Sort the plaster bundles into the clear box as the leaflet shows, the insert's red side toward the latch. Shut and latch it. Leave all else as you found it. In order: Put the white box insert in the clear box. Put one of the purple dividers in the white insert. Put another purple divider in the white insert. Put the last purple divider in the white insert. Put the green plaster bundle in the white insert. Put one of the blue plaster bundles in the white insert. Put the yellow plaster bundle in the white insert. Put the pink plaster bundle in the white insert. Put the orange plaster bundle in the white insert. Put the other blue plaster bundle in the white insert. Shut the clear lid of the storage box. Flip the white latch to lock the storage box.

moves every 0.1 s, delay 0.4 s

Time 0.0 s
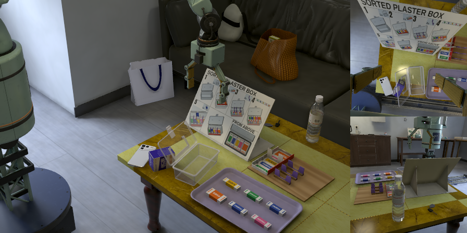C532 R536756699500600500568500427176e470574692

hold
B500498501
B500494502
B500487505
B500480508
B500473510
B500468512
B499462514
B499457516
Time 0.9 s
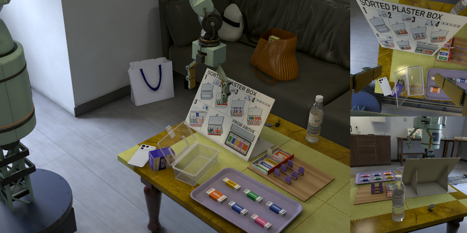C532 R538756699500600500569500428176e471574691

B499452518
B497447520
B496443522
B495440523
B494437524
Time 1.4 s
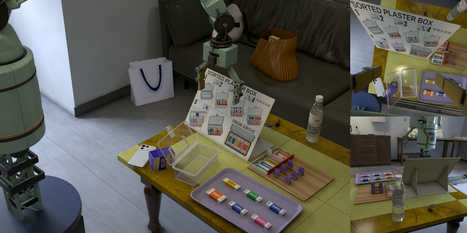C532 R550756696500600500573500431176e483574685

B493435524
B490433525
B489432526
B489432526
B487433526
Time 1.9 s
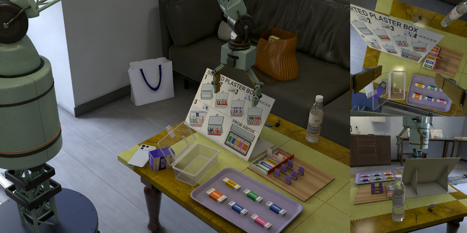C532 R570756689500600500579500439176e506574671

B485434525
B484436524
B484439524
B484442523
B484446522
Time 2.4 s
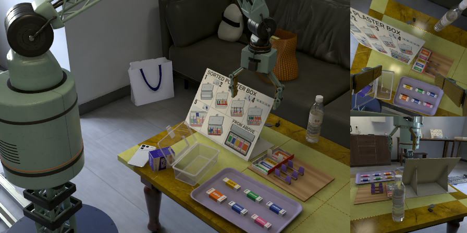C532 R587756683500600500584500446176e523574661

B484450520
B485454518
B486459516
B487466514
B489471512
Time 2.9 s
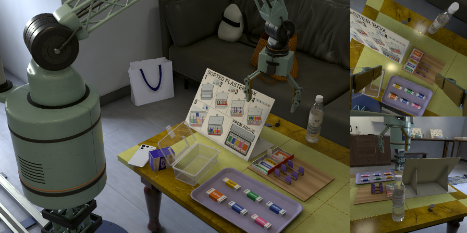C532 R603756675500600500589500454176e544574646

B491476510
B492482508
B495488505
B498494502
hold
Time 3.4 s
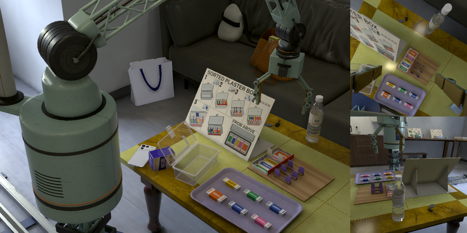C532 R611756671500600500591500459176e552574639

hold
hold
hold
hold
hold
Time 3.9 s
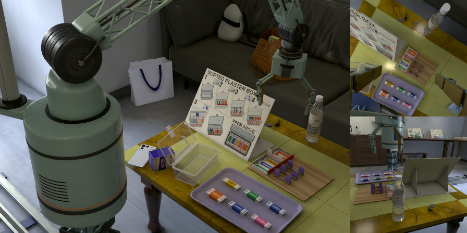C532 R613756670500600500592500460176e555574637

R501502499500503500460
R502505498500507500460
R503509497500511500460
R504512496500514500460
R505514496500516500460
R506515495500517500460
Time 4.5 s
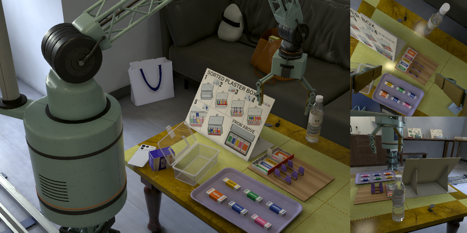C532 R613757670500600500591500458176e555574637

R506514495500518499460
R505514495500517499460
R505514496500517499460
R506514496500517499460
R506514497501517500460
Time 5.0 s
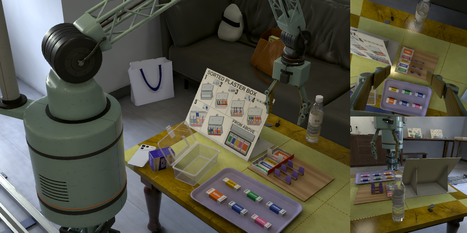C532 R616764668499600500574500432115e559581636

R505515497501517500460
R504515497500517499472
R504514497500518499500
R504515498500518499500
R503516499500517500500
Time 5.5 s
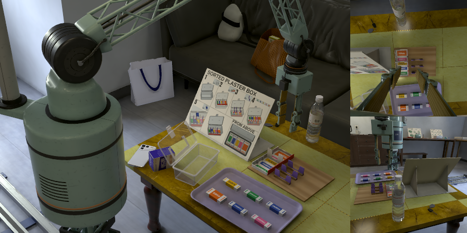C532 R619772665499600500547501412043e563589635

R501515501500517500500
R500515501500517499500
R499515503500517499500
R498515504500517499500
R497515505500517499500
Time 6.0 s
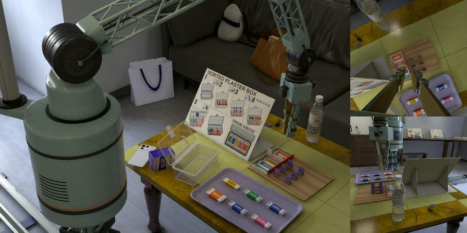C532 R620780664499600500517500401022e566595636

R496515505500517499500
R496514505501517500500
R496513506501518500500
R496514506500518500500
R495514507500517499500
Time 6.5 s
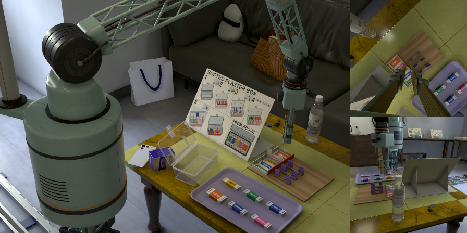C532 R620788666500600499484499401022e567602638

R495513506500516499500
R495512506500516500500
R496511505501514500500
R496509505501512500500
R497506504500510499500
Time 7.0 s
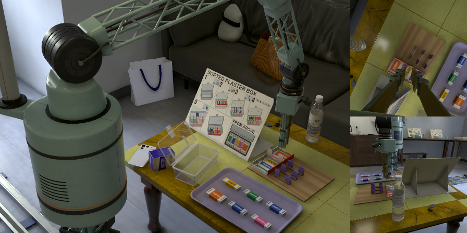C532 R617797670500600500448499414022e567609642

R498506503500508499500
R498504502500505500500
R499503502500503500500
R499502501500502500500
R499501500501502500500
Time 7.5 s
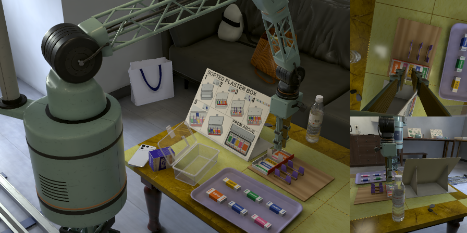C532 R615802672500600500429500429022e567613645

hold
R500501500500500500500
hold
hold
hold
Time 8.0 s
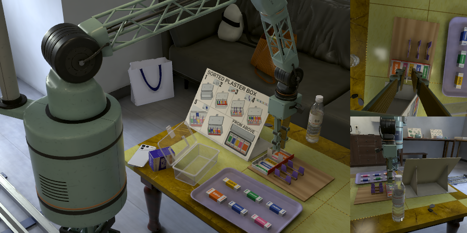C532 R615803673500600500425500433022e567614645

R500507501
R500515502
R500524501
R501526500
R500525500
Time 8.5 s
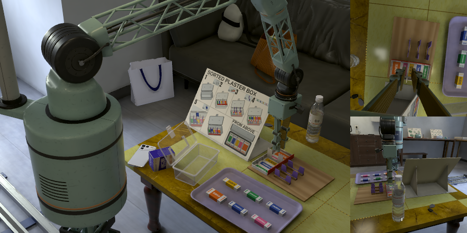C532 R615803673500600500425500433022e567615645

R500519501
R499515500
R500512500
R501506500
hold
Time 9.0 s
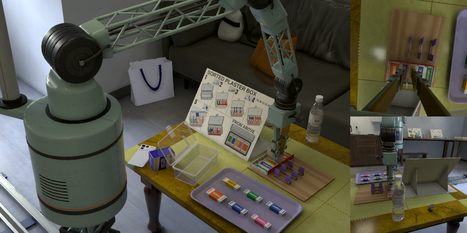C532 R615816673499600499425499433022e568627646

hold
R499500500500500500478
hold
hold
hold
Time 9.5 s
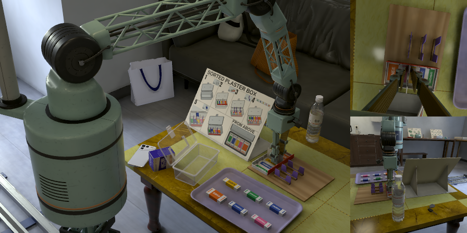C532 R615820673500600500425500433022e569630646

hold
hold
hold
hold
R500492499
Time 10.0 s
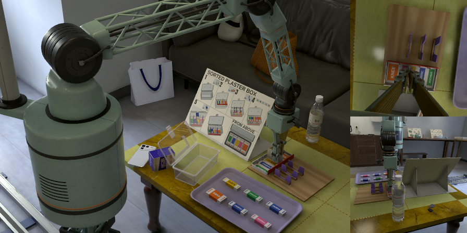C532 R614820673500600500425500433002e568630646

R500482496
R497471487500498500500
R492465479500497501500
R483463475500497501500
R475466474499497502500
R466472476498496502500
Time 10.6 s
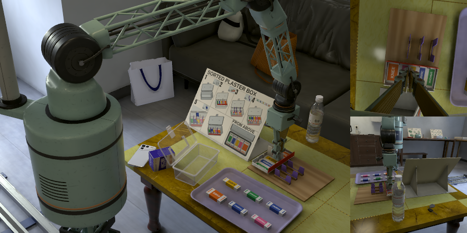C532 R614813671501600500426501433002e568622645

R460478480498496502500
R455486485498496502500
R452491488498496503500
R450496492499497503500
R449500495499497502500
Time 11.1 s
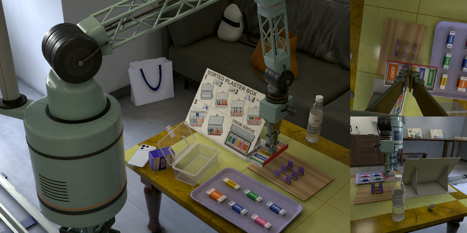C532 R599796658502600502431503428002e565599639

R449503498499496502500
R450505500499496502500
R450508503499496502500
R450509505499496502500
R452510508499497502500
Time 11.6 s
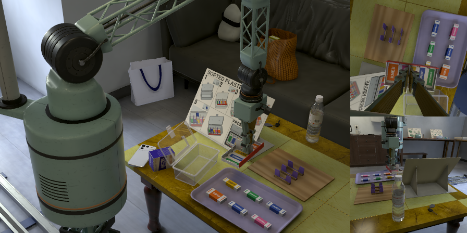C532 R571794654502600501436502423002e559592646

R455511510500497502500
R461511510500497501500
R468509510500497501500
R475507509
R480506508501499502500
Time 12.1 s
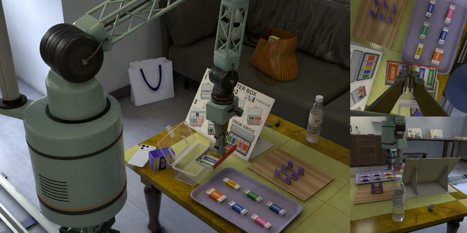C532 R545799657501600500441500419002e549596662

R486504506501499501500
R490503504
R493502502500499501500
R496501502
hold
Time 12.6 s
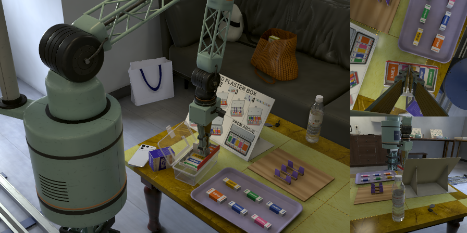C532 R532803662501600500444500417002e542601672

hold
R500500500
hold
hold
hold
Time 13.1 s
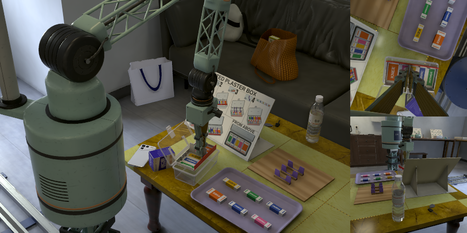C532 R530803663500600500445500417002e541602674

R501508500
R501518500
R500526500
R500528500
R500526500
R500520500
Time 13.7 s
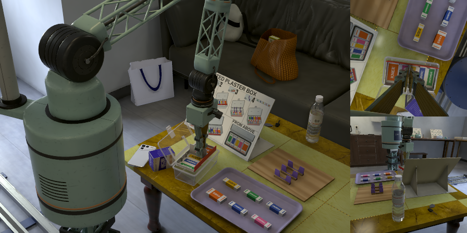C532 R530807663499600500445499417002e542606674

R500515500
R500511500
R500506500
hold
hold
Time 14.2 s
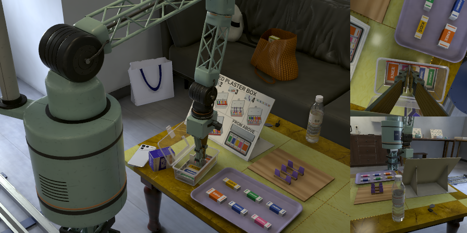C532 R530820663500600500445500417002e544619676

R500502500500500500511
hold
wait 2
R500498500
R500490500
R500481500
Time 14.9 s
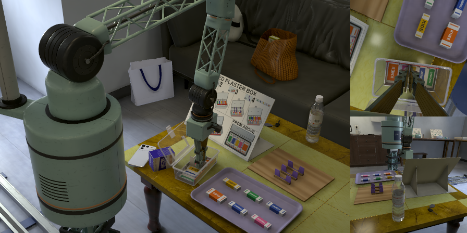C532 R530822663500600500445500417013e544621677

R500470500
R502463500
R512465498500501500500
R525473495500503501500
R538483491499504501500
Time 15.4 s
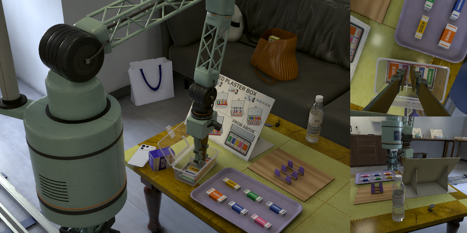C532 R530816663500600500445500417017e543613676

R547491488499504501500
R550498487500504501500
R552500487500504500500
R551503487500504499500
R550505488500504499500
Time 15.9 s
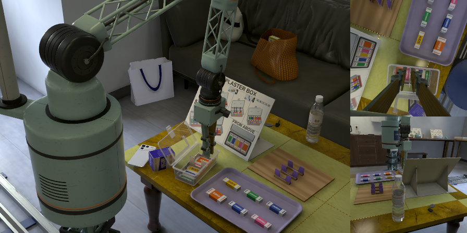C532 R540801661500600500442501419017e546599666

R550505488500504499500
R550506488501504499500
R551507487501504499500
R551507486501504499500
R549506487500504498500
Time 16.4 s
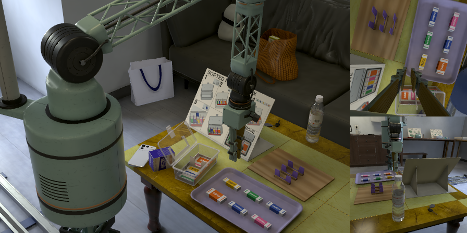C532 R570802652499600499436499424017e562601645

R547506487500503498500
R542505488500503497500
R536504490500503497500
R528502493500502498500
R521502494
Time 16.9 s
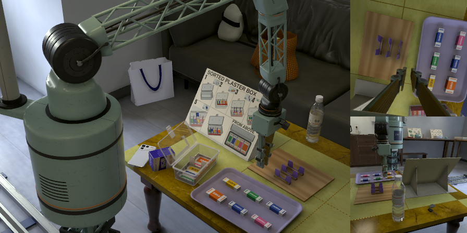C532 R595805646498600500430499428017e571606633

R516501495500501498500
R512501497
R508500498
R505500499500501499500
hold
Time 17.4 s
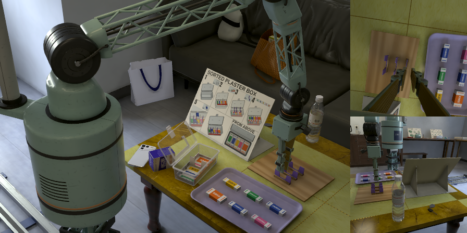C532 R613807641498600500428499431017e576612625

hold
hold
hold
hold
R501508500
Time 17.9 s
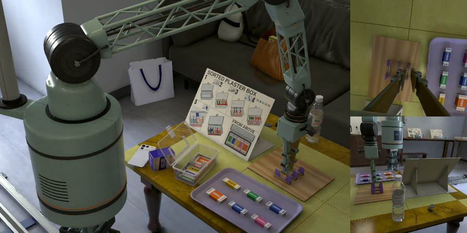C532 R618807640499600501426500432017e577613623

R502515499499501500500
R501520499
R500519500500501499500
R501517500
R500513500
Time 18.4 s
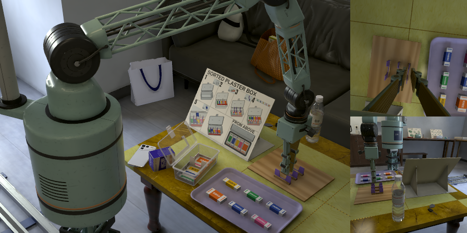C532 R618811640499600500426499433017e577616623

R500506500
hold
hold
hold
hold
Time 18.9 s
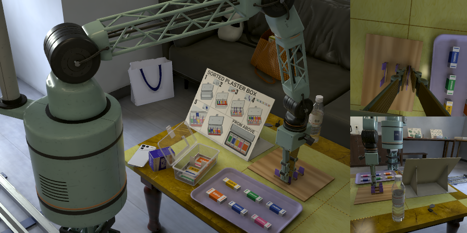C532 R618818640500600500425500434017e579623624

R500500500500500500483
hold
hold
hold
hold
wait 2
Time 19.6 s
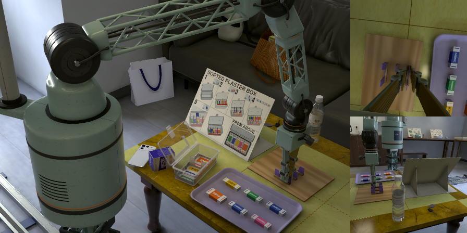C532 R618818640500600500425500433008e579623624

hold
R500491500
R498482500
R488476500500499500500
R477477501500498501500
R465480502500497501500
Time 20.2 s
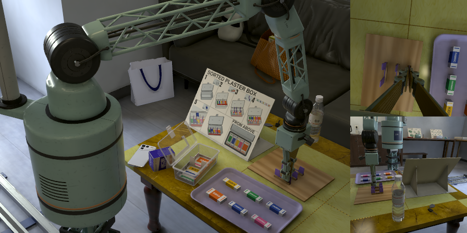C532 R618818640500600500425500434001e578622624

R456484503499496502500
R452488503499496502500
R450489503499496502500
R450492503499496502500
R451494503499497502500
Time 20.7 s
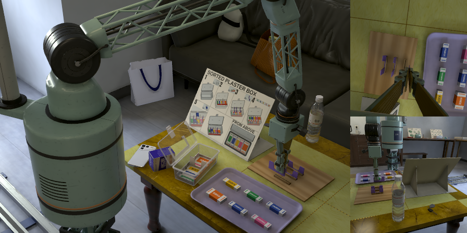C532 R608807640502600501427502431001e575610626

R450495503499496502500
R450496503499496502500
R449497503499497501500
R449498504499496501500
R450500505500496502500
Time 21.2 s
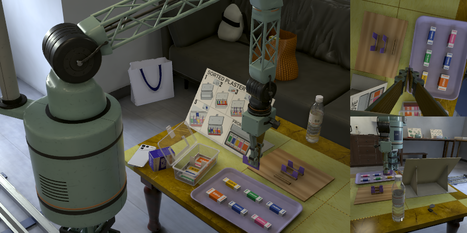C532 R579801642502600501433502426001e566598637

R451501505500496502500
R452502505500497502500
R454503505500497502500
R459504505500497502500
R466504504500497502500
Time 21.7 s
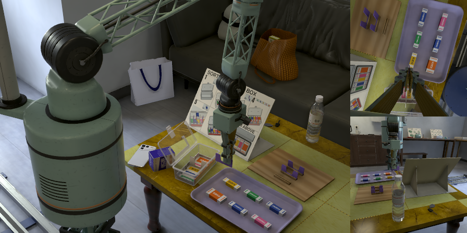C532 R551800644502600500439501421001e557598652

R474504503500498502500
R479504502
R485503502501499501500
R489502502
R493501501
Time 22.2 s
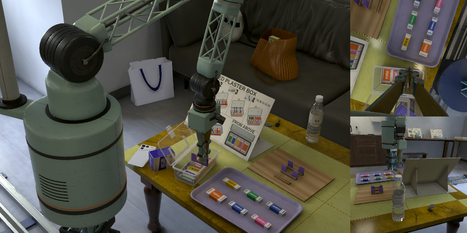C532 R529801647501600499443500418001e548602666

R496501500500499501500
hold
hold
R500500500
hold
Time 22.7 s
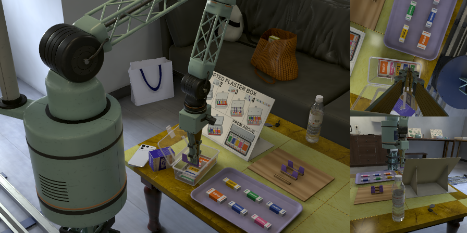C532 R522802648500600500444500417001e546604669

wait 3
R500508500
R500517500
R500524500500500499500
R500526500
R500524500
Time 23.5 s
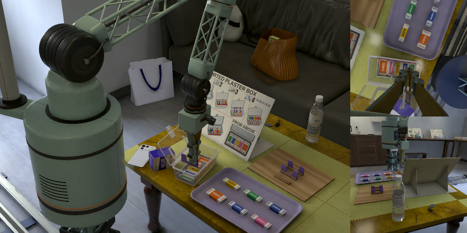C532 R522803648500600500445500416001e546604669

R500518500
R500513501
R500511500
hold
R500501500
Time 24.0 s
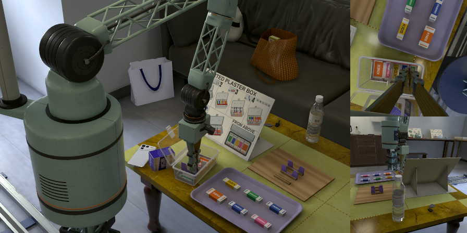C532 R522816648500600500445500416001e548619672

hold
hold
R500501500500500501510
R500501500500500501507
R500501500500500500500
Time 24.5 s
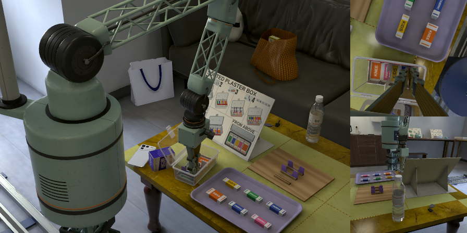C532 R522819648501600500445500416001e548622672

hold
R500495500
R500486500
R500476500
R501467500
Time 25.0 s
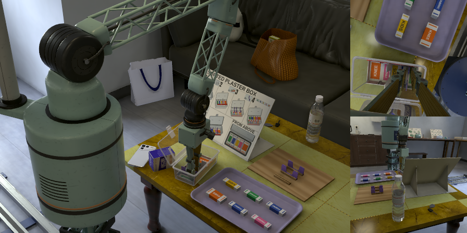C532 R522819648500600500445500416014e548622672

R511467500500501500500
R525475500500502501500
R538486500499503501500
R548492500499504501500
R552496500500504500505
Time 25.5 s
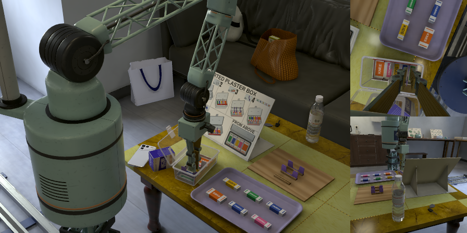C532 R522809648501600500445501416013e547612671

R553498500500504500500
R552500500500504499500
R552501500500504499500
R551502500500504499500
R551503501500503498500
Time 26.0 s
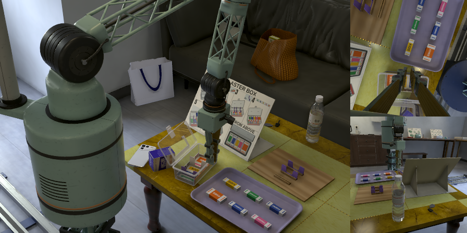C532 R546801648499600500440500420015e557599653

R551504502501503498500
R551504501501504498500
R552505499500504498500
R552504499500504498500
R552505499500504498500
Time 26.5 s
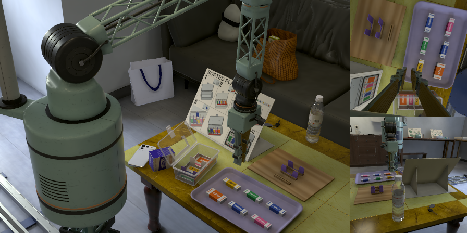C532 R575802647499600499434499425018e565601640

R550505499501504498500
R546505500501503498500
R540504499500503498500
R532505500500503497500
R526504500
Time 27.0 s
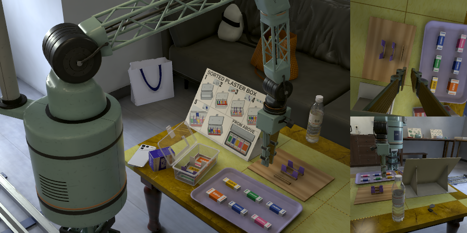C532 R601804647498600499429498429018e571607633

R519502500500501498500
R514502500500501498500
R510502500
R506500500
R503500500
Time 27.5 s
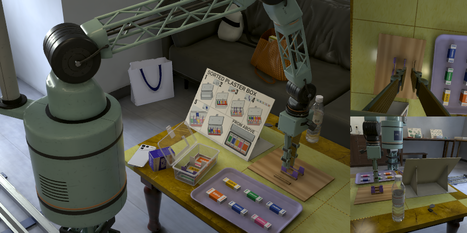C532 R622806647499600500425499433018e576616627

hold
hold
hold
hold
hold
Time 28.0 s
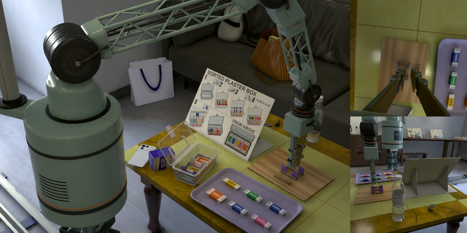C532 R626807647500600500425500434018e576617626

R501508501
R501516501
R501521500
R500520500
R500517500
R500512500
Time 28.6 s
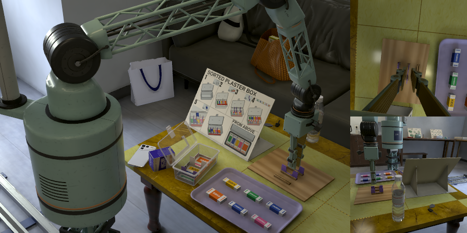C532 R626808647500600500425500434018e577618626

R500506500
hold
hold
hold
hold
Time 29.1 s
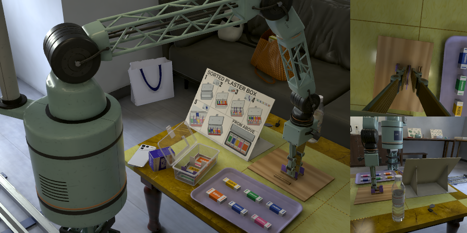C532 R626818647500600499425500434018e578628627

R500500500500499500482
hold
hold
hold
hold
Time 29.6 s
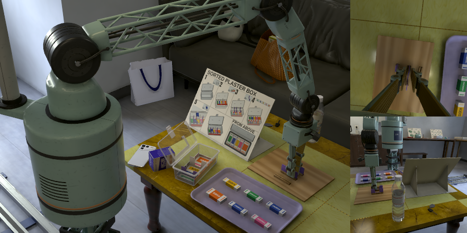C532 R626818647500600500425500433018e578628627

hold
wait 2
R500491500
R498481500
R488474501500499500500
R474474502500498501500
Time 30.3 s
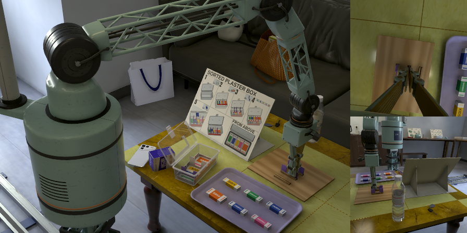C532 R626818647500600500425500433001e578628627

R462476504500497501500
R455481504499496502500
R451487504499496502500
R449490504499496503500
R449493504499497503500
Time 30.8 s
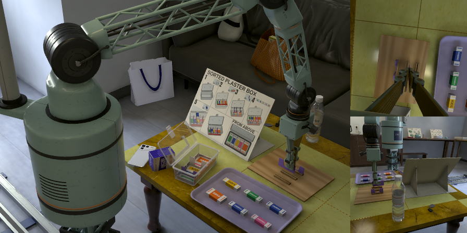C532 R619807648502600501427502432001e574611629

R449496504499497503500
R450497503499496502500
R449498503500496502500
R448499503500496502500
R448500503499496502500
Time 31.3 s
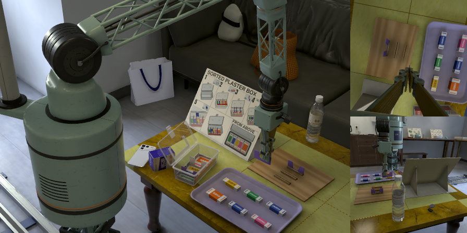C532 R591800651502600500432502427001e566600639

R449501504499496501500
R449503505499496502500
R450503505500496502500
R452504505500497502500
R458504504500497501500
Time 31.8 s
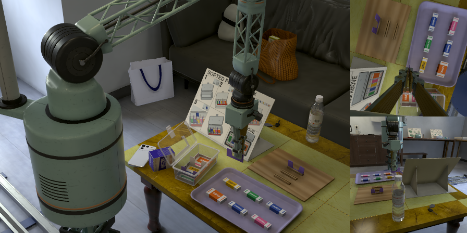C532 R563799652501600500438501422001e557597651

R465504503500497501500
R471503502500498502500
R477503501
R484503501500499502500
R489502501
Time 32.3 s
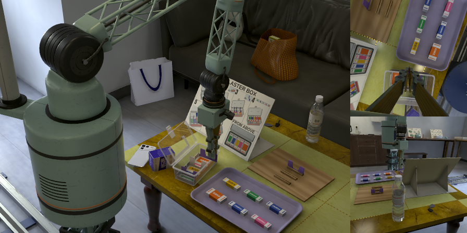C532 R539801655502600500443501418001e549599664

R492500500500499501500
R495500500
hold
hold
hold
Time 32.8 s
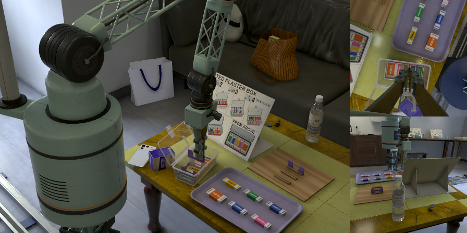C532 R527802655500600499445500417001e543602671

hold
hold
hold
hold
R499508500
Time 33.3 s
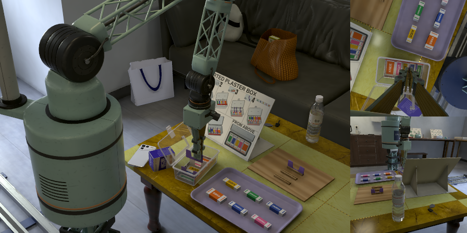C532 R527802656500600500445500416001e543602671

R499517500
R500525500
R500527500501500499500
R500524500
R500518500
R500513500
R500511500
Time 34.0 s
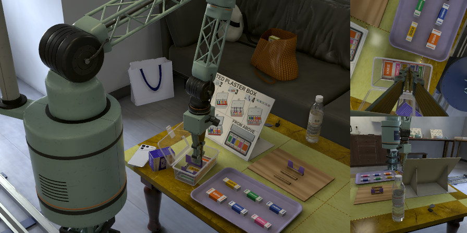C532 R526812655500600499445499416001e545612673

hold
R500501500
R500502500
hold
hold
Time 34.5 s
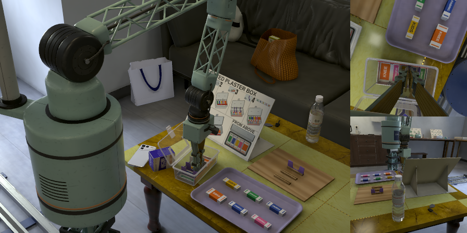C532 R526819656501600500445501416001e546619674

hold
hold
R500501500500500501510
R500501500500500501507
R500502500500500500500
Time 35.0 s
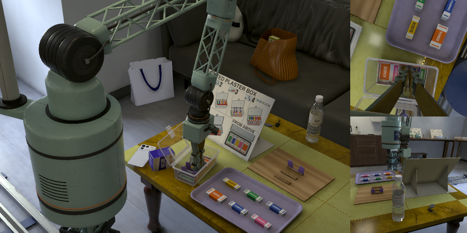C532 R526819656501600500445500416001e546619674

hold
R500498500
R500490500
R500481500
R502470500
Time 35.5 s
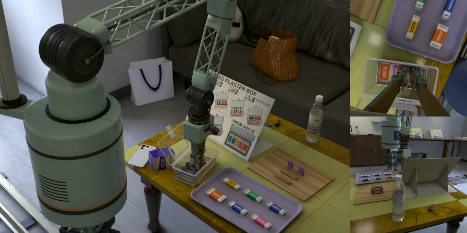C532 R526820656500600500445500416013e546620674

R506465500
R519471499500502501500
R534481500500503501500
R546490500499503501500
R551494500499503500505
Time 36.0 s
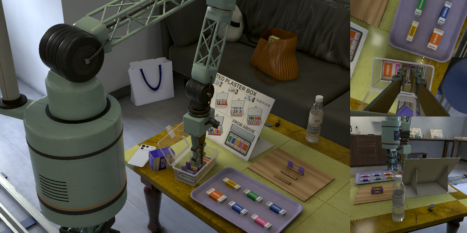C532 R527809656501600500445501416013e545611673

R553498499500504500500
R553499499500504500500
R554501500500504499500
R553502501500503499500
R553503501501503499500
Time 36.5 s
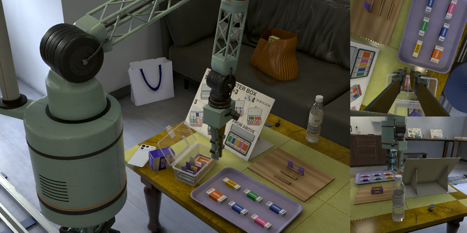C532 R552801655499600500440500420013e554599656

R553503501501504498500
R553504499501504498500
R554504499501504498500
R554504499500504498500
R553505500500503498500
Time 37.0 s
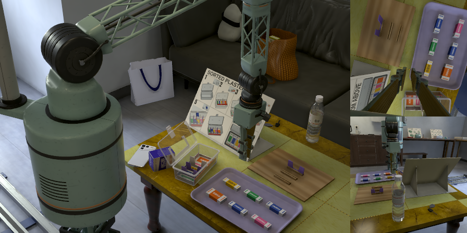C532 R581802655498600500435499424018e563602644

R552506500500503497500
R551505499500504497500
R545505500
R539504500501502498500
R530504500501502497500
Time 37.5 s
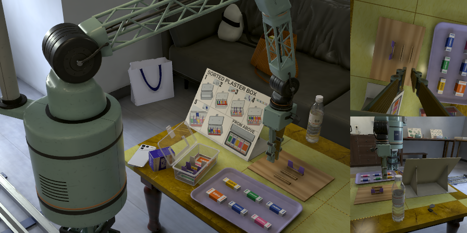C532 R608804655498600500430498428018e570609636

R524503500501502497500
R517503500
R512502500500501498500
R508501500
R505500500
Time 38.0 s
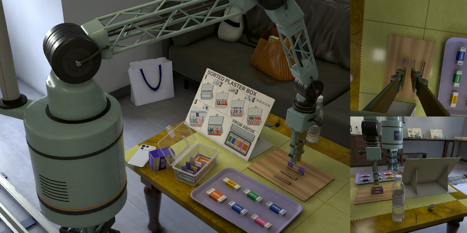C532 R631806654499600500426499432018e576621629

R503501500
hold
hold
hold
hold
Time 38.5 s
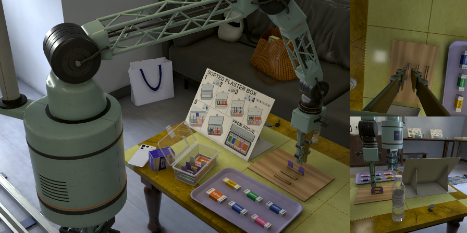C532 R635807654500600500426500433018e577623629

R500507501
R500515501500501500500
R500520500
R499519500
R500516500
R500513500
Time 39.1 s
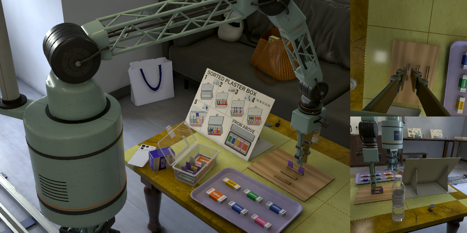C532 R635810655500600500425500433018e577626629

R500507500
hold
hold
hold
hold
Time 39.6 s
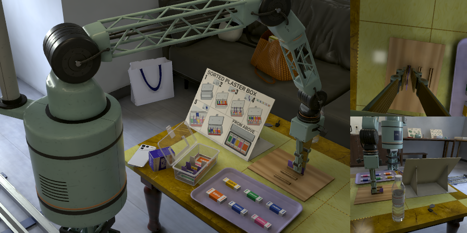C532 R635818654500600500425500434018e577633629

R500500500500500500482
hold
hold
hold
hold
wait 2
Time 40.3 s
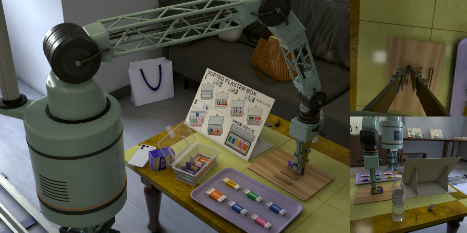C532 R635818655500600500425500434009e577633629

hold
R500491500
R498481500
R489473501500499500500
R476474503499498501500
R463478505499497501500
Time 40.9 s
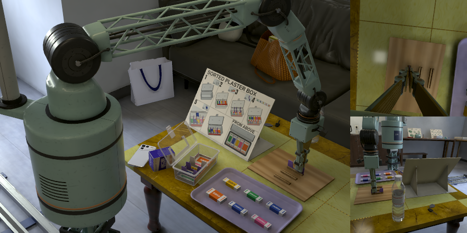C532 R635818655500600500425500434001e577633629

R455483507499496502500
R450488508499496502500
R449490507499496503500
R449492507499496503500
R449493507499496502500
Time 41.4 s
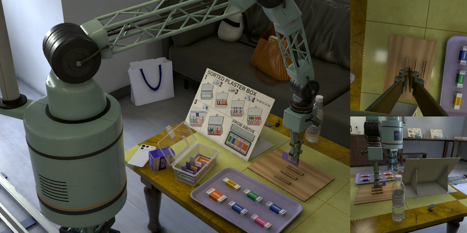C532 R623805656502600501428502431001e572613634

R448495508500496502500
R449497508500496502500
R449497507499496503500
R449498507499496503500
R448500507499496502500
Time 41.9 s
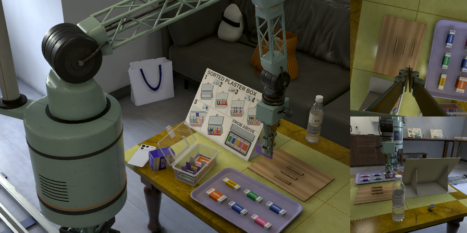C532 R597800660502600500433502426001e565603642

R448501508500496501500
R451502508499497501500
R453503507499497501500
R457504507499497502500
R464505506499497502500
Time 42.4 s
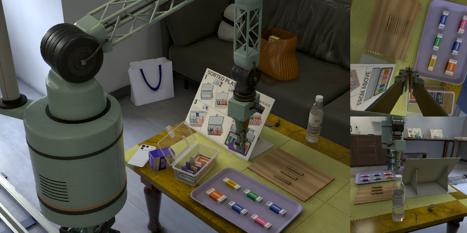C532 R569798664501600501438501421001e555597654

R472505505500498501500
R478504504500498501500
R484503503
R489503502500499501500
R492502501
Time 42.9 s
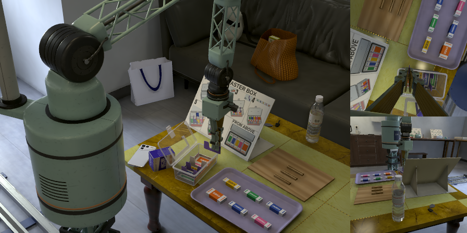C532 R543800668501600500443500418001e542598670

R495501501
hold
hold
hold
hold
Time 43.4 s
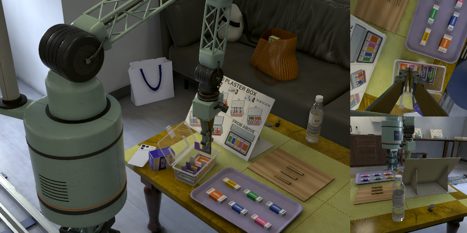C532 R536802670501600500445500416001e539599674

hold
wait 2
R500509500
R500518501
R501525501
R501526500
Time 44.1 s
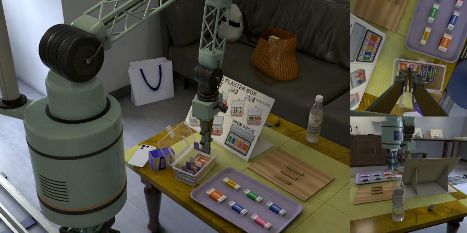C532 R535802670500600500445500416001e540599674

R500524499
R500519500
R500514500
R500511500
R500506500
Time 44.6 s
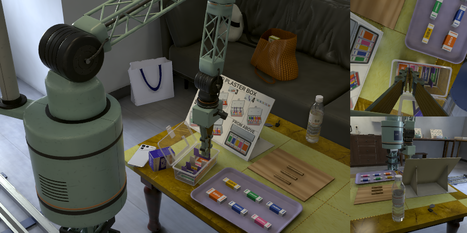C532 R536813670500600499445499416001e542612676

hold
hold
R500502500500500500510
R500502500500500500507
hold
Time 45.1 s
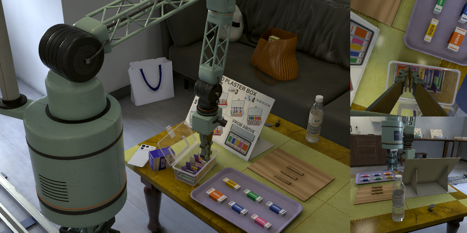C532 R536819670500600500445500416001e543617677

hold
R500498501
R500491501
R500482500
R500471499
R502465497
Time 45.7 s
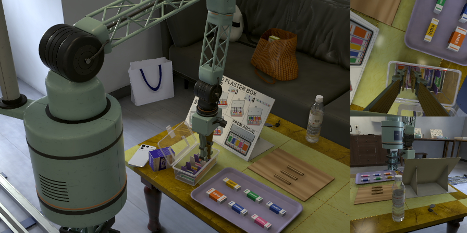C532 R536819670500600500445500416013e543617677

R510469489498502498500
R518477480497503497500
R524487472496504496500
R530495465495505495529
R533502461495505494500
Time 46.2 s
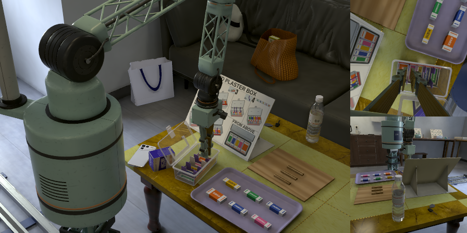C532 R536808669501600500445501416013e541605675

R533505459494505493500
R533508460494505493500
R532510461493505493500
R532510462493505493500
R531510464493505493500
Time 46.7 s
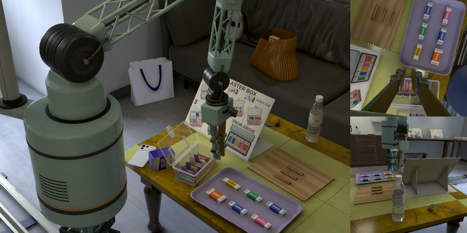C532 R552801651509599493438501422035e552600660

R526510467494504493500
R522509472495503494500
R519506477495503495500
R515505482496502496500
R510504486497502497500
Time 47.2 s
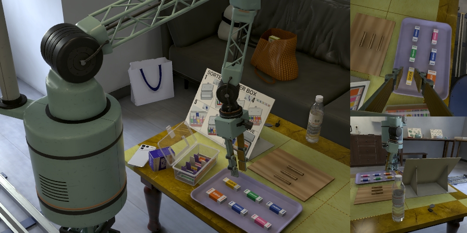C532 R568806632517597484432500427042e561605651

R507503490497501497500
R505501494
R504501497
R502501498499501499500
hold
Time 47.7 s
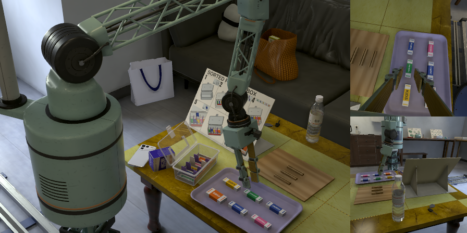C532 R578809620522595477428500431042e566611644

hold
hold
hold
R501506500
R501513500
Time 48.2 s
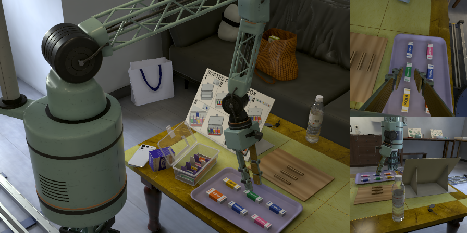C532 R579809619524594475427500431042e567612644

R500518499
R499518500
R500516500
R500512500
R500506500
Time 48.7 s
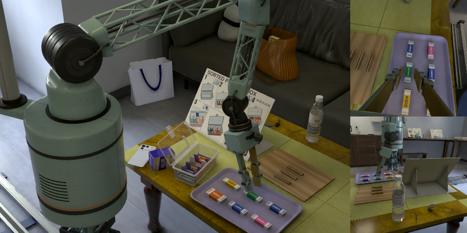C532 R579813618523594475427500431042e567615644

hold
hold
hold
hold
R500500500500500500472
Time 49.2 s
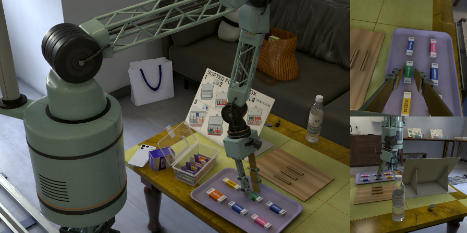C532 R579820618524594475427500431042e568623645

hold
hold
hold
hold
hold
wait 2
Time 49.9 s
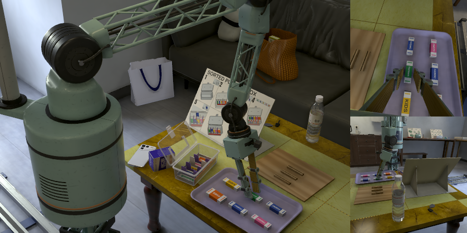C532 R579820618524594475427500431032e568623645

R500491500
R498481501
R487473507500498503500
R475472514499496505500
R464475518498495506500
R457481520498495507500
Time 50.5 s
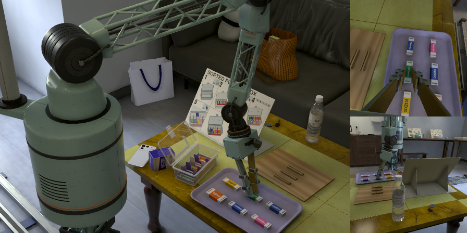C532 R579817619524594475427500431023e568618645

R453487521498496508500
R452489522498496508500
R451492522498495508500
R451494522499495508500
R451495522499495508500
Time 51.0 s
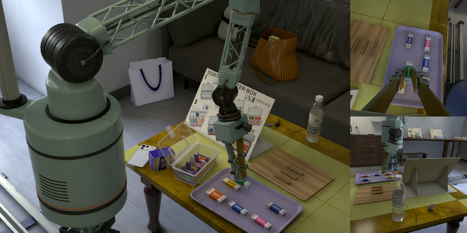C532 R562804628519595476434494425023e556605658

R453497521498496508500
R458499519498496507500
R463501516499496506500
R471501512499498505500
R477502510499499505500
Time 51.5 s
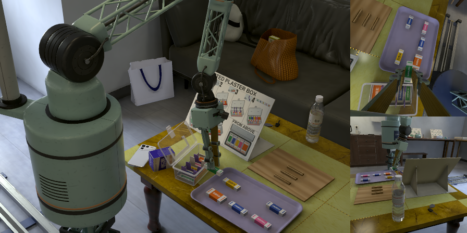C532 R536799640510596474443484419023e538601676

R482502507500499504500
R487502505500499503500
R492501504500499502500
R496501502
R498500501
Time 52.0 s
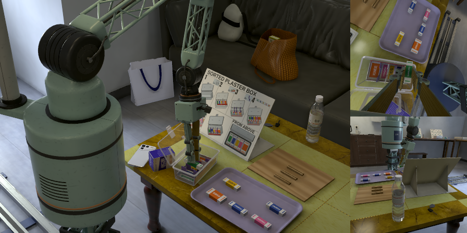C532 R520799647505596471449478417023e528602686

hold
hold
hold
hold
R500508500
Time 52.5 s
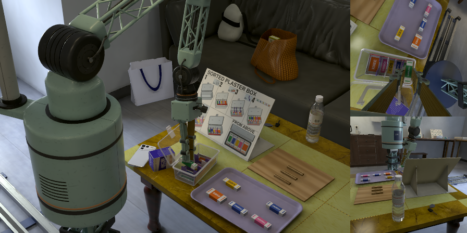C532 R516800649503596471450476417023e525602688

R500516499500499500500
R500524500
R501526501
R501523501
R501517501
R501512502501500500500
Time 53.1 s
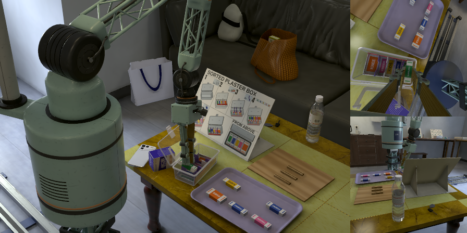C532 R516805649502596471451476416023e526606689

R501509501
R501505501
hold
hold
hold
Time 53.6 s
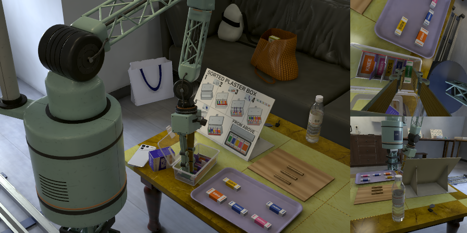C532 R516816649502596471451476416023e527619691

R500500500500500500510
R500500500500500500504
hold
hold
R500495500
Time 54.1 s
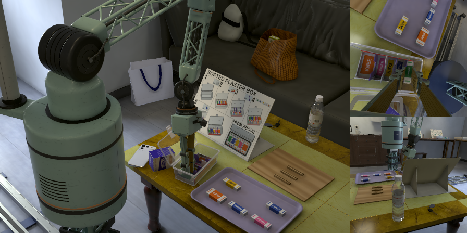C532 R516816649503596471451476416023e528619691

R500487500
R500477499
R501468498
R506467492500502498500
R516474482501504497500
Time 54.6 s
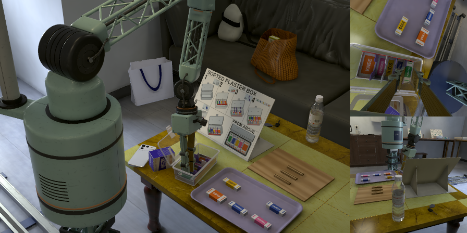C532 R516813649503596471451476416028e527616690

R525485472502505496500
R531495465501505495500
R534502463501505494515
R536507462501505493500
R535509463501506493500
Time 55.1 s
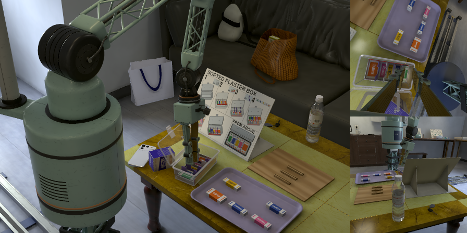C532 R521799644505596473447480418028e529603685

R534510464501506493500
R534511464500505492500
R533512465500505492500
R530511469500505493500
R526510472500504494500
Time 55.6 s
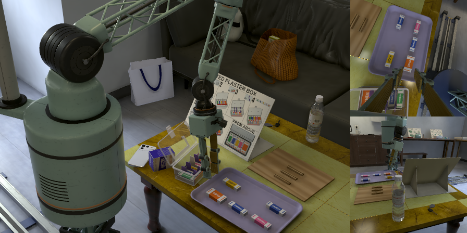C532 R542802622512596477436490424043e554606660

R521508478499503494500
R517507482499502495500
R513505487499502496500
R509504490
R506502493500501498500
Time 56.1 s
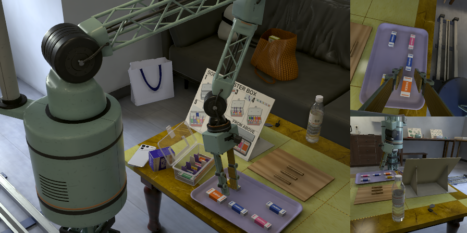C532 R557807606520595476429497429043e568613642

R504501495
R502501498
R501501499499500499500
hold
hold
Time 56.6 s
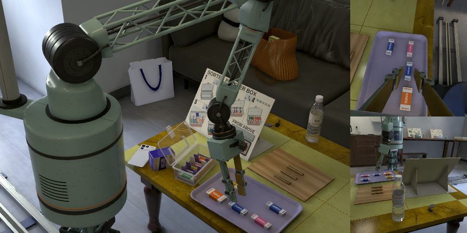C532 R562809601523594476428500431043e572616636

hold
hold
R499507500
R499514500
R500518500
R500518500
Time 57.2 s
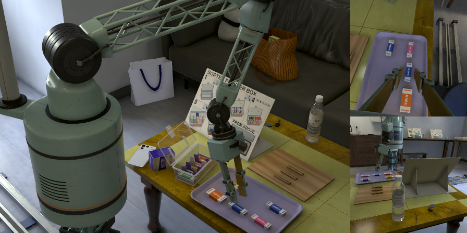C532 R562809601523594475428500431043e572616636

R500515500
R500511500
R500506500
hold
R500499500
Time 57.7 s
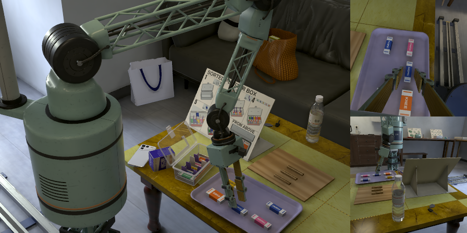C532 R562817601523594475428499431043e573624637

R500500500500500500472
R500500500
hold
hold
hold
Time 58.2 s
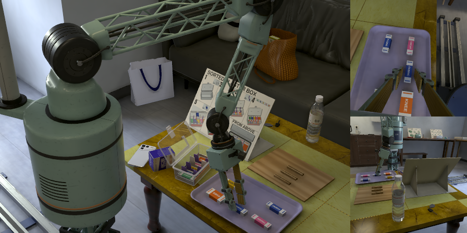C532 R562820601523594475428500431043e573627637

hold
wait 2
R500491500
R499481502501500500500
R491474511501499501500
R482473521501497502500
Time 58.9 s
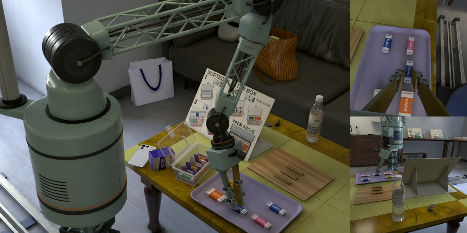C532 R562820601523594475428500431023e573627638

R475476530502495503500
R471481537502495503500
R468487540502495504500
R467489541503495504500
R467492540503495504500
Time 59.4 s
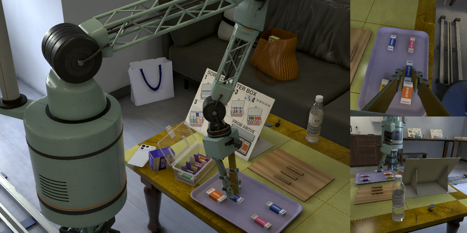C532 R555807609523595479431501428023e566614645

R467493541503495504500
R468495541503495505500
R470497540504495505500
R473499536503496504500
R477500530503496504500
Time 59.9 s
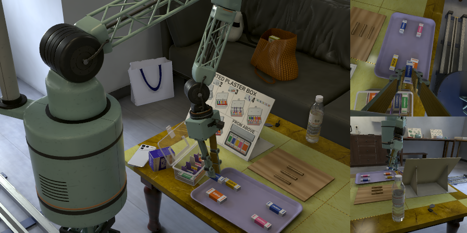C532 R537801631521596484438500422023e547607669

R481501524503497504500
R486501519503498503500
R490501515502498502500
R493502511
R496502507501499501500
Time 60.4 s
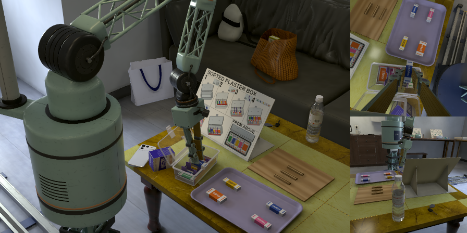C532 R523800649517598488444500417023e530603684

R497501504
hold
hold
R500500500500500501500
hold
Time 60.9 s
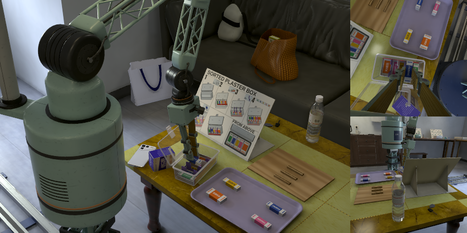C532 R519800655515598490446500416023e526603687

hold
hold
R501508500
R501517500
R500524500
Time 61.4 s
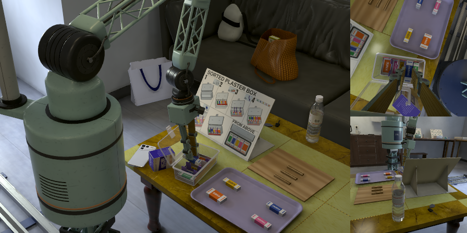C532 R519800655514599491446500416023e527603687

R500526501
R500523500501499499500
R500518500
R500513500
R500511500
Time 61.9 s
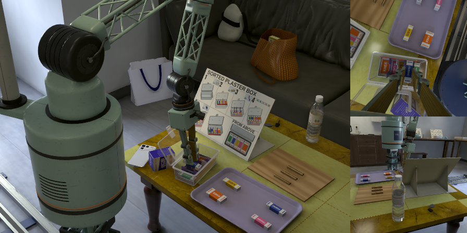C532 R519810655514599490446499416023e528613689

R500506500
hold
hold
R500500500500500500510
R500500500500500500504
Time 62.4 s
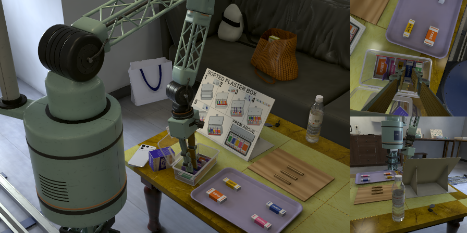C532 R520817655515598491446500416023e529621690

hold
hold
hold
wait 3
R500498500
R500491500
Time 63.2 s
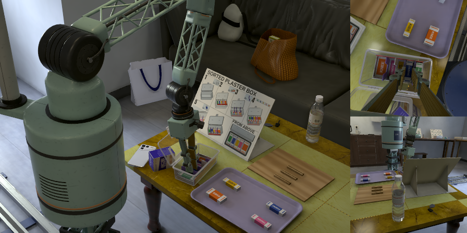C532 R520817655515598491446501416027e529621690

R500483499
R501473498499501500500
R505468498
R516472492499503499500
R529483485498506498500
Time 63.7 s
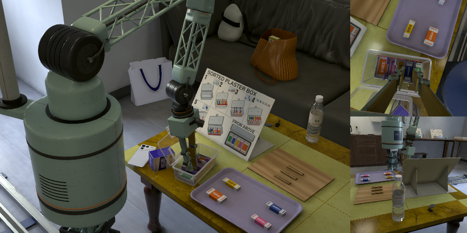C532 R519813655515598491446501416028e529617690

R539494482497508497500
R543503481497507497515
R544509481496507497500
R542512483497507496500
R535512486497506496500
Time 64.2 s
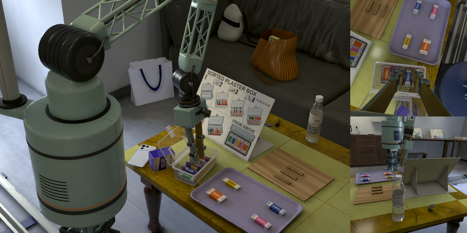C532 R531801649517598488440501420028e536604680

R529510487497505496500
R524508490498504497500
R519507493498503497500
R514505494
R510503496499501498500
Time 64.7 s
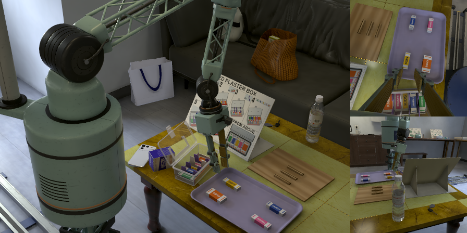C532 R550806641518597482431499427043e547607669

R507502497499501498500
R504501498
hold
hold
hold
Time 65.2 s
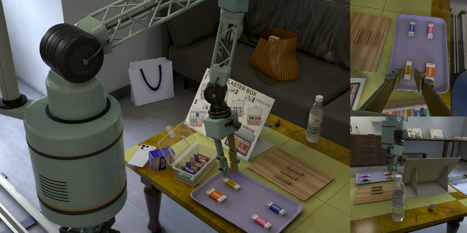C532 R559809637520596478428500431043e553611664

hold
hold
R500507500
R500514500
R500519500
R500518500
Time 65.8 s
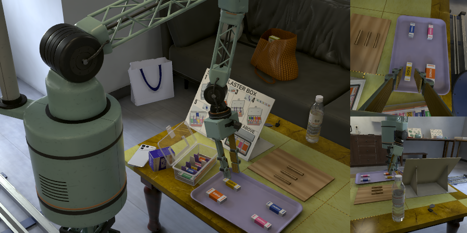C532 R559809637521595478428500431043e553611664

R500516500
R500511500
R500506500
hold
hold
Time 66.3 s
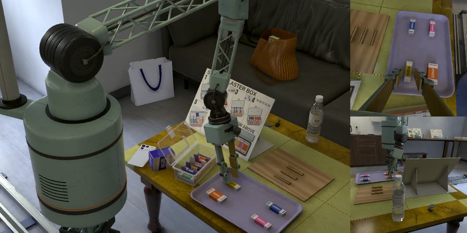C532 R559817637521595478428500431043e554619665

hold
hold
R500500500500501500472
hold
hold
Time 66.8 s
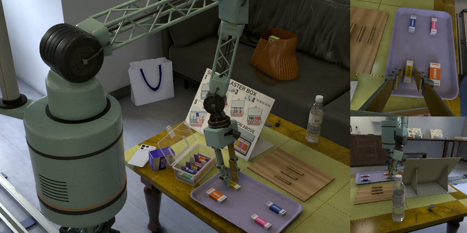C532 R559820637521595478428500431043e554622665

hold
hold
hold
hold
hold
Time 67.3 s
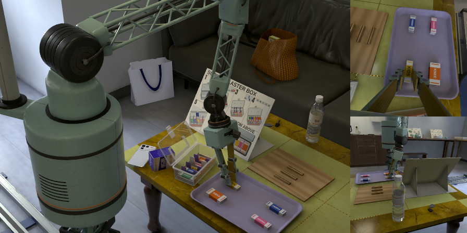C532 R559820637521595478427500431024e554622665

R500491500
R499480501501499500500
R491470507502497502500
R481468513502495503500
R471469519502493504500
R464475524503493505500
R461482528503493506500
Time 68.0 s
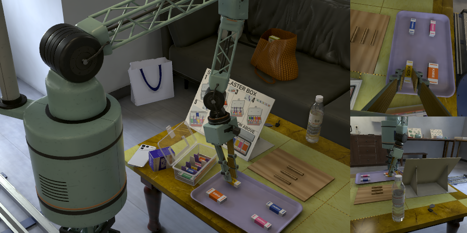C532 R558812638521596480429501430023e553614665

R460488528503493506500
R464494525503494505500
R469499522503495505500
R476502519503496505500
R481503515502497504500
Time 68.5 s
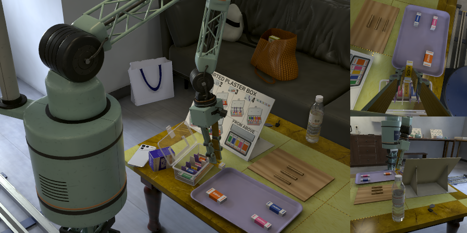C532 R539799652517598487439500421023e538600676

R486504511502497503500
R490504507
R493503504502499502500
R496502503
hold
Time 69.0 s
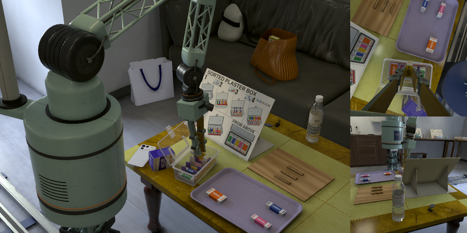C532 R527800661513599492445500416023e529600684

hold
R500500500
hold
hold
R500508500
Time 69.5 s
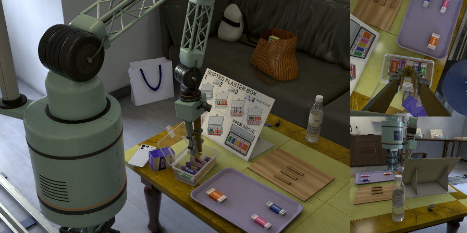C532 R525800662511599493446500416023e529600684

R500516500
R500523500
R500525501
R500522500
R500516500
R501512500
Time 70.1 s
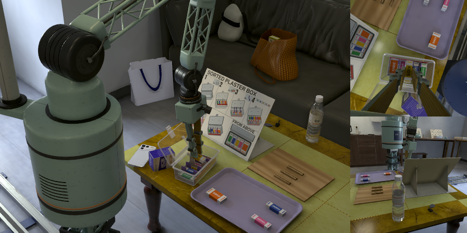C532 R525805662511599493446500416023e530607686

R500510500500500500500
R500505500
hold
R500500500
hold
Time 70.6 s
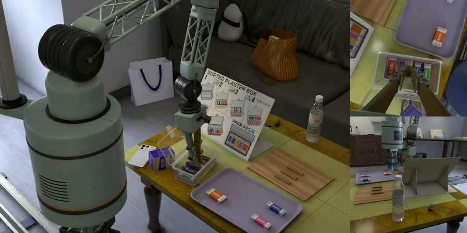C532 R525815662511599493446500416023e531616687

R500500500500500500510
R500500500500500500504
hold
hold
R500499500
R500491500
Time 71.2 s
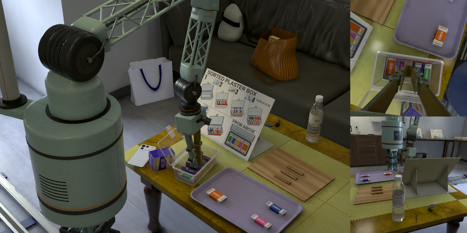C532 R525816662511599493446500416024e531617687

R500481500
R502472497
R507469491499501500500
R516475479498502499500
R525483467498503498515
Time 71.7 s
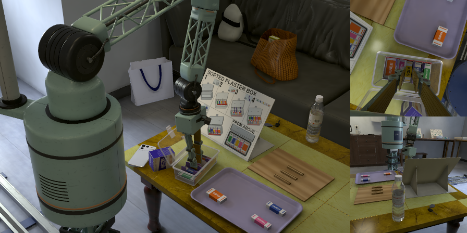C532 R525813663511599493446500416028e531612687

R531492459498504498500
R532498457498504498500
R531503457497504497500
R531504456497504497500
R531505457497504497500
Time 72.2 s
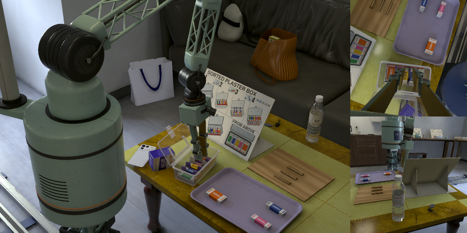C532 R531801654513599492444500417029e537602678

R531507457497504497500
R530508457497504496500
R530508457497504496500
R530508457497503497500
R530508457497503497500
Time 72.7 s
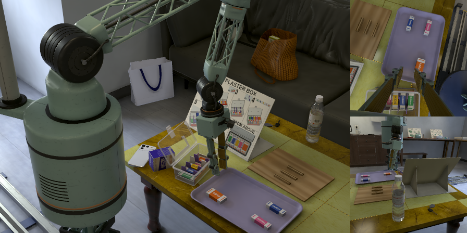C532 R550802628515598488437500422043e561604650

R530508458497504497500
R529508459497504496500
R525506463497503497500
R521505469497503497500
R518504476
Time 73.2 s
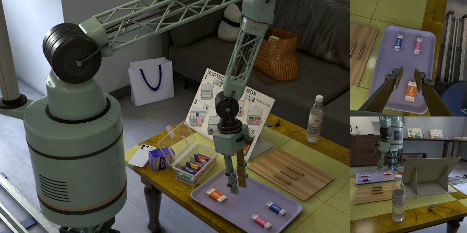C532 R566806604517597484432500426043e575609625

R514503481498501498500
R510501485498501498500
R507501490498501498500
R505501494
R503500496
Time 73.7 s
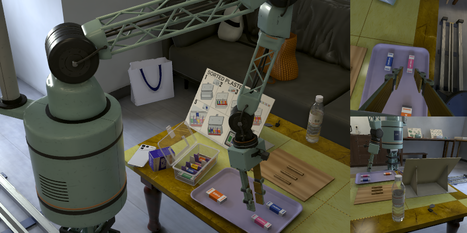C532 R578809587519596481429500430043e582611608

hold
hold
hold
R500501500500501500500
hold
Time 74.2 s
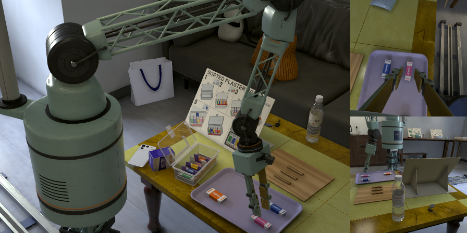C532 R581809582521595479428500431043e583612605

hold
hold
R500506499
R500513499
R500518500500501500500
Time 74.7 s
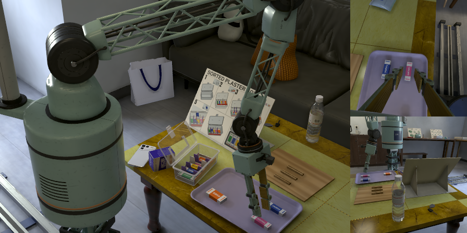C532 R581809582521595478427500431043e583612605

R500519500
R500516500
R499511500
R500505500
hold
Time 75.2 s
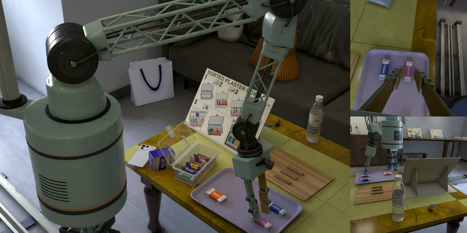C532 R582817582520595478427500432043e584619606

hold
hold
hold
R500500500500500500472
hold
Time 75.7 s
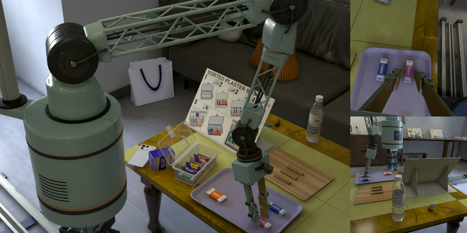C532 R581819582520595478427500432043e584623606

hold
hold
hold
hold
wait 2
R500491500
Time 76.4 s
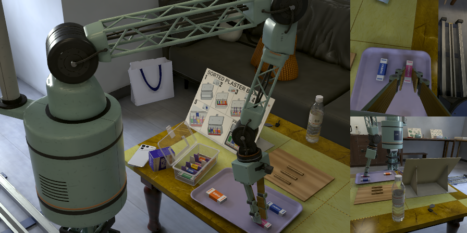C532 R581819582520595478427500432024e584623606

R499482502
R492474511500499501500
R483473522501497502500
R477476532501497502500
R475482538501497502500
R473487542501497503500
R472489543502496503500
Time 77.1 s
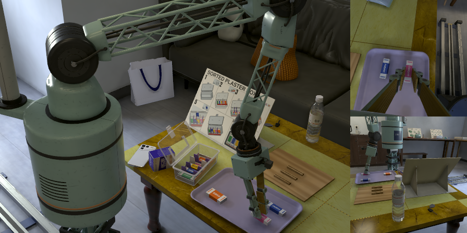C532 R579811585521596479428501431023e581612610

R473492544503496503500
R473494544503497503500
R472495545502497504500
R473496546502496504500
R473497545503496503500
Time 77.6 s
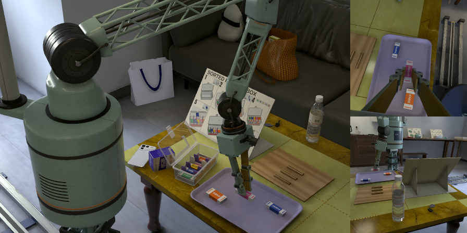C532 R565802607520596483433500426023e569604635

R474498545503496503500
R473499546503497503500
R474500545503497503500
R474501544503496503500
R476501543503496504500
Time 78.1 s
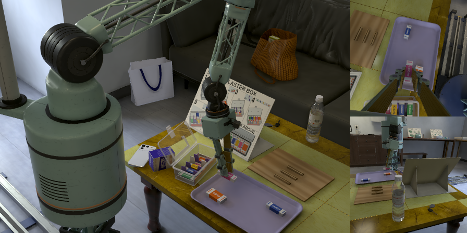C532 R552799629517598486437500422023e556601655

R479502538503497504500
R483502532503498503500
R486502526502498502500
R489502521502498502500
R492502516
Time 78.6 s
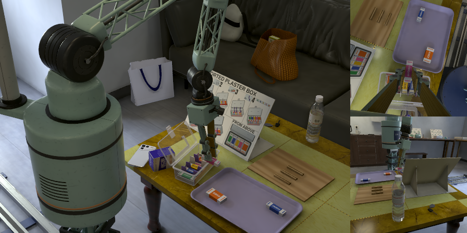C532 R536799655514598490443499418023e535599678

R495502511
R496501507501499501500
R498501504
R499500502
hold
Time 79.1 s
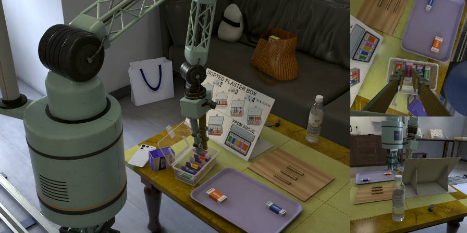C532 R530800667512599492445500416023e529599684

hold
hold
hold
R500508500
R500516501
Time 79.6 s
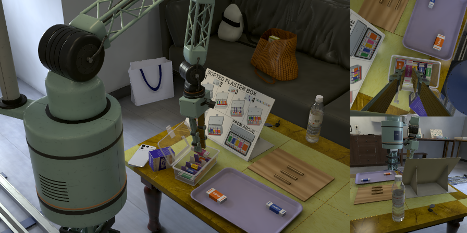C532 R529800669511599493446500416023e528599685

R500523501
R501525501
R501522500
R501516500
R500512500
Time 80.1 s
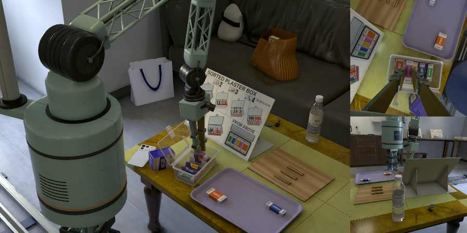C532 R529807669511599492446499416023e529605686

R500510500
R500506500
R500502500
hold
hold
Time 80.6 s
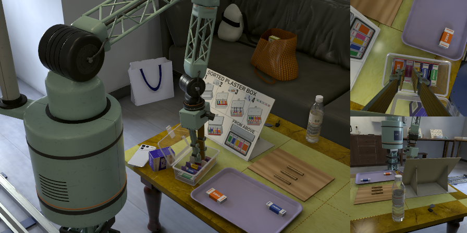C532 R529816669511599493446500416023e530615688

R500500500500500500510
R500500500500500500504
hold
hold
R500499500
R500491500
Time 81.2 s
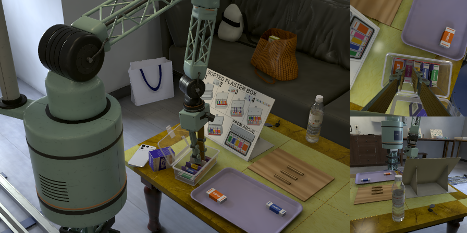C532 R529816669511599493446500416023e530615688

R500480499
R500469495499501499500
R502464490499502498500
R506471476498504497500
R511483461496506496531
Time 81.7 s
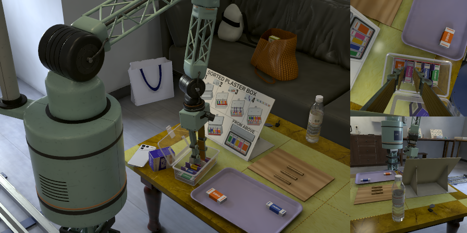C532 R529815669511599493446500416031e530614688

R515496453495507496500
R516506449495507495500
R515514449495506495500
R514516451495506495500
R512515456494506495500
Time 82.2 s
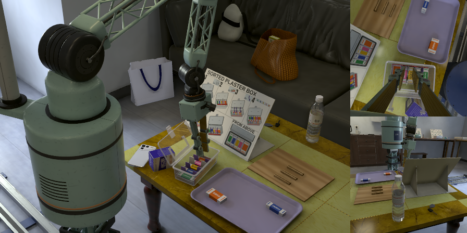C532 R532799656515598490440501420034e535600679

R510513463495505495500
R507510470495504496500
R506507476496503497500
R504505482497503497500
R502503486
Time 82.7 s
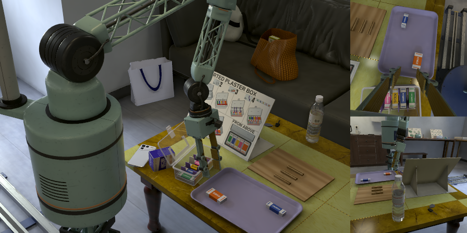C532 R540805633520596482432500427059e547610670

R501502492498501498500
R501501495
hold
R500500498
hold
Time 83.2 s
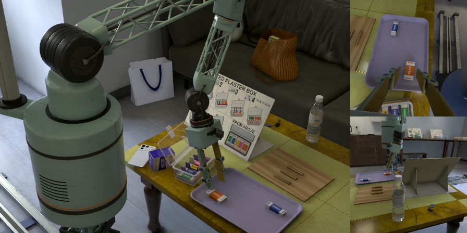C532 R542809620523595477428500430059e554618665

R500500500
hold
hold
hold
R500507500
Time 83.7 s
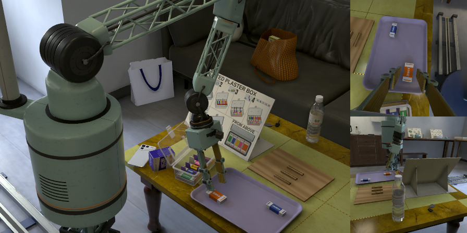C532 R542809619524594476428500431059e554618665

R500514500500501500500
R500519500
R499518500
R499515501
R500512501
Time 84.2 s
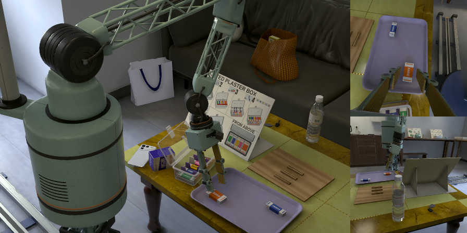C532 R542811619524594475428500431059e554619665

R501506500
hold
hold
hold
hold
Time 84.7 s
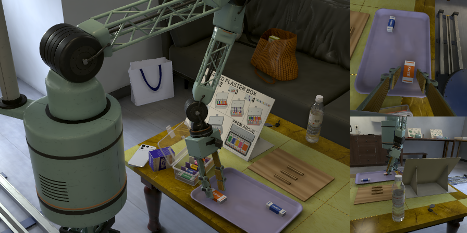C532 R542819619523594475427500432059e555629666

R499500500500500500471
hold
R500500500
hold
hold
hold
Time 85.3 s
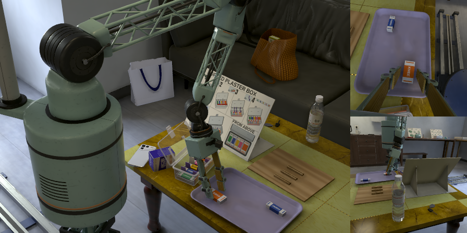C532 R542819619524594475427500431057e555629666

hold
hold
R500491500
R500480502
R498469512502498500500
R496465525505496500500
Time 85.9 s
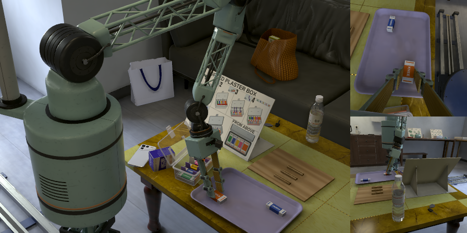C532 R542819619524594475427500431039e555629666

R494468537506495500500
R492476544507495500500
R491484550507494500500
R491489553508494500500
R491494553508495501500
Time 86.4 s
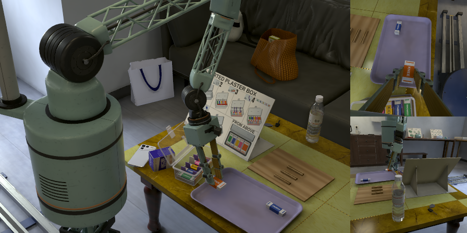C532 R541804629526595482431505428039e548612670

R492498551508495501500
R494500547508495501500
R495501541507495501500
R496502533506496501500
R498503525505497501500
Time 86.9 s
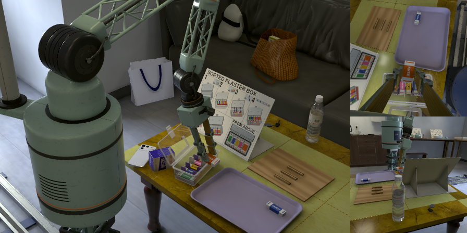C532 R536798657527596496438514423039e532602682

R499502519505498501500
R500502514504498500500
R500502509
R500502506
R500500503501499501500
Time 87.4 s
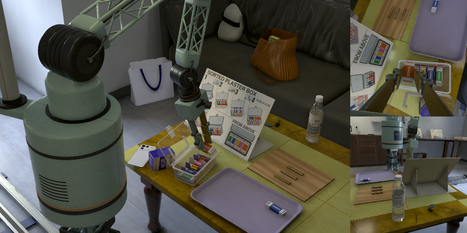C532 R534799674527596505443520421039e526602687

hold
hold
hold
hold
R499508498
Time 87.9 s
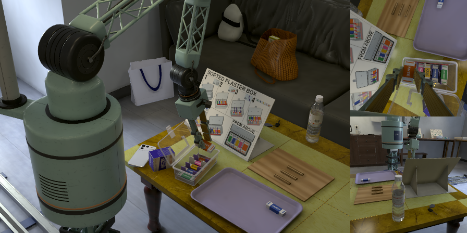C532 R534799677526596508444522420039e526602687

R498516497500501500500
R499523498500501499500
R499526499
R500523500
R500518500
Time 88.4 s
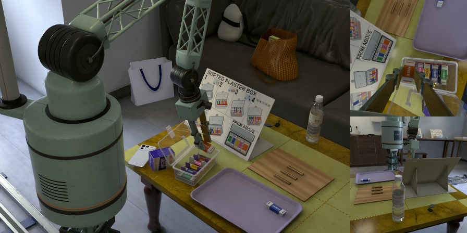C532 R533803676526596508443522420039e527606688

R500513500
R500511500
R500505500
hold
hold
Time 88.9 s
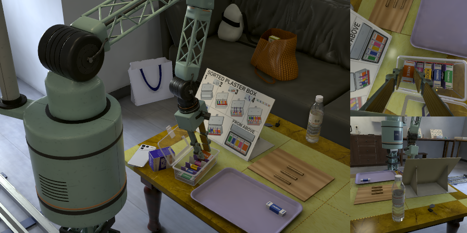C532 R533814676527596508443522420039e528618691

R500500500500500500510
R500500500500500500505
hold
R500500500
hold
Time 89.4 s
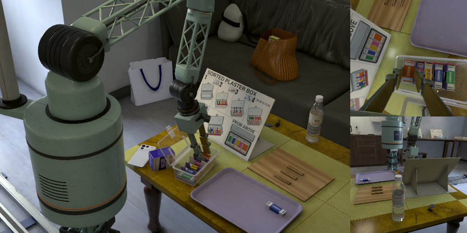C532 R533816676527596508444522421039e528619691

hold
R500499500
R500491500
R500482499
R501473498
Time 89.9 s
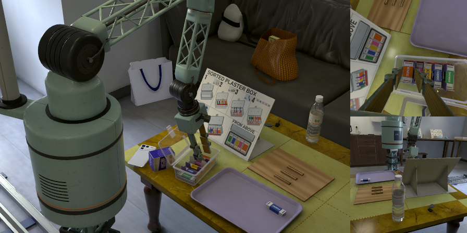C532 R533816676527596508444522421044e528619691

R504469496
R513473486498501501500
R523481475497502502500
R530489466497503503500
R533495463497503502497
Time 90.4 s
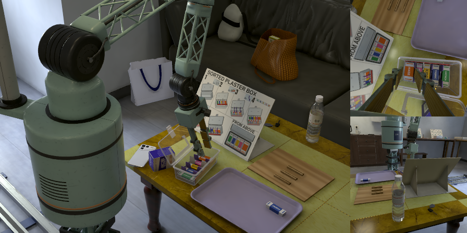C532 R534804675527596508444523421044e527608688

R534500462497503502500
R533503462497503502500
R533505462497503501500
R533506462497503501500
R533506462497503501500
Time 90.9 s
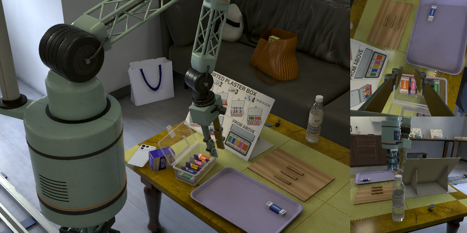C532 R550799657523597503439517422041e545600668

R533507462497502501500
R533508463496502501500
R533508463496503501500
R533508463497503501500
R532508463497503501500
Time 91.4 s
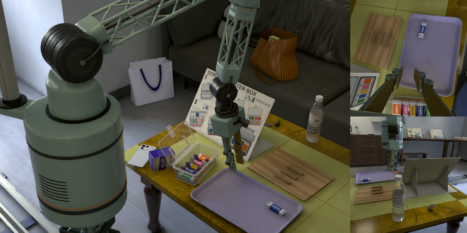C532 R568802636519598498435511424041e563602644

R531507464497503501500
R529507466497503501500
R526506470497502501500
R522505475497502500500
R517503480
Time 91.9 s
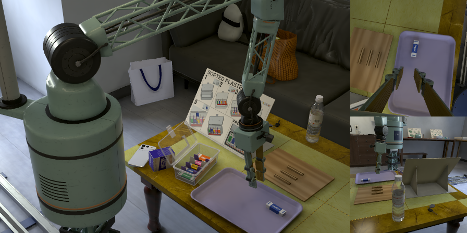C532 R586807615515599492432505427041e575605622

R513502484498501500500
R510501489
R507501492
R505501494499501499500
R504501497
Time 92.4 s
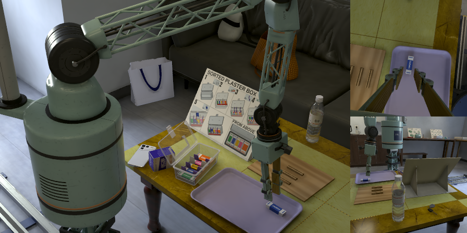C532 R596809602512599489429501429041e580608611

R502500499
hold
hold
hold
hold
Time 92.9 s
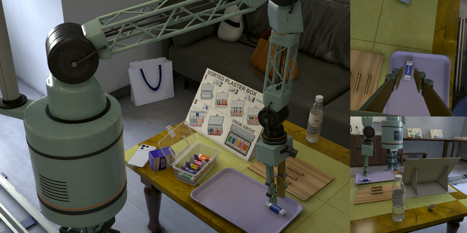C532 R599810599512599488428500430041e581608607

R500507500
R500515500500501500500
R500519500500502500500
R500518500
R501515500
R501512500500500500500
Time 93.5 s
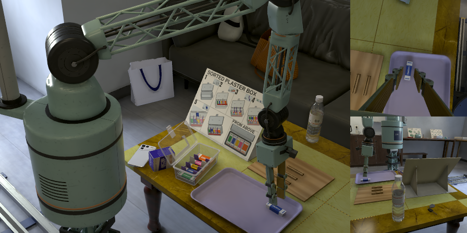C532 R599813599512598488428500431041e582612607

R501505500
hold
R500500500500500500473
hold
hold
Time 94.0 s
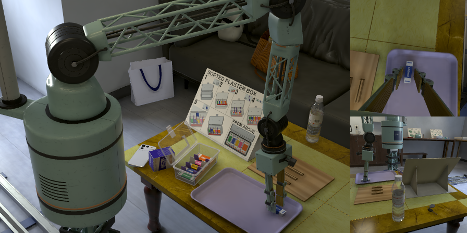C532 R599820599512599487427500432041e583619608

hold
hold
hold
hold
hold
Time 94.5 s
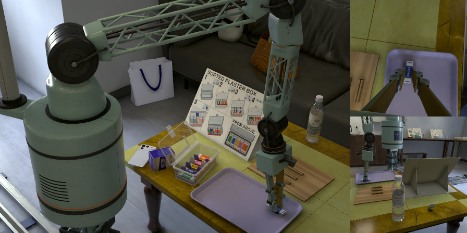C532 R599820599512599487427500432024e583619608

R500491500
R498482502
R489475508500499500500
R478475514500497500500
R468477520499497500500
R462482524499497501500
R459487526499497501500
R458490526500497501500
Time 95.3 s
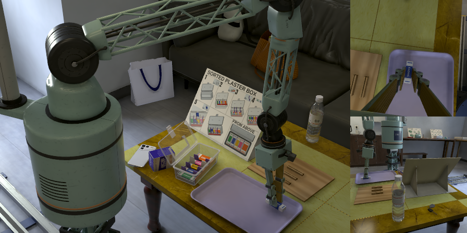C532 R597812601513598488428501430023e580609611

R458492527500497502500
R458493527500497502500
R458494528500496502500
R458496528500496501500
R458498528500497501500
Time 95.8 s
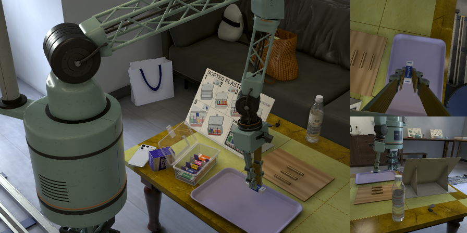C532 R575803615515598488433501426023e570602631

R458499528501497501500
R459499528501496502500
R459500529501496502500
R460502528500497502500
R462503526500497501500
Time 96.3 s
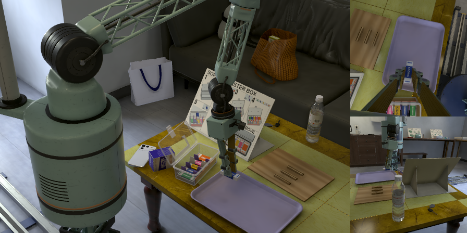C532 R552800631515598488438500422023e556601655

R468504523501497501500
R473504520
R479504516501498501500
R483503513
R488502509501499501500
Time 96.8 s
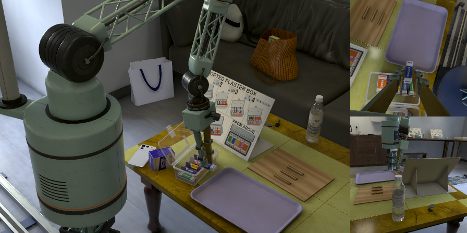C532 R530801646515598489443500418023e537604678

R491502506
R495502504
R497501503
R498500501500499501500
hold
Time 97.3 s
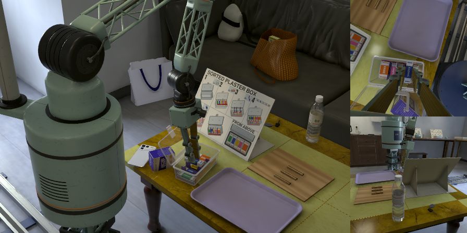C532 R520802653515598490445500416023e528606687

hold
hold
hold
R501509502
R502518503
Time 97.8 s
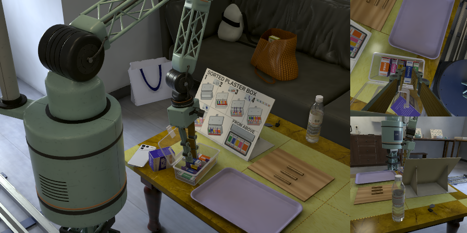C532 R519803654514598490446500416023e527606688

R502523502
R500521500
R500517500
R500512500
R500506500
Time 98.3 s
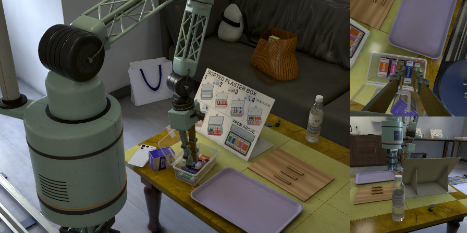C532 R520810655514598490446499416023e528613689

R500502500
hold
hold
R500500500500500500510
R500500500500500500504
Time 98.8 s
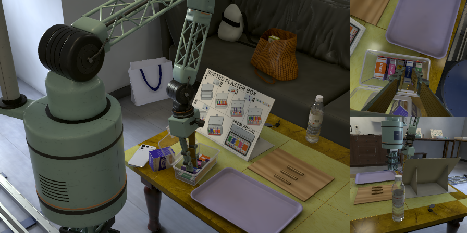C532 R520815655514598490446500416023e529619690

hold
hold
hold
hold
R500498500
R500491500
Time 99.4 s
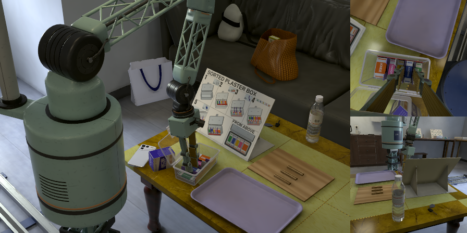C532 R520815655514598490446500416028e529619690

R500483500500499500500
R500476501500497500500
R500473502500494500500
R500476505500489501500
R501481508500485502515
R500484510500483502500
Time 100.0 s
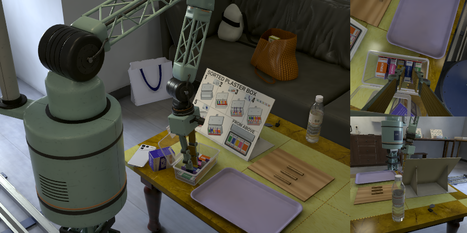C532 R520811655515598491446500416028e529615689

R500484511501482502500
R500484513501482502500
R500485513500483503500
R499486514500483503500
R499486514500483503500
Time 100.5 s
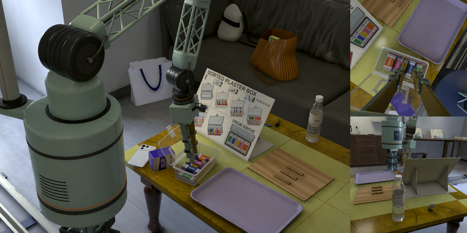C532 R520798659514599495470500405031e526599686

R499486514501483502500
R498486514501483502500
R497487515500483502500
R497487516500483503500
R497488515500483503500
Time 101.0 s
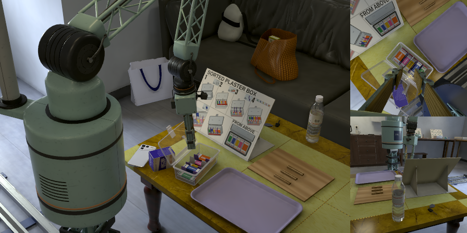C532 R519791665511599499500499400043e524591684

R497488514499483502500
R495488515499483502500
R494490516499483502500
R493491516500483502500
R491492516500483502500
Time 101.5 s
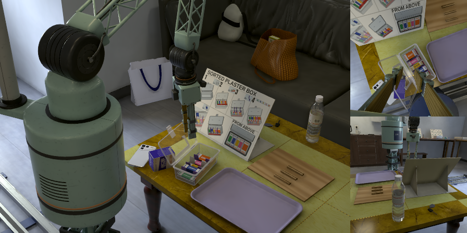C532 R518783674507600502537500407043e519580683

R489494514499484502500
R489496514499484502500
R489497512499486502500
R490499508499488502500
R492500506500491501500
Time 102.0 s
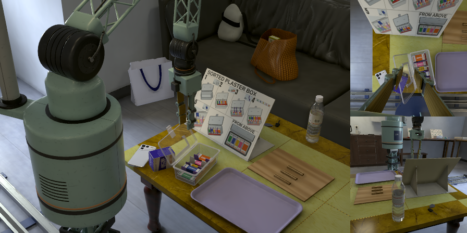C532 R514778682504600502563499422043e513575684

R493501505500493501500
R494501503500495500500
R496501502500496500500
R498501501
R499501501500499501500
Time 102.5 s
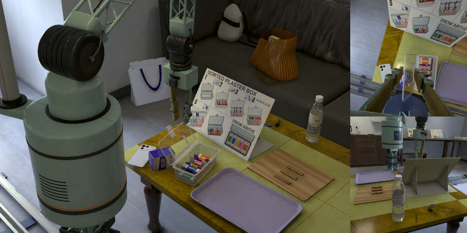C532 R508777688501600500580500440043e508574687

R499500500500499500500
R500500500
R500500500500500500500
hold
hold
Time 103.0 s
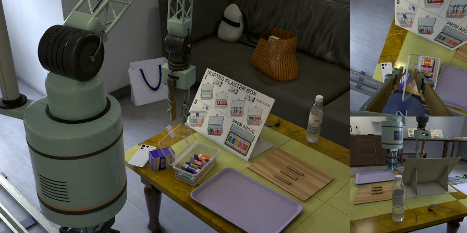C532 R506777689500600500584500446043e506574688

R500508501
R501518501
R501525500
R503523498500501500500
R511511493
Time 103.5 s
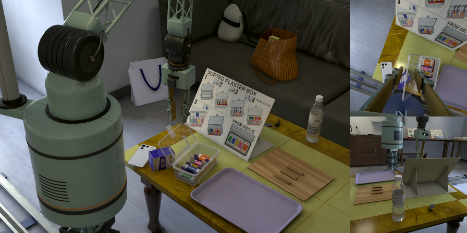C532 R506777689500600500584500446043e506576689

R519498488501500501500
R518493488502500502500
R515495491502500502500
R512495492502500503500
R512494492502500503500
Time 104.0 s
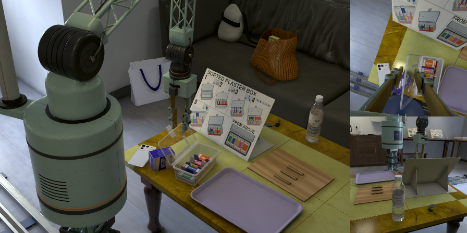C532 R509787688500600499584500445043e510584691

R513496492502500503500
R513498491502500503500
R514499491502500503500
R513499492502500503500
R513500492502500504500
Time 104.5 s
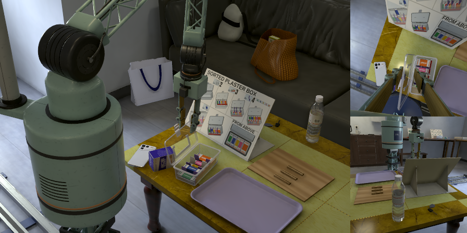C532 R517784683495600503584506446043e522581681

R513501491502500504500
R513502491502500503500
R513503491502500503500
R516507491503500504500
R518512490504500506500
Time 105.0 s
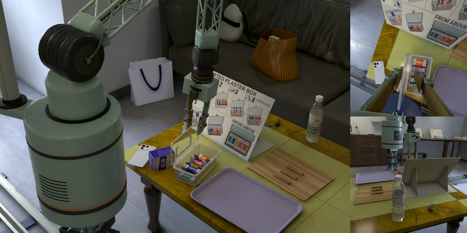C532 R525783678488599507583514446043e535581669

R517517489505500508500
R516520490505500508500
R515521491505500507500
R514521491506501507500
R513522493506501507500
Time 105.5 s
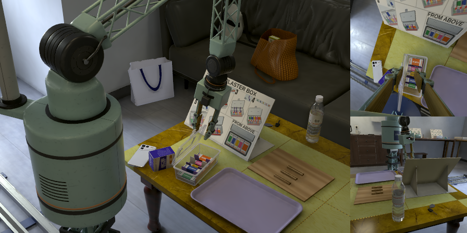C532 R533787672480597513582524447043e549589657

R511523494505500507500
R510520494504500506500
R511513493504501503500
R511499493503501501500
R509487493
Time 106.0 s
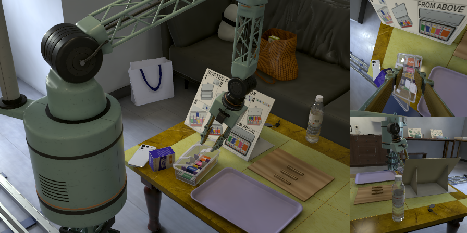C532 R540798668467592521577539450043e562602646

R505488487500500500500
R500497480
R499504478
R498506480500500500460
R498506484500500500460
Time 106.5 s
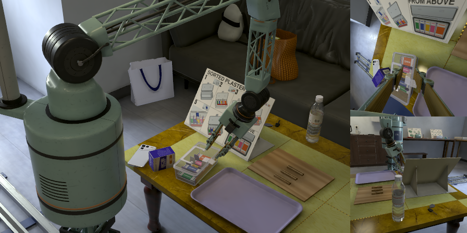C532 R546800663461588526574547452043e570608636

R498505489499500500460
R499503493499500500460
R499502496
R500501498
R500501499
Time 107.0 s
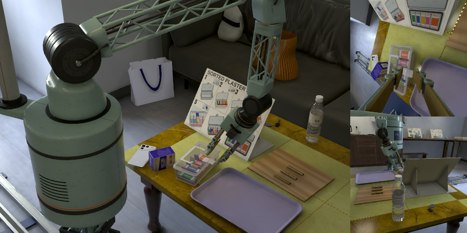C532 R545802653461588526574547452035e574610628

hold
hold
hold
R501507500
R501514499
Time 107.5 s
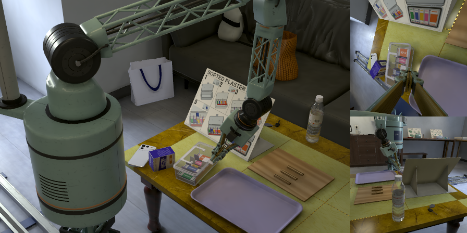C532 R545803651461588526574547452000e574611628

R501516499
R501514499
R500513500
R499512501
R498510502
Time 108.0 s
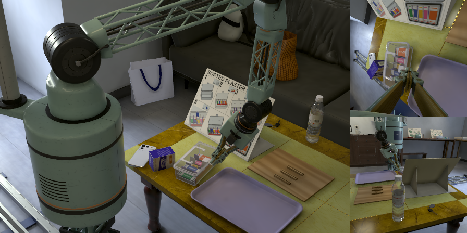C532 R545807651460588526574547452000e575614628

R497510502
R498506501
hold
hold
hold
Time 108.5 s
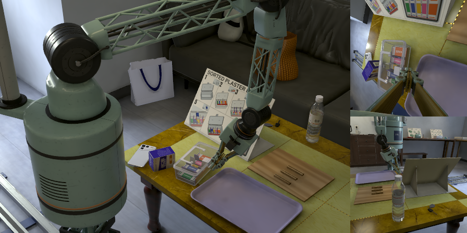C532 R544814651460588526574547452000e576621629

hold
R504493498
R508485495
R510474493
R509466494
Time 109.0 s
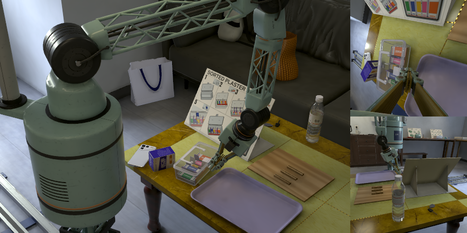C532 R544815651461588526574547452000e576622629

R509456494
R509452494499500501540
R509452494499500501540
R509456494500499501540
R506466495500499502540
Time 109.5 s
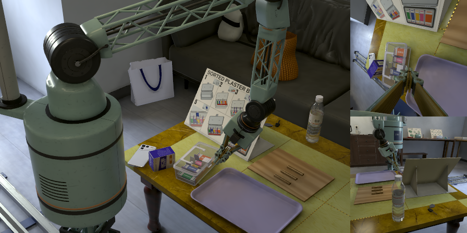C532 R549799648462589526574546452000e575606623

R504478498500499502540
R501490500499499502540
R500497500499500501540
R500501500500500501540
R500501500500500501532
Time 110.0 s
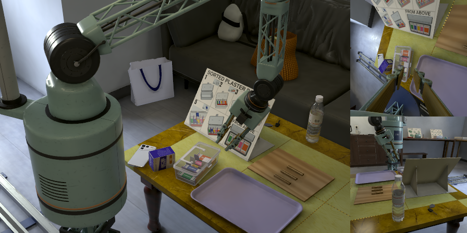C532 R553779645462589526574546451043e571588618

R500500500500500500500
hold
hold
hold
hold
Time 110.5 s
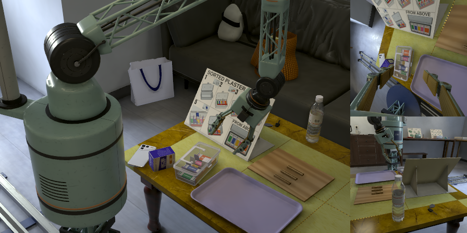C532 R553777645461588526573547451110e570586618

hold
hold
hold
hold
hold
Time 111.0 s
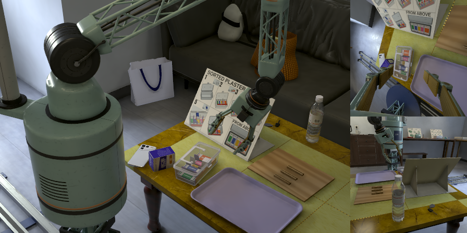C532 R553777645461588526574547451110e570586618

hold
hold
hold
hold
hold
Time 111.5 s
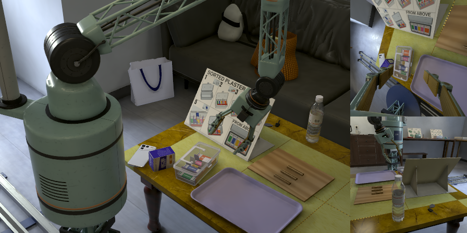C532 R553777645461588526574547451110e570586618

done
